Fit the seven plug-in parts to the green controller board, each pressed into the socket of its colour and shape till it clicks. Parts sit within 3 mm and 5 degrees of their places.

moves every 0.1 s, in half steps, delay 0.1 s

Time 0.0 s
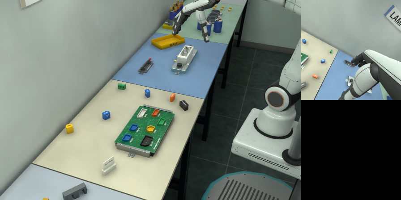C534 R548650611500600500414500551137t521485675i530648677m506649678r482650673l460647646e651595525

hold
B500504505
B500514519
B500526537
B500536551
B500542559
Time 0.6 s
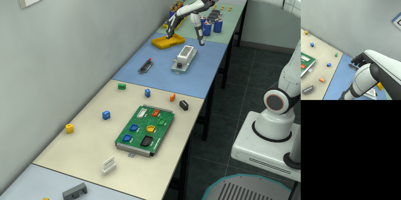C534 R537650596499600500410500544137t521485675i530648677m506649678r482650673l460647646e648595520

R500498498 B500543561
B500539556
B500531544
B500520529
B500507512
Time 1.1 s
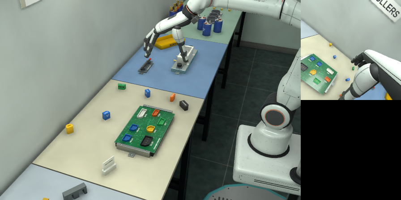C534 R516650552500600501403500525137t521484675i530648677m506649678r482650673l460647646e640595500

R503500506
hold
hold
hold
hold
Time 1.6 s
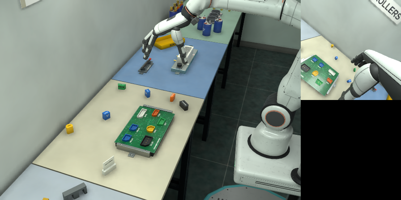C534 R516650551500600500403500524137t521484675i530648677m506649678r482650673l460647646e639595498

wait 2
Ri501500500r500497501
Ri502500500m501500500r500465500l501486506
Ri503500500m502500500r501423476l505444506
Rm503500500r503417439l510413476
Rr504447424l508428440
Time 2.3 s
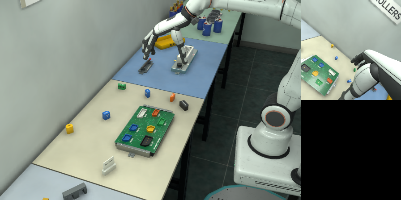C534 R516650551500600500403500524137t521485675i532648677m507649678r482610671l462626654e639595498

Ri501500500l504465438
Rr501499479l501497462
Rl500501488
R500502500t500503501i500494501m500497500r500500498l501501495
R500508504500498500500t500509501i500488501m500491500
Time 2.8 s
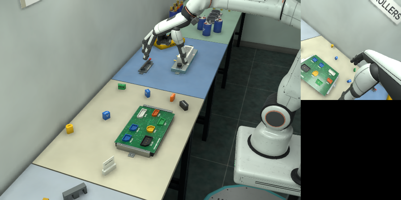C534 R516650551500600500403500524137t521484675i534648677m509649678r486557595l469555587e639595498

R497516510500494500500t500511501i500486500m500488500
R492528521500490502500t500511500i500489500m500488500
R489538531500484502500t500511500i500489500m500488500
R484544543500476502500t500513500i500487500m500488500
R479550554500472502500t500514500i500488500m500488500
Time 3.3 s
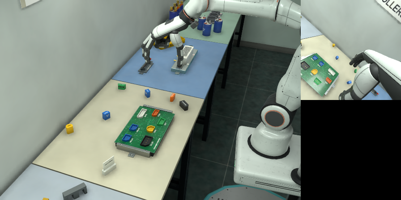C534 R514657555499600500401499516112t522499676i533630678m509634678r486557594l470555585e635594499

R474558564500466504500t500512500i500488500m500488500
R471564570500462504500t500511500i500488500m500488500
R471566574500462504500t500511500i500488500m500488500
R473568570500464504500t500510500i500488500m500488500
R476568564502466504500t500510500i500488500m500488500
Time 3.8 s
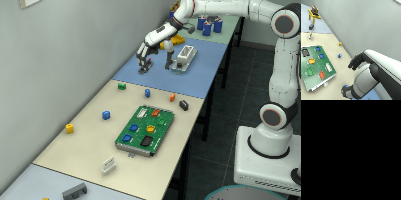C534 R506673572497600499401497483073t522518677i533610678m509614678r486557594l470555585e616595515

R479564554502470504500t500509500i500489500m500488500
R484558543500476504500t500509500i500495500m500489500
R487552535500482504500t500510500i500497500m500495500
R491546527500486502500t500499500i500498500m500499500
R494538518500490500500t500508499i500494499m500495499r500501498l500501498
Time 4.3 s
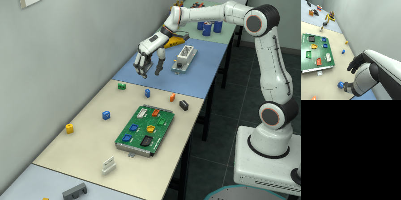C534 R500690587495600498410494458043t522533677i533596678m509597678r486557594l470555585e600603534

R497528510t500502500i501500500m500498500r500501500l501500500
R500516504502498502500t500506499i500499499m500498499
R502508500t501512497i499496499m500495498r500500497l500500497
Rt499500500i500502500m500501500r500500501l500500501
Rt499497501i500503501l500500501
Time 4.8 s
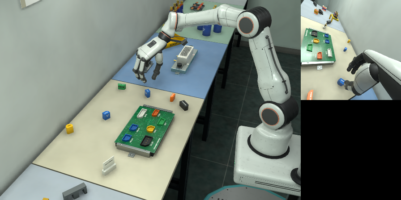C534 R499698590494600498412494453032t522540675i533593677m509594677r486557593l470555584e596606538

hold
Rt500498501
hold
R502496498
R504496496
hold
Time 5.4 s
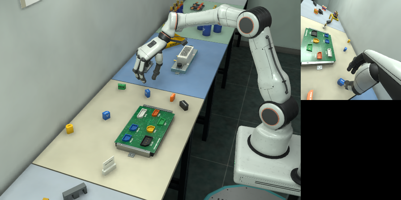C534 R499697590494600498412494453037t521538677i533596678m509595678r486557594l470555585e596606538

hold
hold
R502502500
R502518500e498520502
R502534498e500538500
R500540498e500546500
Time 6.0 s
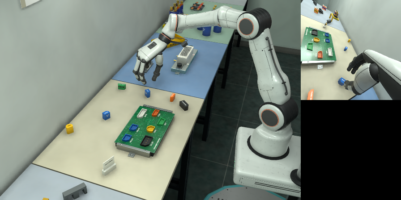C534 R499701590494600498412494453037t521538677i533596678m509595678r486557594l470555585e596607538

R500534498e500540500
R502522498e500528500
hold
hold
hold
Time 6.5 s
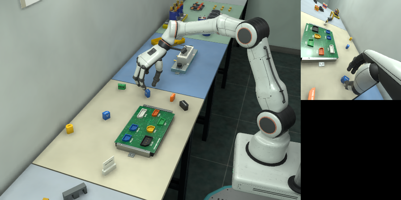C534 R499707589494600498412494453037t521538677i533596678m509595678r486557594l470555585e597616538

hold
hold
R502512500
R502524502
R500532502500502500500
R500534502
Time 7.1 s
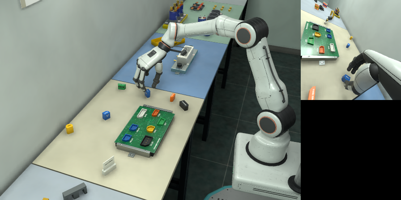C534 R499711590494600498412494453037t521538677i533596678m509595678r486557594l470555585e596617539

R502526500
R502514500
R500504500
hold
R502498498
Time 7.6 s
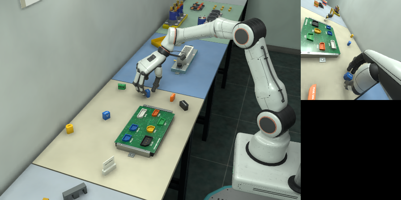C534 R498716590495600498412494454037t521538677i533596678m509595678r486557594l470555585e595618540

hold
Rt500503500i500497500m500498500
Rt500509500i500491500m500492500
R502500498t500512500i500488500m500489500
R502502498t500511500i500489500m500489500
Rt500504499i500497499m500498499r500500499l500500499
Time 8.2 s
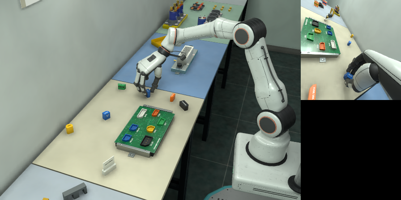C534 R498716590494600498412494454019t521547677i534586678m509587678r486557594l470555585e595618540

Rt502517494i499493497m500494497r500500497l500500497
R502498498t503529489i497487495m499489494r500500496l501500496
R499486492500502500500t504532487i497484494m499486493r500500496l501501496
R496474478500506500500t504532487i497483494m499485493r500500496l501501496
R493460447500516500500t504533487i497481493m500484493r500500496l501501496
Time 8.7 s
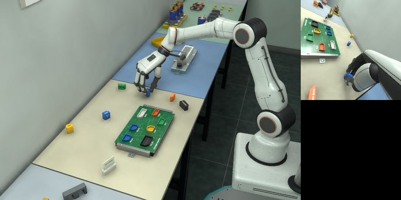C534 R498715589494600498411494455015t521550676i533585678m508586677r486557589l470556581e595617540

R488450418500526500500r500500496
R480444392500534500500r499501496l500501497
R477450381502538500500r499501496l500501497
R479464383502538502500
R482478392500534502500t503531488i497483494r500501497l500501497
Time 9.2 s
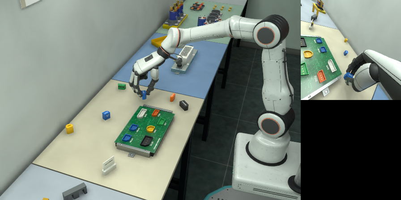C534 R493702563494600500402494482014t521550676i533585678m510586677r486558583l470558575e607607520

R483488406498530502500
R484494418498526502500
R489498429500524500500t503530488m498485494r499502498l500501499
R488498433500522500500
R488496435498522500500
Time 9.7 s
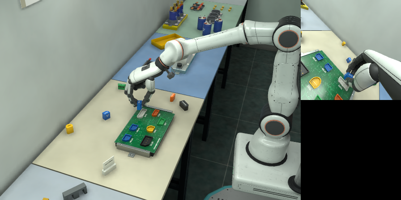C534 R489701540494600501401494509014t521550676i533585678m509585677r486559580l469559573e618604508

R488498437498520500500
R488498439500520502500
R488498441500520502500i498484494m500486494r500501499
R489498445500518500500
R492498457500514500500
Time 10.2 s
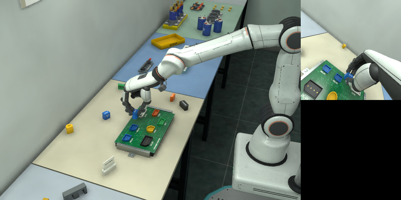C534 R486700522494600502404493528014t521550676i533585678m508585677r485560579l469560572e620604506

R496498476498508502500t503529489
R499498490498504502500
hold
hold
hold
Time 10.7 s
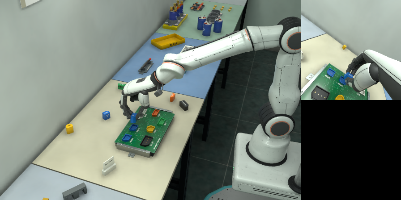C534 R485700517493600502406493533014t521550676i534585678m509585677r486561579l469560572e620604505

hold
hold
R502500502
hold
hold
R502498502
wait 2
R502504500500502500500
R500512500
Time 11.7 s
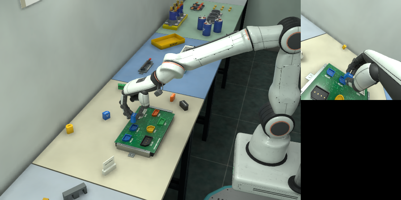C534 R485701518493600502406493533014t521550676i534585678m509585677r486561579l469560572e620604505

R500520500502502500500
R500524500502502500500
R502522500
R502518500500502500500
R502514500
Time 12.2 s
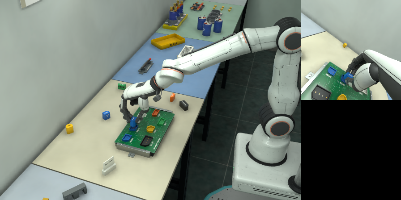C534 R485706517494600503407493535014t521550676i534585678m509585677r486561579l469560572e617604505

R502514500
R502514502
R502514502
R504518500
R506522501
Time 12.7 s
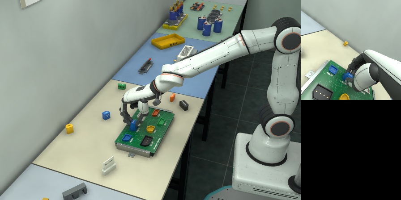C534 R484710517494600503407493536014t521550676i534585678m509585677r486561579l469560572e615605505

R506532501
R508538501t503530488
R508538501t504532488
Rt504533487i497483494m499485493
R508538503i497482494
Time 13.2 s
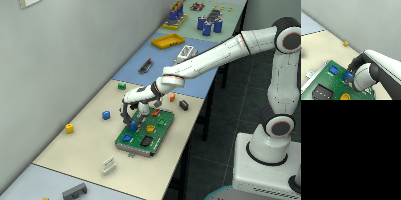C534 R484711517492600503407491535014t521550675i534585678m509586677r486561579l469560572e615604505

hold
R506536503m499484494
R504522502
R502506502
R502498502
R502492502
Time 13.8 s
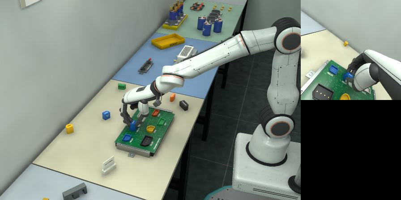C534 R484710517493600503407492536014t521550676i534585678m508586677r486561579l469560572e615605505

R502490502
Rt504532487i497483494m500485493
Rt503531488i497484494
Rt503530488m499486493
Rt502524491i498488496m499489495
R502492502t501509497i499495498m500496498
Rt500499500i500501500m501500500
Rt500499500i500501500m500501500
R502492502t500499500i500502500m500502500
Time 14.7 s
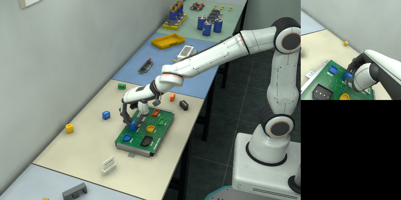C534 R484710517494600503407493536017t522548676i534586678m510587678r486561579l469560572e615605505

R502486500t500499500i500502500m500502500
R500480500t500495500i500505500m500505500r500499501l500499501
R496470500500502500500t500491500i500507500m500506500r500500505l501497504
R488466501498506500500t500493500r500498505l502496506
R462472502496518504500r500497510l501499506
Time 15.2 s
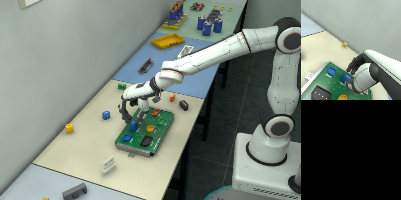C534 R484706518494600503407493536028t522542676i534591678m509592678r486560581l468558574e617604505

R434484502495530506500r500499506l501499504
R407494501495540508500r500500505
R393498502493548511500r500500503l500500502
R383500501494552516500r500500503l500500502
R383500501496552516500r500500503l500500502
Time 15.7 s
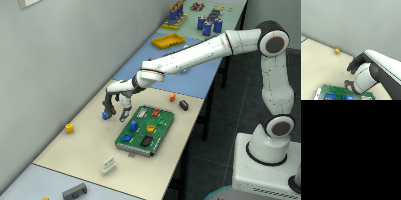C534 R464701517489599500423492563035t522539676i534594678m509594678r486558590l469556580e598609504

R390500499498550516500r500500502l501500502
R400500498501544514500l501500502
R412502500501540514500l501500502
R422506499501536512500
R430510501501530512500
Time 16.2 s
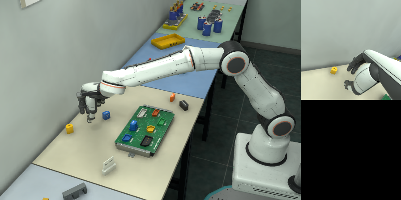C534 R434702517478597504459487590035t522538676i534594678m509594678r486558594l470556584e568626498

R438516500503526510500
R450524499503522508500
R468524499501514506500
R484518502500508504500
R496506504
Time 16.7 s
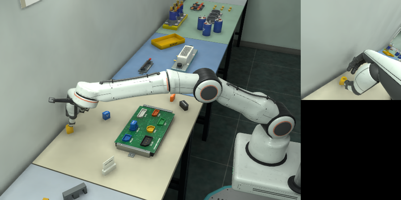C534 R419707517473596511482484597035t522538676i534594678m509594678r486558594l470556584e550649494

hold
R502498500
R502498500
hold
R502506500
R500518498
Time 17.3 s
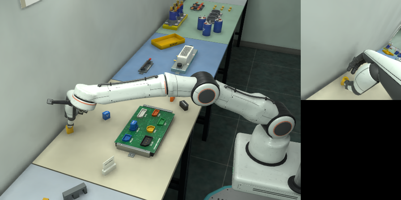C534 R418708517472595511483484597035t522538676i534594678m509594678r486558594l470556584e549652494

R498528498
R496532498
R498528498
R498518498
hold
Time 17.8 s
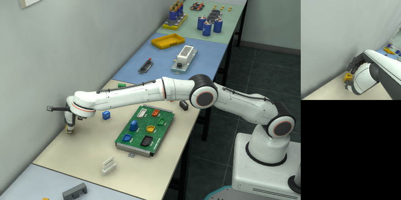C534 R417716516472595511483484597035t522538676i534594678m509594678r486558594l470556584e547654493

R502500500
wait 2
Ri499499500m499499500
R504500502t500506500i499493500m499494500
Rt500511500i500488500m500488500
R502500502t500511500i500488500m500489500
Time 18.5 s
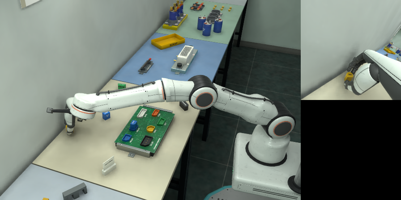C534 R416717516472595511483484597034t522539676i534594678m509594678r486558594l470556584e547655493

Rt500508500i500494500m500495500
R504496500t500506498i499497498m500498498
R512488501t502519493i498491496m499492495r500500496l500500497
R522476502500498500500t503530488i497485494m499486493l501500496
R540464502500492500500t503532488i497484495r500500496l501501496
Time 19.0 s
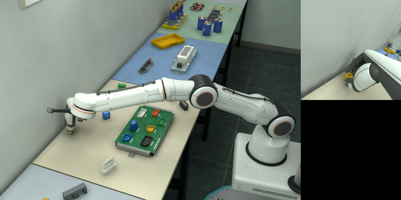C534 R417717516472595511483484597019t522545677i534585678m509585678r486558594l470556584e548653493

R556458501500488500500t503533487i497483494m500486494r500500496l501501496
R568456503500486500500t503534486i497481493m500485493r500500496
R578458501500484500500r500501496l500501497
R588460502498484498500r500501496l500501497
R594464501498482498500t502533487m498485494r500501496l500501497
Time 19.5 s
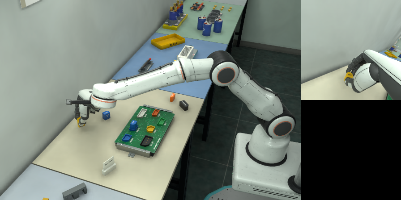C534 R432706516470595508472483595015t523548676i534585678m509584677r486558586l470557578e565629496

R602470502498480496500t501533487r499501496l500501497
R612476503498478496500t501532488i496482494m499486494r499501497l500501497
R618486503498478496500
R622496504498476496500t501530489i496483494m500488495r500502498
R626500502498474496500t500529489i497484494l500501499
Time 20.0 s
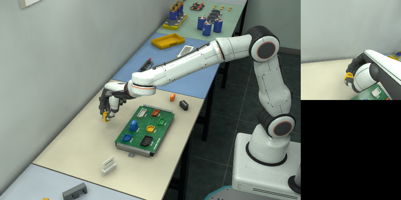C534 R461699516470595501454484587015t523547676i534584678m509583677r486559581l469559573e596609501

R628500502498474496500
R622500502498476496500t500528490i497485494m500489495
R610500503500478496500
R586504502500482496500i497485495
R564506502498486496500
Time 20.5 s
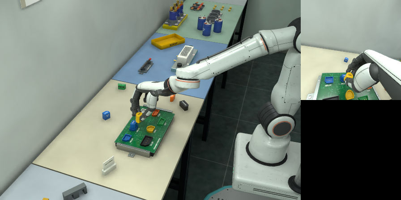C534 R494699516471596494434485574015t523547676i534584678m509583677r486561580l469560572e633604505

R538508502498492496500
R518510502
R506508501t500527490i497486495m499490496r499501499
Rt498520493i498489496m500493497
R500500500500500498500t498519494m500493498
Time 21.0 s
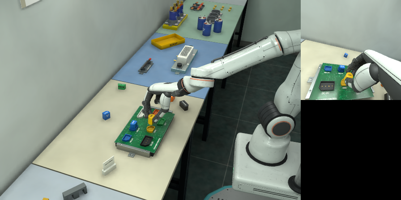C534 R503701516473596492429486569015t523547676i534584678m509583677r486561580l469560572e643605505

hold
Rt499521493m500492497
R500502502500496500500
R500506502500494500500
R500512504498492498500
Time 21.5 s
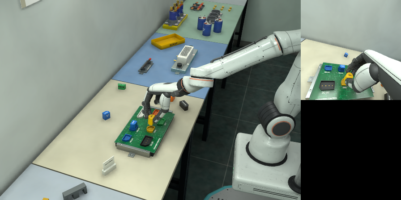C534 R503701516474596492428487568016t521546676i535584678m509584678r485561579l468560572e643605505

R500516504498488498500
R498518504498488498500
R500518504498492498500t501524492i497488496m499490496
R500516504t502527490i497487495m499489495
R502512500500498500500t502529490i497486495m499488495
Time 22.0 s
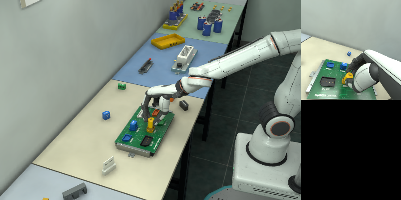C534 R503706517477597489422489562016t521547676i534584678m509584678r485561579l468560572e640605504

R502510500
R500512500
R500514500
R502514500
R504516500t501525491i497487495m500490495
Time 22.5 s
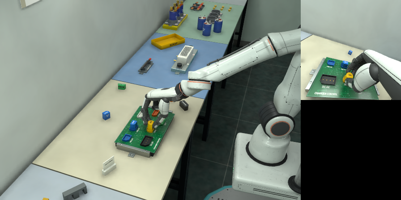C534 R503710516477597488421489561015t522547676i534584678m509584678r485561579l468560572e638605504

R506520501t501527490i497486495m499488495
R506528501t501529490i496485495
R506534501t501531488i496483494m499486494
R506536501t503532488m500485494
Rt503532487i497482493m500484493
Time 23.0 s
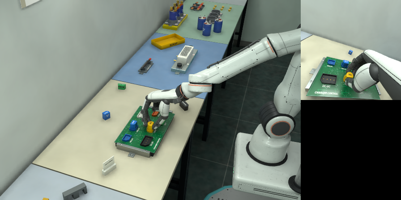C534 R503711516476596488421488561015t522548676i534584678m508584677r485561579l468560572e637604504

R506534503t503533487
Ri496481493
hold
R504520502
R502506502
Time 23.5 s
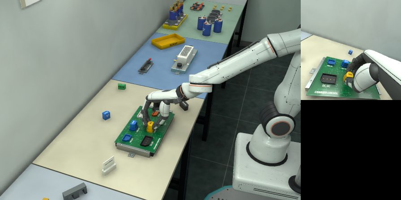C534 R503711516476596488421487561014t523549675i535584678m509584676r485561579l468560572e637605504

R500498502
R500492502
R500490502
Rt503532488i496483494
Rt503531488m499485494
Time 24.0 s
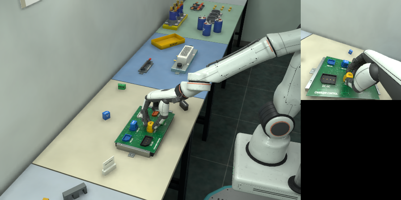C534 R503711516478597488421489561015t522548676i535584678m509584677r485561579l468560572e638605504

hold
R502492500t502526491i497487495m499488495
R502494500t501511497i499495498m500495498
Rt500499500i500501500m500500499
Ri500501500m500501500
R502494502t500499500i500502500m500502500
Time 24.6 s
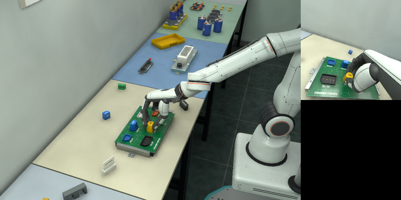C534 R503710516478597488421489561017t522546676i535585678m509584677r485561579l468560572e638605504

R502488500t501499500i500502500m500502500
R502482500t501497500i500505500m500504500r500500501l500500501
R499472506500502500500t500495500i499506500m500505500r500499502l500500504
R494464516500504500500t499496500i499504500r501497509l501498505
R486468537500512498500t499499500m500503500r500498505l502496508
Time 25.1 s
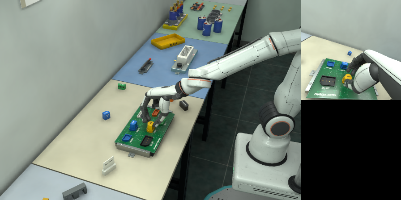C534 R503706517477597489422489561027t522542676i534590678m509589678r485561580l468560573e640605504

R474480562503522494500r500498509l501498505
R462490587505532494500r500499507l500500504
R454496604507538493500l500500502
R451498612507540493500r500500503l501500502
R451498616507540493500
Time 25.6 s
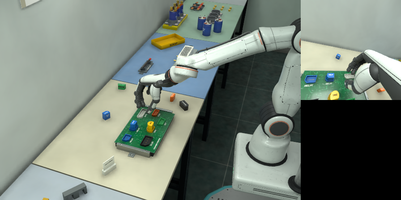C534 R494701536480598495437491577030t521541676i534592678m509592678r486557592l469557581e627604505

R451500614505540492500r500500501l501499502
R449500616505542492500
R449500616507542493500
R451500614507540493500l500499501
R451502610505540492500
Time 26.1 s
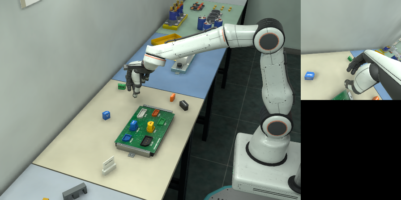C534 R480701567488599504470493595030t521541676i534592678m509592678r486557594l470556584e599609512

R451508608503538492500
R456516600503534494500
R461522591503532494500
R466528579502528496500
R474532562502520498500
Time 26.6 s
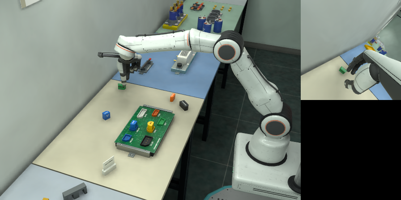C534 R468704595498600506503494600030t521541676i534592678m509592678r486557594l469555584e570627524

R484528541502514498500
R492520521
R497512510502502500500
R500502504
hold
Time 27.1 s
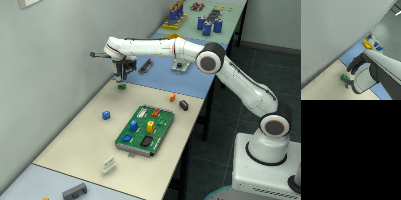C534 R463711605501600507515493599030t521541676i534592678m509592678r486557594l469555584e560640531

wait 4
R502498498
hold
hold
hold
R502506498
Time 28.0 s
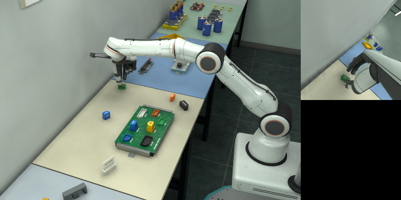C534 R463711605501600507515493599030t521541676i534592678m509592678r486557594l469555584e560640530

R502516498
R502524498
R502522500
R502516500
R502510500
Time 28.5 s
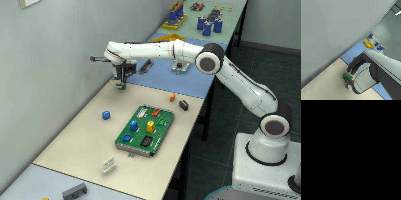C534 R463716605501600507515493599030t521541676i534592678m509592678r486557594l469555584e559641531

hold
hold
hold
R502498498t500504500i500494500m500496500
R502500498
R502502500t500504500i500494499m500496500
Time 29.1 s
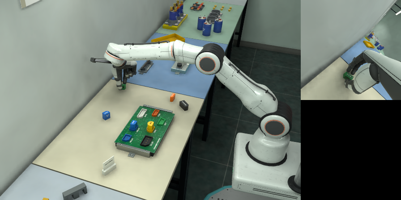C534 R463717605501600507515493599026t521543676i534589678m509590678r486557594l469555584e559641531

Rt500504500i500494499m500496500
Ri500495500m500496500
R502494498t500504500m500496500
R507486491500496500500t500504500i500496500m500495500
R514476479500492500500t500499500i500499500m500495500
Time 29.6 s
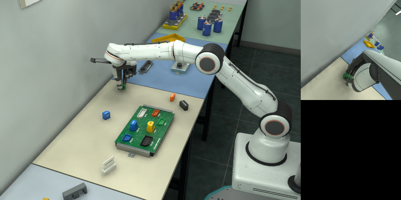C534 R463717605501600507514493599015t521547677i534582678m509585678r486557594l469555584e559641531

R528464460502482500500t500507498i499496499m500498499r500500499
R540456444500470500500t502521493i498491496m499493496r500500496l501501497
R549454428500464500500t503533487i497485494m499488493l501501496
R552460423500462500500t504532487i497485494m499487493r500500496
R554464421498462500500t504534487i497483494m499485493r500500496l501501496
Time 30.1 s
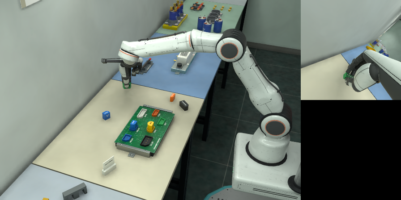C534 R473707591499600508490492599011t521550676i534581678m509582677r486557590l470556581e575623523

R560470415498456498500i496482493r500500496
R565478404498452498500r500501496l501501497
R570488396498448500500t503531487i496483493m499486493r500501496l500501497
R573494390498444500500t503530489i497484494m499487494r500501496l500501497
R575500391496444498500t503529489r499501496l500501497
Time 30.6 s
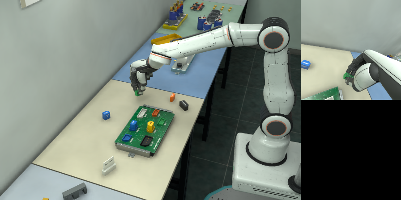C534 R490701565495600508447491584010t521550676i533581678m509583677r486558584l470558576e606607511

R575500391496442498500
R570500394496444498500t503527490i498485494r499501497l500501498
R566500400496448498500m499488494r500502498l500501498
R554500415496456500500
R542500436496466500500t503527490r500502499
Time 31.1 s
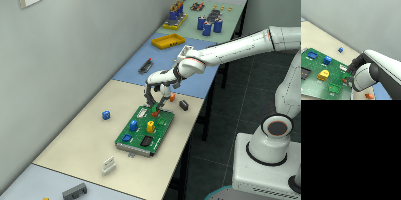C534 R509701536492600506412491547011t521550676i534581678m508583677r486560580l469559573e638605502

R528500458496478498500
R512500477496488498500
R503498490496494498500
hold
R500500500
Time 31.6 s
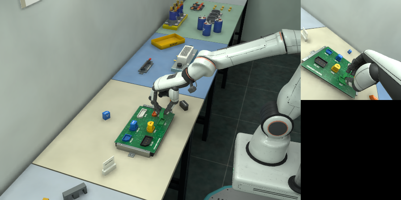C534 R514701528492600504406491533011t521550676i534580678m508583677r486561580l469559572e648607500

hold
hold
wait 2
R500500502
hold
hold
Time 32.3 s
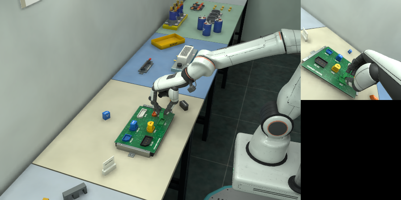C534 R514701528493600503406492533011t521550676i534581678m508583677r486561580l469559572e648607500

hold
R500506502498504500500
R498512502498508500500
R498520502498510500500
R500524502500510500500
R500524502500506500500
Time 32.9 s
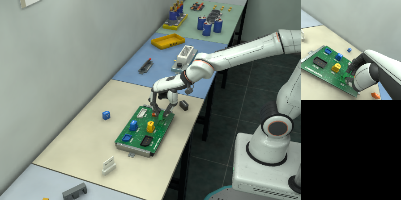C534 R514705528493600502408493539011t521550676i534581678m508583677r486561580l469559572e646606501

R500520500500504500500
R500516500
R502514500
R502514502
R502514502
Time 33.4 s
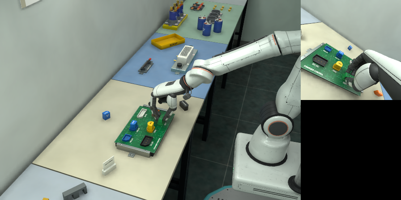C534 R514710528493600502409493541011t521550676i534580678m508583677r486561580l469559572e643606502

R502516500
R504522500
R504530500t503528489i497485494
R506536501t504530488m500487494
Rt504533487i496484494m500486494
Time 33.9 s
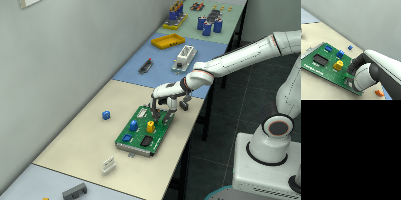C534 R514712528492600502409492541010t521550676i534580677m508582676r486561580l469559572e642605502

R506534501t505534487i496483494m500485494
hold
Rt505535486
R506532503
R504518502
R502504502
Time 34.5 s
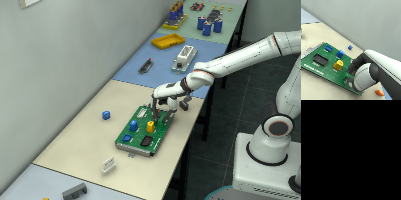C534 R514712528492600502409491541010t521550675i533580678m509582677r486561580l469559572e643605502

R500496502
R498492502t504533487
Rt504531487i497484493m498486493
R500492502t504530489i498485494m498487494
Rt503529489i498486494m499488494
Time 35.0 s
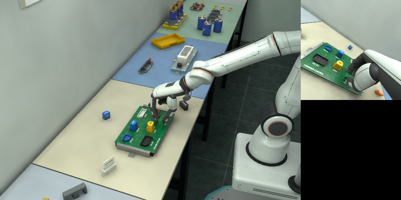C534 R514711528493600502409493541010t521550676i533580678m509582677r486561580l469559572e643606502

Rt503528490i498486495
Rt502521493i498490496m500491496
R500494500t501507498i499497499m499497499
Rt499500500i500501500m499500500
Rt500499500i500501500m499501500
R500492502t500499500i500502500m500502500
R500488502t500499499i500503500m500503500
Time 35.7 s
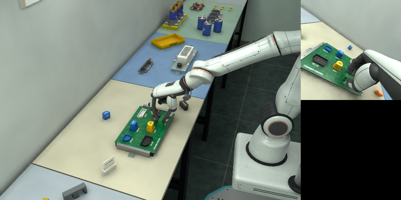C534 R513711528493600502409493541015t521547677i534581678m508583678r486561580l469559572e643605502

R498480502t500496499i500508500m500506500r500499502l500499502
R480470504498504498500t501491499i500511500m500509500r500496505
R457462510498508498500t500493500r500497509l501497507
R424466519498514496500m501505500r500500506l501499504
R399474524499518494500t500500501r500500504l501498508
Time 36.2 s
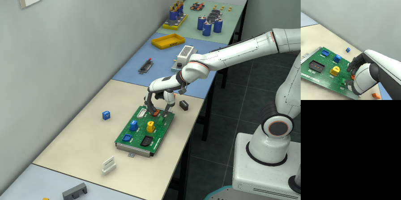C534 R508704529494600502410494544033t521539676i534592678m508592678r486557585l469558575e640605503

R385488527499520494500r500500503l501499506
R379496529498522496500
R377502528498522496500r500500503
R379506529498522498500r500500503l500500501
R387516527498520498500r500500503
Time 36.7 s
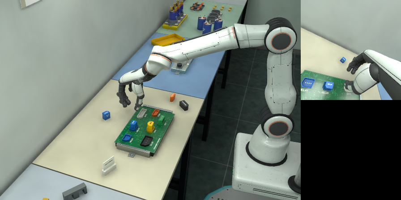C534 R478700536501600499420501560034t521539677i534594678m509594678r486558591l470556584e605607508

R403524525498518498500
R424528519498514500500
R445528513500510502500
R469520509
R488514503500502502500
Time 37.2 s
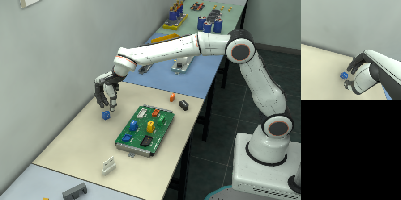C534 R453707541505600496431506572034t521539677i534594678m509594678r486557594l469556584e578619511

R498506502
hold
R502498500502500502500
hold
hold
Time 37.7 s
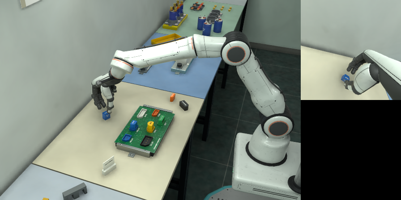C534 R451709542504600496431505573034t521539677i534594678m509594678r486557594l469556584e576620511

hold
hold
R504498500
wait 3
R502508500
R504518500
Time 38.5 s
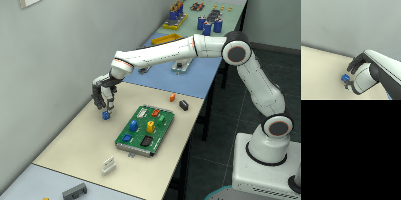C534 R451709542503600497431505573034t521539677i534594678m509594678r486557594l469556584e576620511

R504526500
R502526502
R502520502
R502512500
R502504500
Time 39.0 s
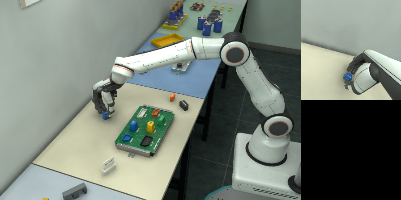C534 R451716542504600497431505573034t521539677i534594678m509594678r486557594l469556584e575621511

hold
hold
hold
Rt500506500i500494500m500495500
R502500500t500512500i500489500m500489500
Rt500512500i500488500m500488500
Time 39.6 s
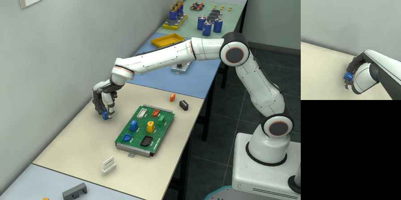C534 R451716542503600497431505573029t521541677i534591678m509592678r486557594l469556584e575621511

R502500500t500505498i499498499m500498499
Rt502515495i498494497m499495497r500500497l501500497
R502498500t503527490i497489495m499490494r500500496l501501496
Rt504531488i497484494m499486493r500500496
Rt504531487i497483494m499485493r500500496l501501496
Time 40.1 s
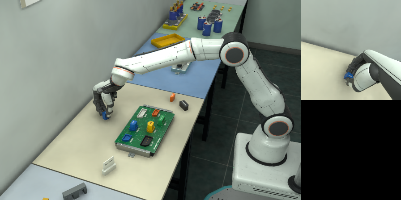C534 R451717542503600497431505573015t521550676i533586678m509586677r486557590l470556581e575621511

Rt504532487i497482494m499484493r500500496
Rr500501496l501501497
Rr500501496l500501497
R502492500r500501496l500501497e500492500
R502480500r499501496l500501497e500482500
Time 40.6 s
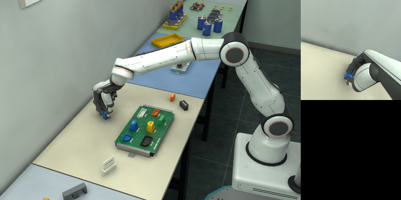C534 R451717542503600497431505573014t521551675i533585678m508586677r486558585l470558577e575621511

R502466500e500470500
R502458500t504531488r499501497l500501498e500462500
R502448502e502456500
R502446502e502456500
R502452500r500502499l500500499e500458500
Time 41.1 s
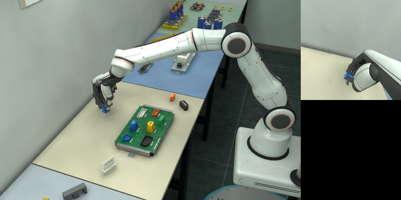C534 R451706542503600497431505573014t520550675i533585678m508586677r486559580l469559573e575612511

R502458500e500460500
R502460500e500460500
R502458500e500460500
R504458500t504530488e500460500
R502458500e500460500
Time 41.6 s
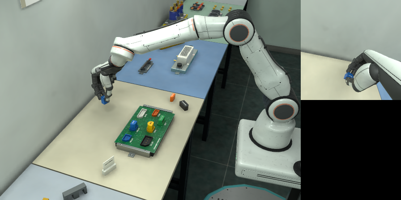C534 R451694542503600497431505573014t520550675i533585678m508586677r486561580l469559572e575601511

R502458500e500460502
R502458500e500460502
R502458500e500460502
R502456502e500460502
R502458502e500460502
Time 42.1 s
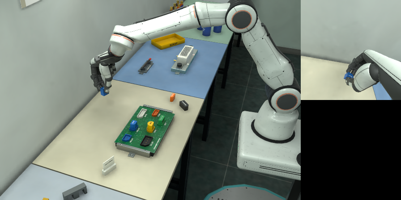C534 R451684542503600497431505573014t520550675i533585678m508586677r486561580l469559572e575590511

R502464500e498460502
R502476500e496466502
hold
R504496500
hold
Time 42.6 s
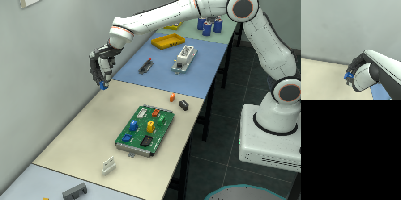C534 R451677542504600497431505573014t520550675i533585678m508586677r486561580l469559572e574581512

R502494500
hold
hold
R504490498500504502500
R507482495500512502500
R513478487500528500500
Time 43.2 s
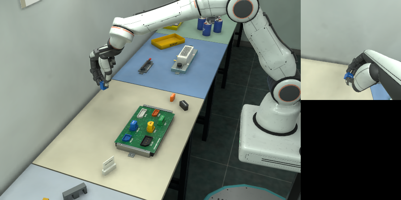C534 R451676542503600497432505573014t520550675i533585678m508586677r486561580l469559572e575581511

R518482478500544500500
R523496468500558498500
R528510462502570498500
R530524461502576498500
R530530459500578498500
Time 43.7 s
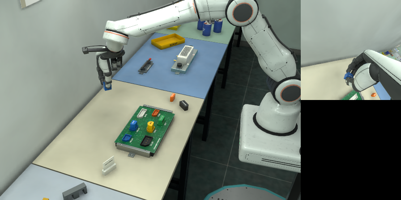C534 R456674535500600495471504596014t520550675i533585678m508586677r486561580l469559572e571583506

R530532459500578496500t504529489
R530532459500578496500
R530534457500578496500
R530534457498576496500
R530534457498576496500
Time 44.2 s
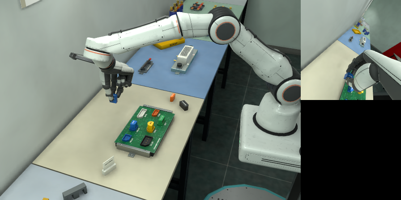C534 R464682524497600497544504590014t520550676i533585678m508586677r486561580l469559572e557597500

R530534459498578496500
R528536458498578498500
R530536461498578498500
R530534459496578498500
R530532461496576498500
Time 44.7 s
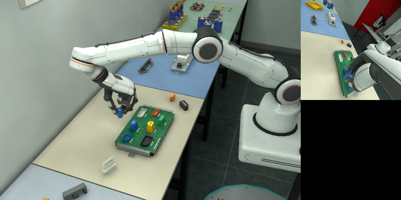C534 R471692512497600500593503537014t520550676i533585678m508586677r486561580l469559572e547613501

R528528464496570498500
R525526468496562500500
R520518476496550500500
R516512483496536500500
R509506491496520502500
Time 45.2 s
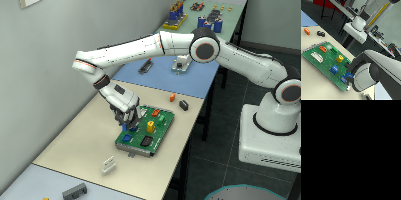C534 R477700502498600501597502476014t520550676i533585678m508586677r486561580l469559572e546614505

R506502497498510502500
hold
hold
hold
R502506502498504498500
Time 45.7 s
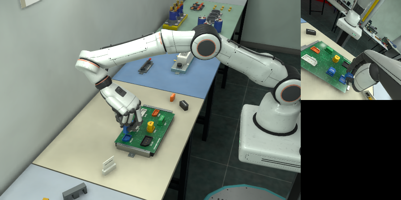C534 R478701501498600500594502466014t520550676i533585678m508586677r486561580l469559572e547612506

R502512502498506498500
R500520504500508496500
R500524504500510496500
R502526502500508496500
R502518502
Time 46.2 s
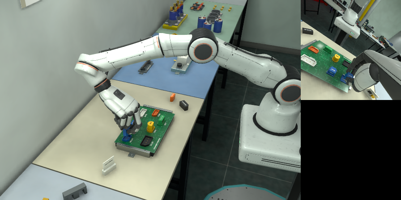C534 R478705501501600500592499460014t520550676i533585678m508586677r486561580l469559572e545617507

R504514500
R502512500
R502512500
R502512500
R504516500t503528489m500485493
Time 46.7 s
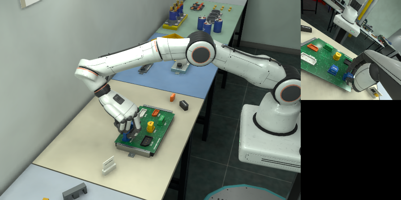C534 R478710501502600500591498459014t520550676i533585678m508585677r486561580l469559572e544619507

R504518500
R506526501
R506530501500500500500t505532487i497484494
R504530500
hold
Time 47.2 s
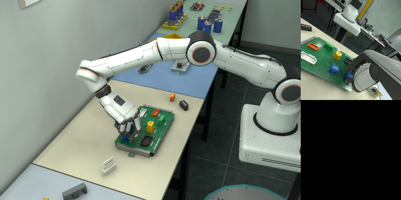C534 R478712501501600500591499458013t520550675i533584677m509585676r486561580l469559572e544619508

hold
R504514500
R504502500
R502496500
R502492500
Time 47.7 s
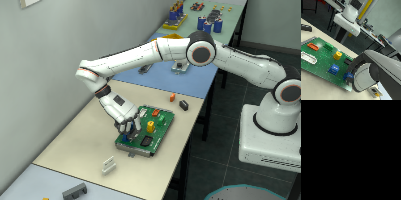C534 R478711501502600500591499459014t520550675i533584677m509586677r486561580l469559572e544619507

R502490500
hold
hold
R504492500t502517495i499491497m499492497
Rt500499500i500499500m500499500
Ri500501500m500501500
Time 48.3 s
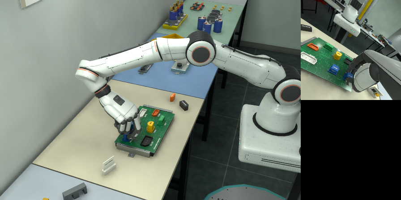C534 R478711501502600500591499459015t520550676i533585678m509586677r486561580l469559572e544619507

R502492500t500499500i500502500m500502500
R502484502t500499499i500502499m500502499
R505478507t500498500i500503500m500503500
R518468524t500494500i500505500m500505500r500500504l501498504
R532464545t501494501m500504501r500499506
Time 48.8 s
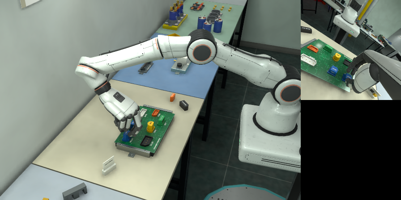C534 R479707502501600500591499459022t520546675i533588678m509589677r486561580l469559572e545617508

R547470573r500495507l501498508
R561482592498498498500r500497508l501498506
R570490605t500499500i500501500r500501505l500500505
R574496612500500496500r500501505l500500502
R573500614500500496500r500500503l500500503
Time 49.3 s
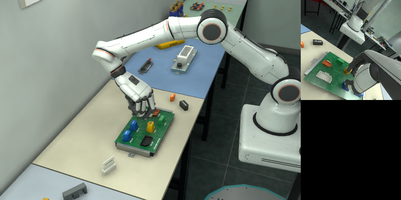C534 R493701525501600499591499460031t521541676i533592678m509593678r486558590l469556582e554603516

R574502612r500499502
R574500610500498496500r500499502
R574500612l501500501
R572504609500500496500
R572508609500500496500
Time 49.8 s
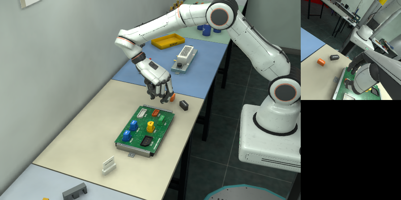C534 R512702556502600498592497460031t521541676i534593678m509593678r486557594l470556584e564594529

R566518603500498496500
R561526592
R549532571
R535530554
R519524530
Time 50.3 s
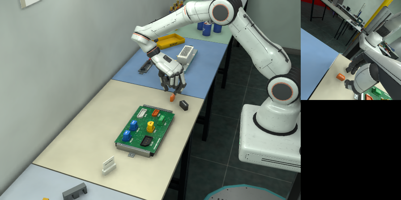C534 R527708580504600497592495461031t521541676i534593678m509593678r486557594l470556585e569595541

R511516513
R506508503
hold
hold
hold
hold
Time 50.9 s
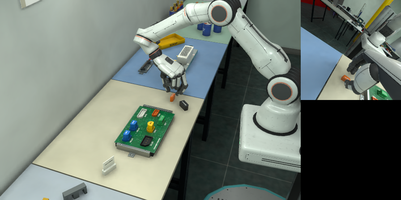C534 R529711583504600498592495461031t521541676i534593678m509593678r486557594l470556585e569597543

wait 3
R500506498
R500516498
R500522500
R502522500500498500500
R502518500
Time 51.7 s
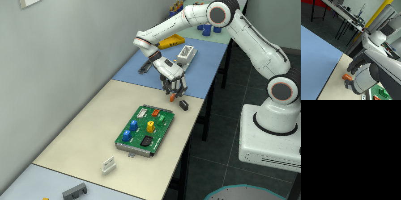C534 R529715583505600498592495461031t521541676i534593678m509593678r486557594l470556585e568599544

R502510498500500500500
hold
hold
hold
R502500500t500503500i500496500m500495500
hold
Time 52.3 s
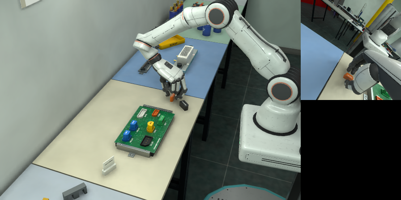C534 R529717583505600498592495462031t521541676i534593678m509593678r486557594l470556585e567600544

R502502498t500503500i500496500m500495500
Rt500503500i500496500m500495500
Ri500496500m500495500
R500496498t500503501i500496501m500495500
R497486494t500503500i500496500m500495499
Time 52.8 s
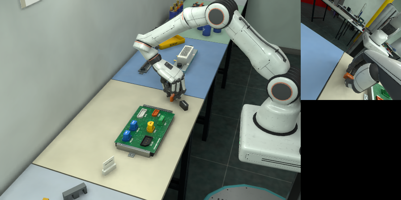C534 R529717583505600498592495462019t521545676i534586678m509584678r486557594l470556585e567600544

R492474483t500504500i500495500m500495500
R478460458500498500500t500505500i500494500m500495500
R462450432i500495500m500496500
R450448411500496500500t500504500i500494500m500495500
R443452400500496500500t500505500i500494500m500496500
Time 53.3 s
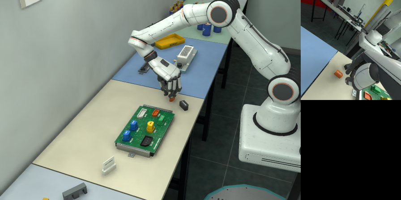C534 R522708572505600498593495463005t522551677i534578678m509577678r486557594l470556585e567596539

R445466402498496500500t500505500
R450480411498496500500t500505500
R463492430t500505500
R473496451t501512496i498494497m499494497r500500498l500500499
R487498473t502525490i497487495m499488494r500500496l500500496
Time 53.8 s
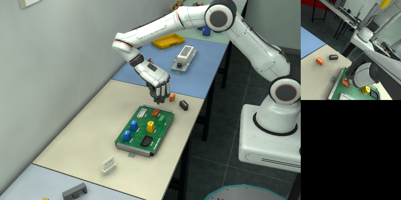C534 R509701548505600498594494466000t522558677i534573679m509573678r486557594l470556585e562595527

R495500487498498502500t502525489i497487494r500500496l501501496
Rt502520492i497490496m499491495r500500496l502501496
Rt501511496i498495498m499495498r500500496l501501496
Rt500503498i499498499m500499499r500500496
Rt500498500i501500500m500501501r500501496l500500497
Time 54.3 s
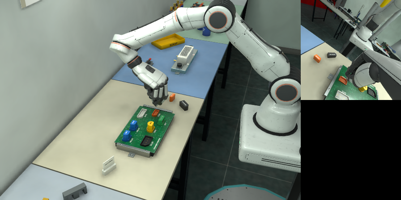C534 R507701545505600498594495467000t521561676i533572678m508571677r486557588l470557578e561596525

Rr500501496l500501497
hold
Rr499502499l500501500
Rr499502501l500499502
Rr499501502
Rt499501500i499499500
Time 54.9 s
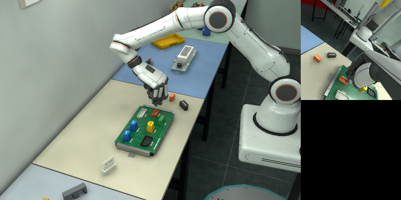C534 R508701545505600498594495467000t522558676i534573678m508572678r486559584l469558576e561596525

Rt499502500r500500501
Ri499499499m501500499
R504498504t499500500i500500499m501501500r500500501l501500501
R509498511500502500500t499493500i501508500m501509500r500500503l501500502
R519498530500504500500t499484500i500513501m500518501r500501505l501498504
R533498553500506500500t499483500i500515500m500518500r500501505l501498504
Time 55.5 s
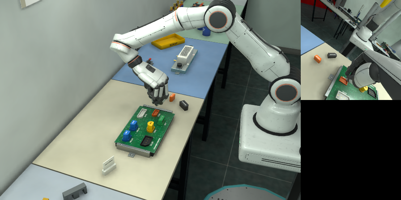C534 R508701546505600498594495466000t521557676i534574678m509574678r486559586l470557578e562595526

R547500579500510500500i499513500r500500503l501498504
R557504596500512500500t501495501r500499502l500500503
R559512600500512500500r500499502
R555520594502510498500r500499502
R547526577502508498500
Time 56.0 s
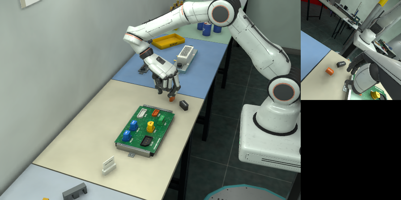C534 R520703568504600497590495458031t521540677i533592678m509592678r486558592l470555584e567594536

R537528558502506500500r500499501
R524526539502504500500
R512520519
R503510506
R502502500
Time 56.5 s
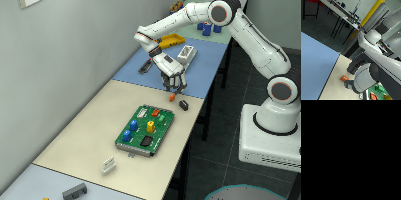C534 R528710583504600497588495453031t521540677i533592678m509592678r486557594l470555584e569598545

hold
hold
R500500498500502500500
hold
hold
hold
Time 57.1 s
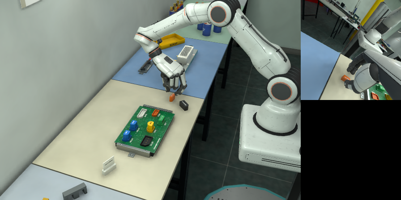C534 R528711583505600497588495452031t521540677i533592678m509592678r486557594l470555584e569598545

hold
R502498498
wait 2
R500506498
R500514498
R502522498502498500500
R502522500
R502516500
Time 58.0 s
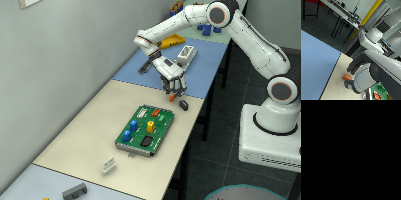C534 R528715583505600498588495453031t521540677i533592678m509592678r486557594l470555584e568599545

R502508500
R502504498
hold
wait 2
Rt500507499i500495500m500496500
R502500500
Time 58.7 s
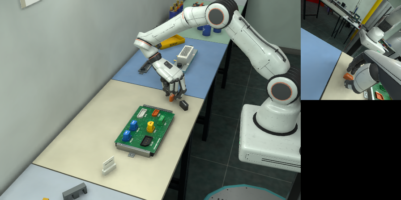C534 R528717583505600498588495453031t521540677i533592678m509592678r486557594l470555584e567600546

Ri500495500m500496500
R500502498t500504500i500495500m500496500
Ri500495500m500496500
R502500498t500503500i500495500m500496500
R502498500t500504500i500495500m500496500
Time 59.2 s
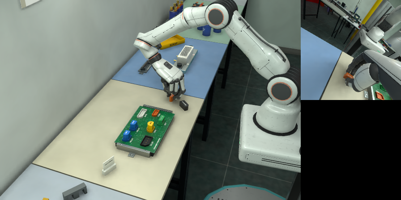C534 R528717583505600498588495453016t521548676i533585678m509586678r486557594l470555584e567601546

R502496498t500504500i500495500m500496500
R499486492t501500500i500499500m499500500
R492476483500498500500t501513495i499494497m499495497r500500498l501501499
R478460458500494500500t503527489i497488494m499489494r500500496l501501496
R464450432500492500500t504536485i497482493m499484492r500500496
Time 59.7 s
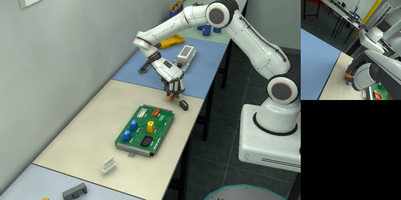C534 R527715581504600498588495454011t521550677i534581678m508583678r486557593l470555584e567599544

R450446411500490500500r500500496l501501496
R443452398500490498500t504533486i497482493r500500496l501501497
R445464400500490498500m500485493r500500496l501501497
R452480413498490500500r500501496l500501497
R462490432498492502500r500501496l500500497
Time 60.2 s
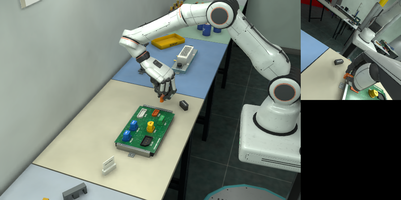C534 R514702557505600499592495462008t521552676i534580678m508582677r486557587l470557578e564595531

R475498451498494502500r499501496l500501497
R487500473
R495500487r499501497l500501497
R500498498
R502498500
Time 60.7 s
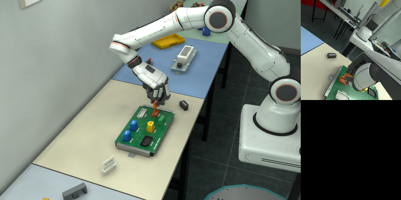C534 R508701545505600499594495466008t521552676i534580678m509582677r486558582l469559574e561596525

Rr500502499l500501499
hold
hold
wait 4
R504504502500502498500
R502508502500506498500
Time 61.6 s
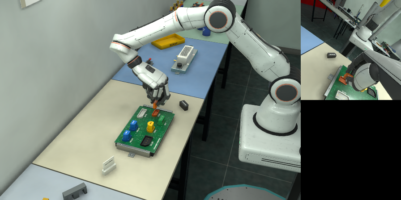C534 R508701545505600498594495466008t521552676i534580678m509582677r486560580l469560572e562595525

R502514500500508498500
R502518500498510498500
R502520500498510498500
R502518502500508500500
R502514500
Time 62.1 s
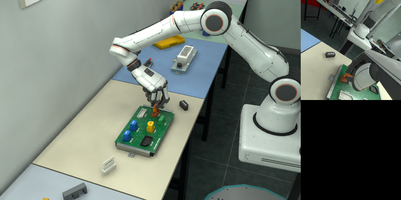C534 R508706545508600497591492458008t521552676i534580678m509582677r486560580l469560572e559599527

R502510500
R502510500
R502512500
R502512500
R502514500
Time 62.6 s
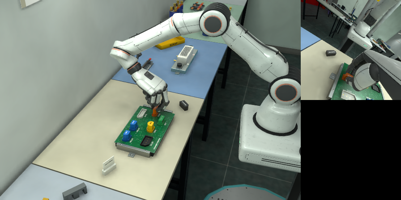C534 R508710545507600497590492458008t521552676i534580678m509582677r486560580l469560572e558600528

R502514500
R504514500
R504520500
R504524500
hold
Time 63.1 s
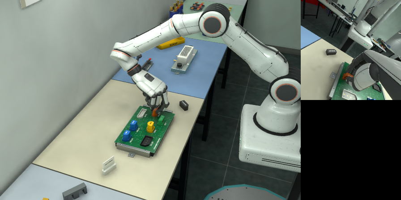C534 R508712545506600497590493457008t521553675i534581678m509583677r486560580l469560572e558601528

hold
R504512502
R504502502
R502496502
R502492502
hold
R504492502500500500500
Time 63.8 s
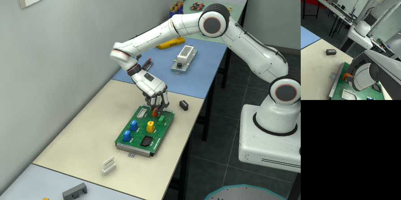C534 R508712545507600497590492458008t521552675i534581678m509583677r486560580l469560572e558601528

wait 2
R502494502t502517494i498491497m499492496
Rt500499500i500499500m500499500
Ri500501500m500501500
R502492502t500499500i500502500m500502500
R502484502t500499499i500502499m500502499
R504476502t500498500i500502500m500502500
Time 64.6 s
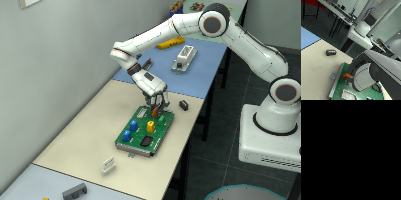C534 R508711546507600497590492458013t521550676i534583678m509585678r486560580l469560572e558601528

R508468503500496500500t500491500i500509500m500508500r500500504l501498504
R517464508500488500500t500487501i500513500m500512501r500498505l500498504
R540468522500472500500i499511500m500509500r500496506l501497508
R565480534500456498500r500498508l500499505
R584494548500440498500m500501500l500500505
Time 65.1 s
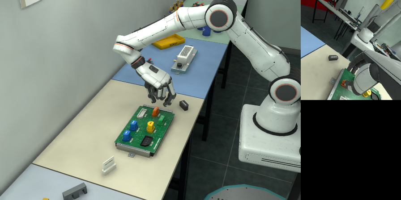C534 R514703549507600498596493472038t521537676i534596678m509596678r486557586l469557578e563595526

R597506556500428498500r500501505l501500502
R597518554500428498500r500500503l501500502
R586524548502438496500r500500503l501500502
R565528538502452496500l500499502
R548530527502466498500
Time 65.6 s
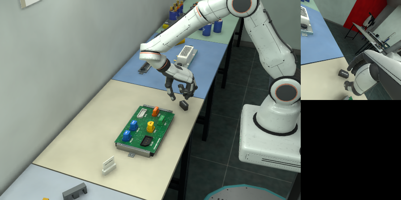C534 R537707564507600502594493532040t521536676i533597678m509597678r486557593l470557583e578580521

R529524515502480498500l500499501
R516516506502490498500
R506508501l501500501
hold
hold
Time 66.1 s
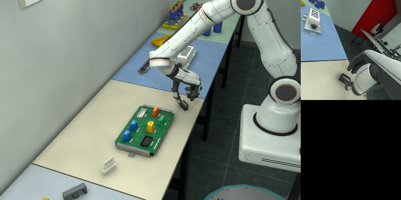C534 R542712567507600503589492545040t521536676i533597678m509597678r486557594l470556584e581578521

hold
R502508500
R500516500
R500522500
R502522500
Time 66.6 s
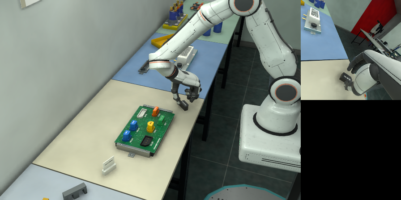C534 R542714567507600504589492544040t521536676i533597678m509597678r486557594l470556585e579579521

R502518500
R502510500
hold
hold
hold
R502500500t501505500i500495500m500495500
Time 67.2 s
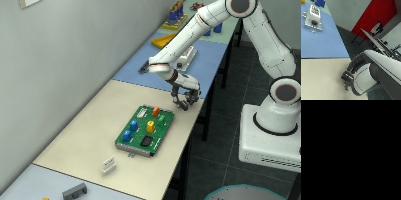C534 R542718567507600504589492544040t521536676i533597678m509597678r486557594l470556585e577581522

R502502500t501511500i500489500m500489500
Rt500511500i500488500m500488500
R502500500t500502500i500498500m500499500
Rt501513496i499495498m500495497r500500497l500500498
R500498498t503527490i498489495m499489494r500500496l501500496
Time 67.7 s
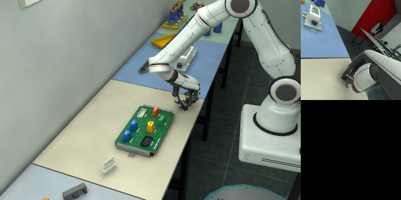C534 R542718567507600504589492544023t521543677i534588679m509588678r486557594l470556585e577581522

R497488494500502500500t504533487i498484494m499484493r500500496
R491474485500506500500i498484494r500500496l501501496
R478458462500514500500t503532488i497482494m499483493r500500496l501501496
R462448438500520500500r500500496
R448444417500526500500r500501496l500501497
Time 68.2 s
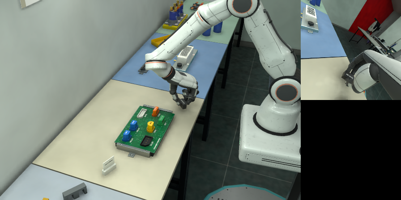C534 R538711561507600503592492538020t522547676i533588677m509588677r486557587l470557578e578580520

R439446404500532500500r500501496l500501497
R435458399500536500500
R436472397498536500500r499501496l500501497
R434486395496534500500
R436496397498534502500
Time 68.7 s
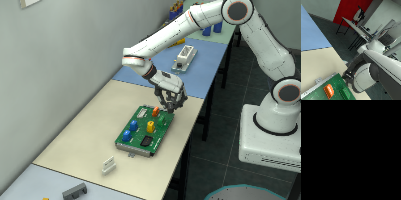C534 R523700536508600502599491510020t522547676i533588678m509587677r486558583l470558575e571583513

R436500395498536502500t503532488m499484493r500502498l500501499
R437500400498534502500
R442500410498530504500
R450500419496528504500
R462502438496522504500
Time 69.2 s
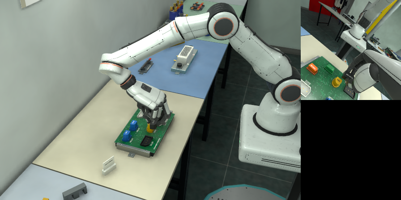C534 R504700506509600500597491477020t522547676i533588678m508587677r486560580l469560572e560594507

R472506455498516504500
R484508476498510504500
R493508489
hold
hold
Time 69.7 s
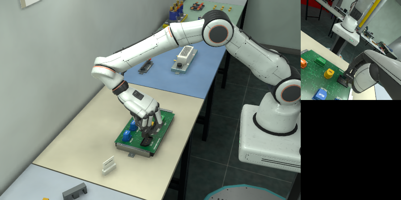C534 R498702497508600498594492467020t522547676i533588678m508587677r486560580l469560572e555599505

hold
R502506502
R502514500500498502500
R500522500
R500524498502498502500
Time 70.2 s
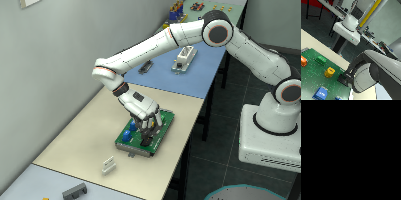C534 R498705497507600498594493467020t522547676i533588678m508587677r486560580l469560572e555600505

R502522500
R502518500t502531488i498483494r499501499
R502514502
R502512502500500502500
R502512502
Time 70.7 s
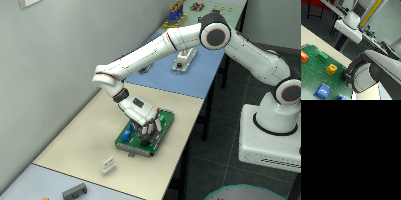C534 R498711497506600499595494468020t521547676i533588677m508588677r485561579l469560572e553602504

R502514500
R502520500
R502522498
R502524500t503533487r500501500
R502528500
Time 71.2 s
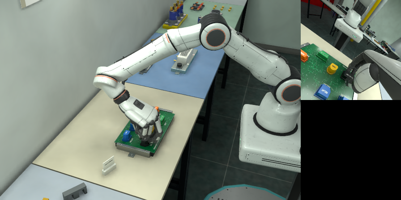C534 R498712497506600499594494468020t522547675i533588677m508587677r485561579l469560572e553602505

R502528500
hold
R502526500
hold
R502524500
R502514500
R500504500
R500498500
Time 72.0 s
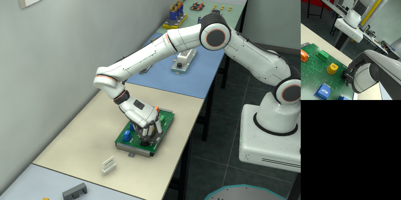C534 R498713497506600499594494468020t522547675i534588677m508588677r486561579l469560572e553603504

R500494500
R500492500
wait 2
R500494500t501517495i499491498m500492497
R500496500t500501500i500500501m500499500
Rt500499500i500501500m500501500
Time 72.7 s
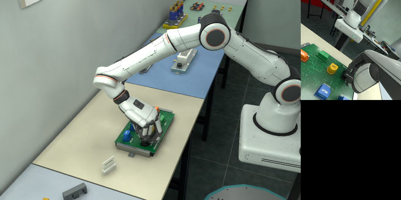C534 R498712497506600499595494468021t522547676i534589678m509588677r486561579l469560572e553602504

R500494500t500499500i500501500m500501500
R500486500500498500500t500499499i500502499m500502499
R500476498500496500500t500498499i500502499m500502499
R495466493500484500500t500493500i500505499m500505500r500497504l501497503
R487464487500468500500i500504500r500496505l500498504
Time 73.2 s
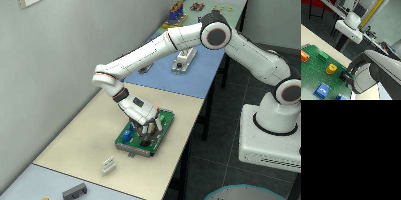C534 R498709496506600499596494471027t522544675i534592677m509592677r486561580l469560572e554602504

R478472474500446500500r500497509l501497508
R469484465500426500500t499498501r500499506l500499505
R464494458502414498500
R462498458502408498500r500500503l501500502
R462500458502406500500r500500503l501500502
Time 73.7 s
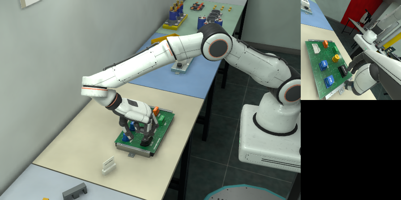C534 R489703488506600501594494533037t521537676i534595678m509595678r486557589l469556580e552606492

R462500458502406502500r500500503l501500502
R462498458502406502500r500500503l500500503
R462498458502406500500
R462498460502406500500r500500502
R460498460500406502500l501499501
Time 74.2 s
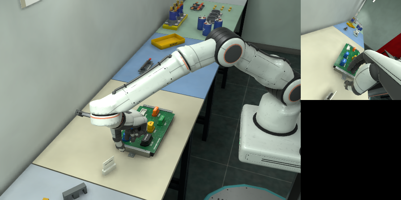C534 R478704477504600506533493594037t521537677i534595678m509595678r486557593l469556584e558603478

R462496460500408504500
R464496460500410504500
R466498461500414502500
R469498467500426502500
R476498474498442502500
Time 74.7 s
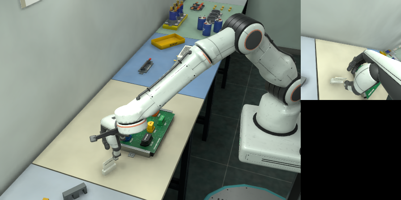C534 R467704466498600507452493588037t521537677i534595678m509595678r486557594l470555585e569591476

R486496481498460504500
R493498489498476504500
R498498496498488502500
hold
hold
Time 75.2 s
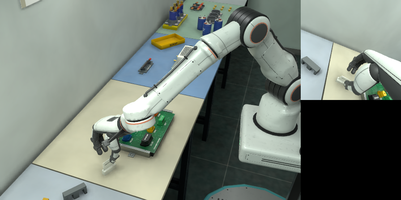C534 R464703462496600505430493571037t521537677i534595678m509595678r486557594l470555585e573587478

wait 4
R502496502
hold
R502498502
hold
R502500502
R502512502
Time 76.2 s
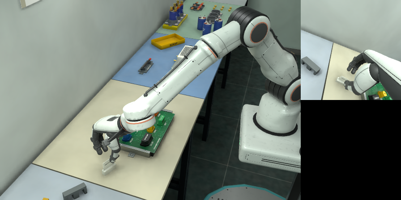C534 R464703462495600505430493571037t521537677i534595678m509595678r486557594l470555585e573587478

R502526502
R504536502
R504538502
R502528500
R502516500
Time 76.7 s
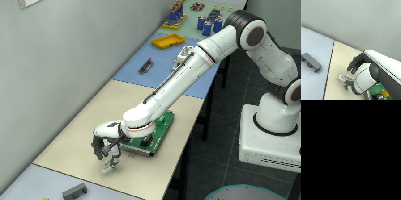C534 R464711462496600505430494571037t521537677i534595678m509595678r486557594l470555585e570590477

R502506500
hold
hold
hold
Rt500505500i500497500m500496500
R502498502
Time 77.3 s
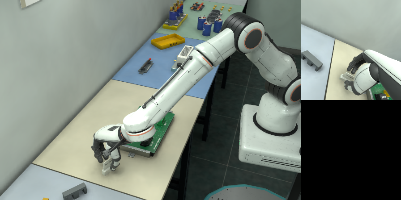C534 R464714462495600505430493571037t521537677i534595678m509595678r486557594l470555585e569591476

R502500502i500496500m500496500
Rt500504500i500496500m500496500
R504500500t500504500m500496500
R504500500i500496500m500496500
R502502502t500504500i500496500m500496500
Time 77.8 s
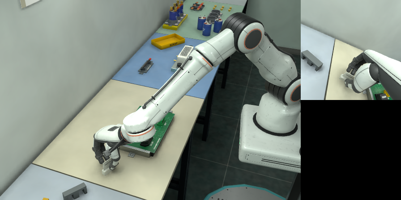C534 R464714462495600505430494571023t521545677i534590678m509588678r486557594l470555585e569591476

Rt500504500m500496500
R502500502t500504500i500496500m500496500
Rt500504500i500496500m500496500
R504500500t500504500i500496500m500496500
R504502500t500504500i500496500m500496500
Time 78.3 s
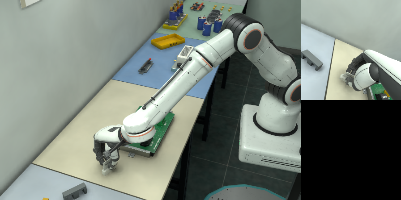C534 R464715462495600505430493571011t522551677i534583678m509582678r486557594l470555585e569591476

Rt500504500i500496500m500495500
R502500502t500504500i500496500m500495500
R502500502t500501500i499500500m501500500
Rt501514495i498495498m500495497r500500498l500501498
Rt503527489i497489495m499489494r500500496l501500496
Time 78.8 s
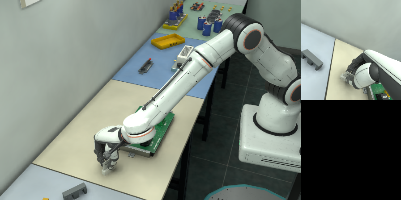C534 R464715462495600505430493571005t522553677i534580678m509579678r486557594l470555585e569592476

R502498502t504535484i497483493m498484491r500500496l501501496
R505486509502506500500r500500496l501501496
R508474519502516500500i497482493m499484492r500500496l501501496
R516458542500540502500r500500496
R526446567500564500500r500501496l500501497
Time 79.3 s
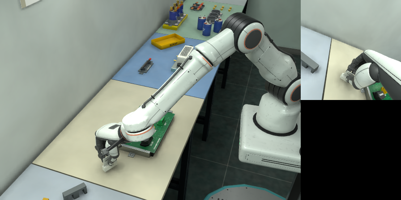C534 R465712465496600506437493577001t522556676i534580678m508578677r486557587l470557579e569591476

R534440586500584500500r500501496l500501497
R537444596500594498500
R541456600500600498500r499501496l500501497
R540468602500602498500
R540484604500602498500
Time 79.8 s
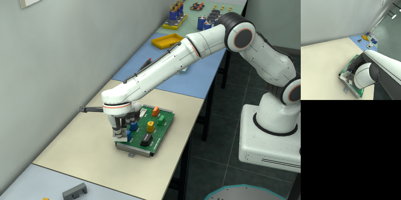C534 R474698490500600506516494599001t522556676i534580678m509578677r486558582l470558574e565593482

R540496606500602496500r500502498l500501498
R540500604500602496500
R538500604500600498500
R540500606498600498500r499502499
R540500604498598498500
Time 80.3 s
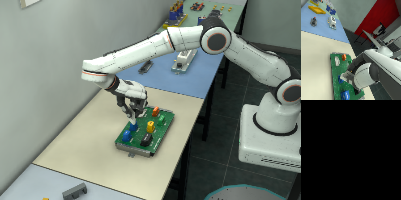C534 R483697515505600504586494551001t522556676i534580678m509578677r486560580l469559572e553603499

R537500600500594500500
R534500590500584500500
R529500573498568500500
R521498552498548500500
R513498529500528500500
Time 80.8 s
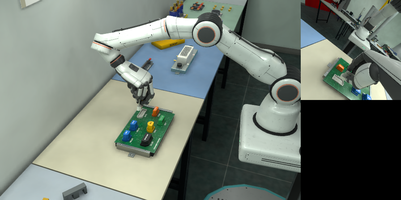C534 R492697541506600497594494468001t522556676i534580678m509578677r485561579l469560572e552608522

R509498513500512500500
R506498505
hold
hold
hold
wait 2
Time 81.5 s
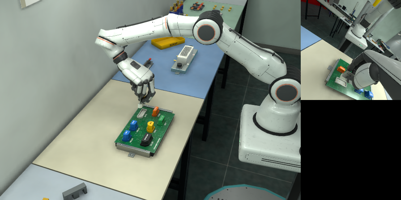C534 R493697544506600497591494459001t522556676i534580678m509578677r485561579l469560572e553608527

R502500498
hold
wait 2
R500506500
R498516500498498498500
R498528502498496498500
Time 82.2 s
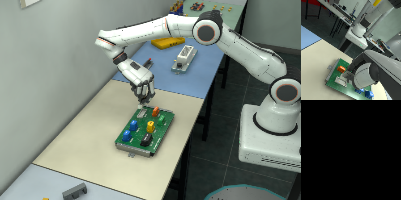C534 R493698543506600497591493460001t522556676i534580678m509578677r485561579l469560572e553608527

R498532502498496498500
R500528502498498498500
R500524500
R502516500
R502508500
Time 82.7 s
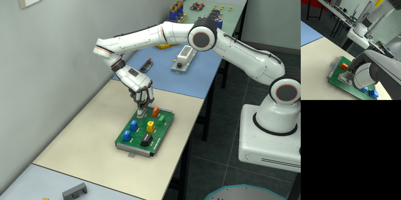C534 R492706544508600495592491462001t522556676i534580678m509578677r485561579l469560572e549615527

R502504500
R502506500
R504508500
R504512500
R504518500t503531486i496481492m499483491
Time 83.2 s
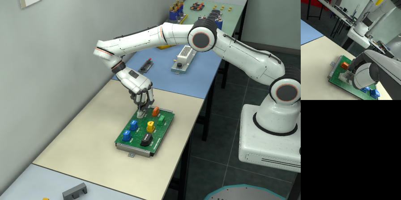C534 R492708544508600496592491462001t522557675i534580678m509578677r485561579l469560572e549615527

R504526500
R502532500t504532486i496482493
R504536502
R504538502498498498500
hold
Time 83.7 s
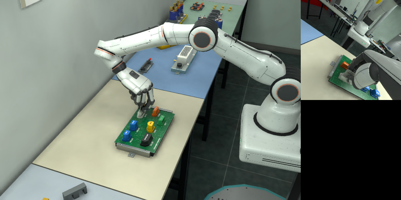C534 R492708543507600496592492461001t522559675i534582678m510580678r485561579l469560572e549615527

hold
R502520502
R502502502
R502484502
R502466502
R502454498t503533485i496482493m498484492
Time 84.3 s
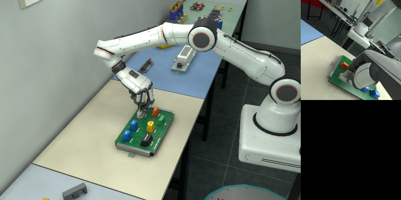C534 R492707544508600495592491462001t522557675i534581678m510579677r485561579l469560572e549615527

R504456498
R504468500
R502484500
R502494500
hold
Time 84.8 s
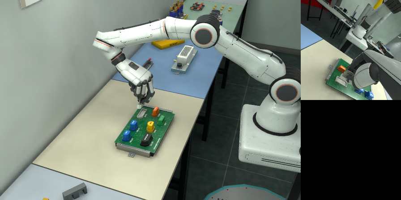C534 R492698544508600495592491462001t522557675i533581678m510579677r485561579l469560572e551611527

hold
hold
R506498499 B501499500
R511498495 B504499500
R515498491 B507498500
R517500490 B509497500
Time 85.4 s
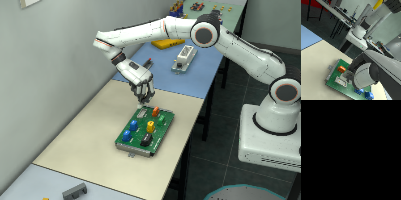C534 R492698544508600495592491462001t522557675i533581678m510579677r485561579l469560572e551610527

R523500488 B511496500
R525498488 B513496500
R525498486 B514496500
R526498484 B514496500
R528498485 B513496500
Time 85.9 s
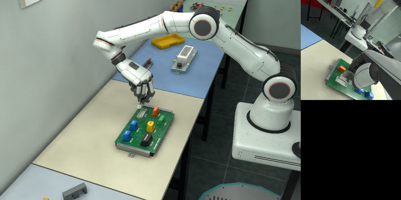C534 R492698544508600495592491462001t522557675i533581678m510579677r485561579l469560572e549603529

R525498488 B512497500
R521496490 B511497500
R517498490 B509497500
R515498493 B507498500
R510498497
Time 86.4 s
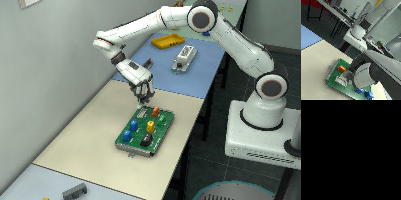C534 R492698544508600495592491462001t522557675i533581678m510579677r485561579l469560572e547597530

hold
hold
hold
hold
R502504500498500498500
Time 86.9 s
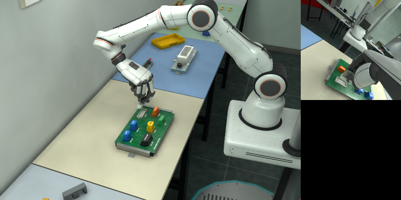C534 R492698544508600495592491462001t522557675i533581678m510579677r485561579l469560572e547597530

R500508500497498494500
R500516502495496491500
R500524502495496489500
R500526502497498490500
R498524502497498492500
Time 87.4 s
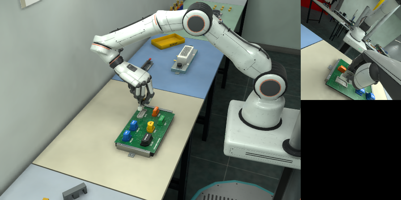C534 R492701544514599492592484464001t522557675i533581678m510579677r485561579l469560572e543603532

R500518500
R502514500
R504508500
R502506500t503534484i497483493
R502504500
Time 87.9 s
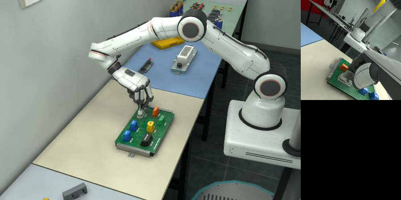C534 R492706544518598491592480465001t522557675i533581678m510579677r485561579l469560572e540608532

R502506500
R502508500
R502512500
R502514500
R504512500
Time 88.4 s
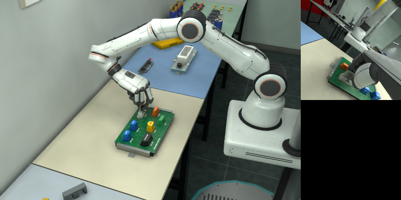C534 R492709544518598491592480465001t522557675i534581678m510579677r485561579l469560572e539609532

R504514500
R504520500
Rt503532486i496481493
hold
hold
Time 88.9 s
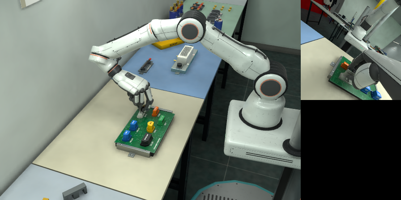C534 R492710544517598491592481465001t522559675i533582678m510580678r485561579l469560572e539609532

R504510502
R504500502
R504496502
R502492502
hold
R502492502
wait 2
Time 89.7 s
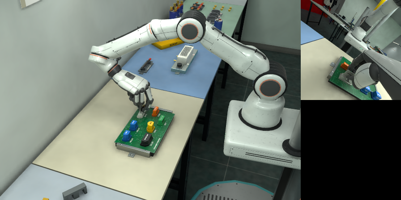C534 R492710544518598491592480465002t522558675i533581678m510579678r485561579l469560572e539609532

R502494502t502517494i499491497m498491496
Rt500501500i500500501m500499500
Rt500499500i500501500m500501500
R502492502t500499500i499501500m501501500
R502484502t500499499i500502499m500502499
R502472500t500498499i500502499m500502499
R502456500t500490500i500508499m500509499r500498505l501498505
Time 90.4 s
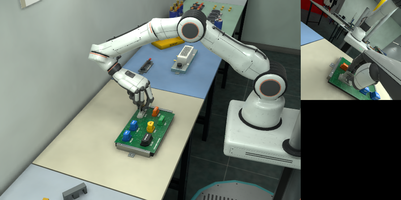C534 R492707544518598491592480465007t522555676i533584679m510582678r485561579l469560572e539608532

R506442499t500488501i500508500m499509500l500498505
R523432492t500490501i500505500r500497510l501497508
R542428486l500499505
R558430479r500500505l500500504
R567438474r500500503l501500502
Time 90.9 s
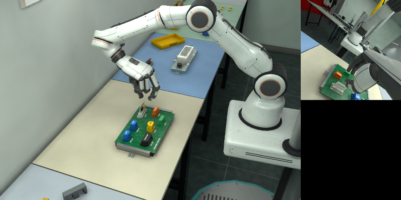C534 R498690542517598491592481465027t521543676i533591678m509591678r485558589l469556580e546598530

R563456476r500500503l501500502
R552472481t500499500l501500502
R533486489r500499502l501500502
R517496494
Rl501499501
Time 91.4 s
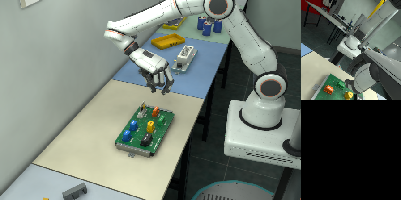C534 R510681537517598491592481465028t521542676i533591678m509591678r486557593l469556583e559584526

Rl500499501
hold
hold
hold
hold
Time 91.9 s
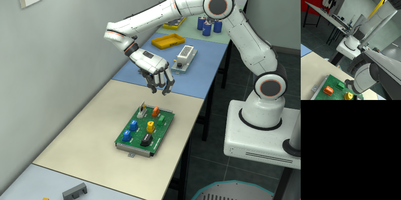C534 R511681537518598491592480465029t521542676i533591678m509591678r486557594l469555584e559584526

Rl501500500
hold
hold
hold
hold
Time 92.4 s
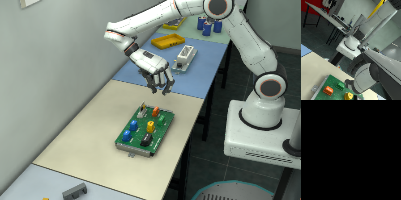C534 R511681537518598491592480465029t521542676i533591678m509591678r486557594l470555584e559584526

done
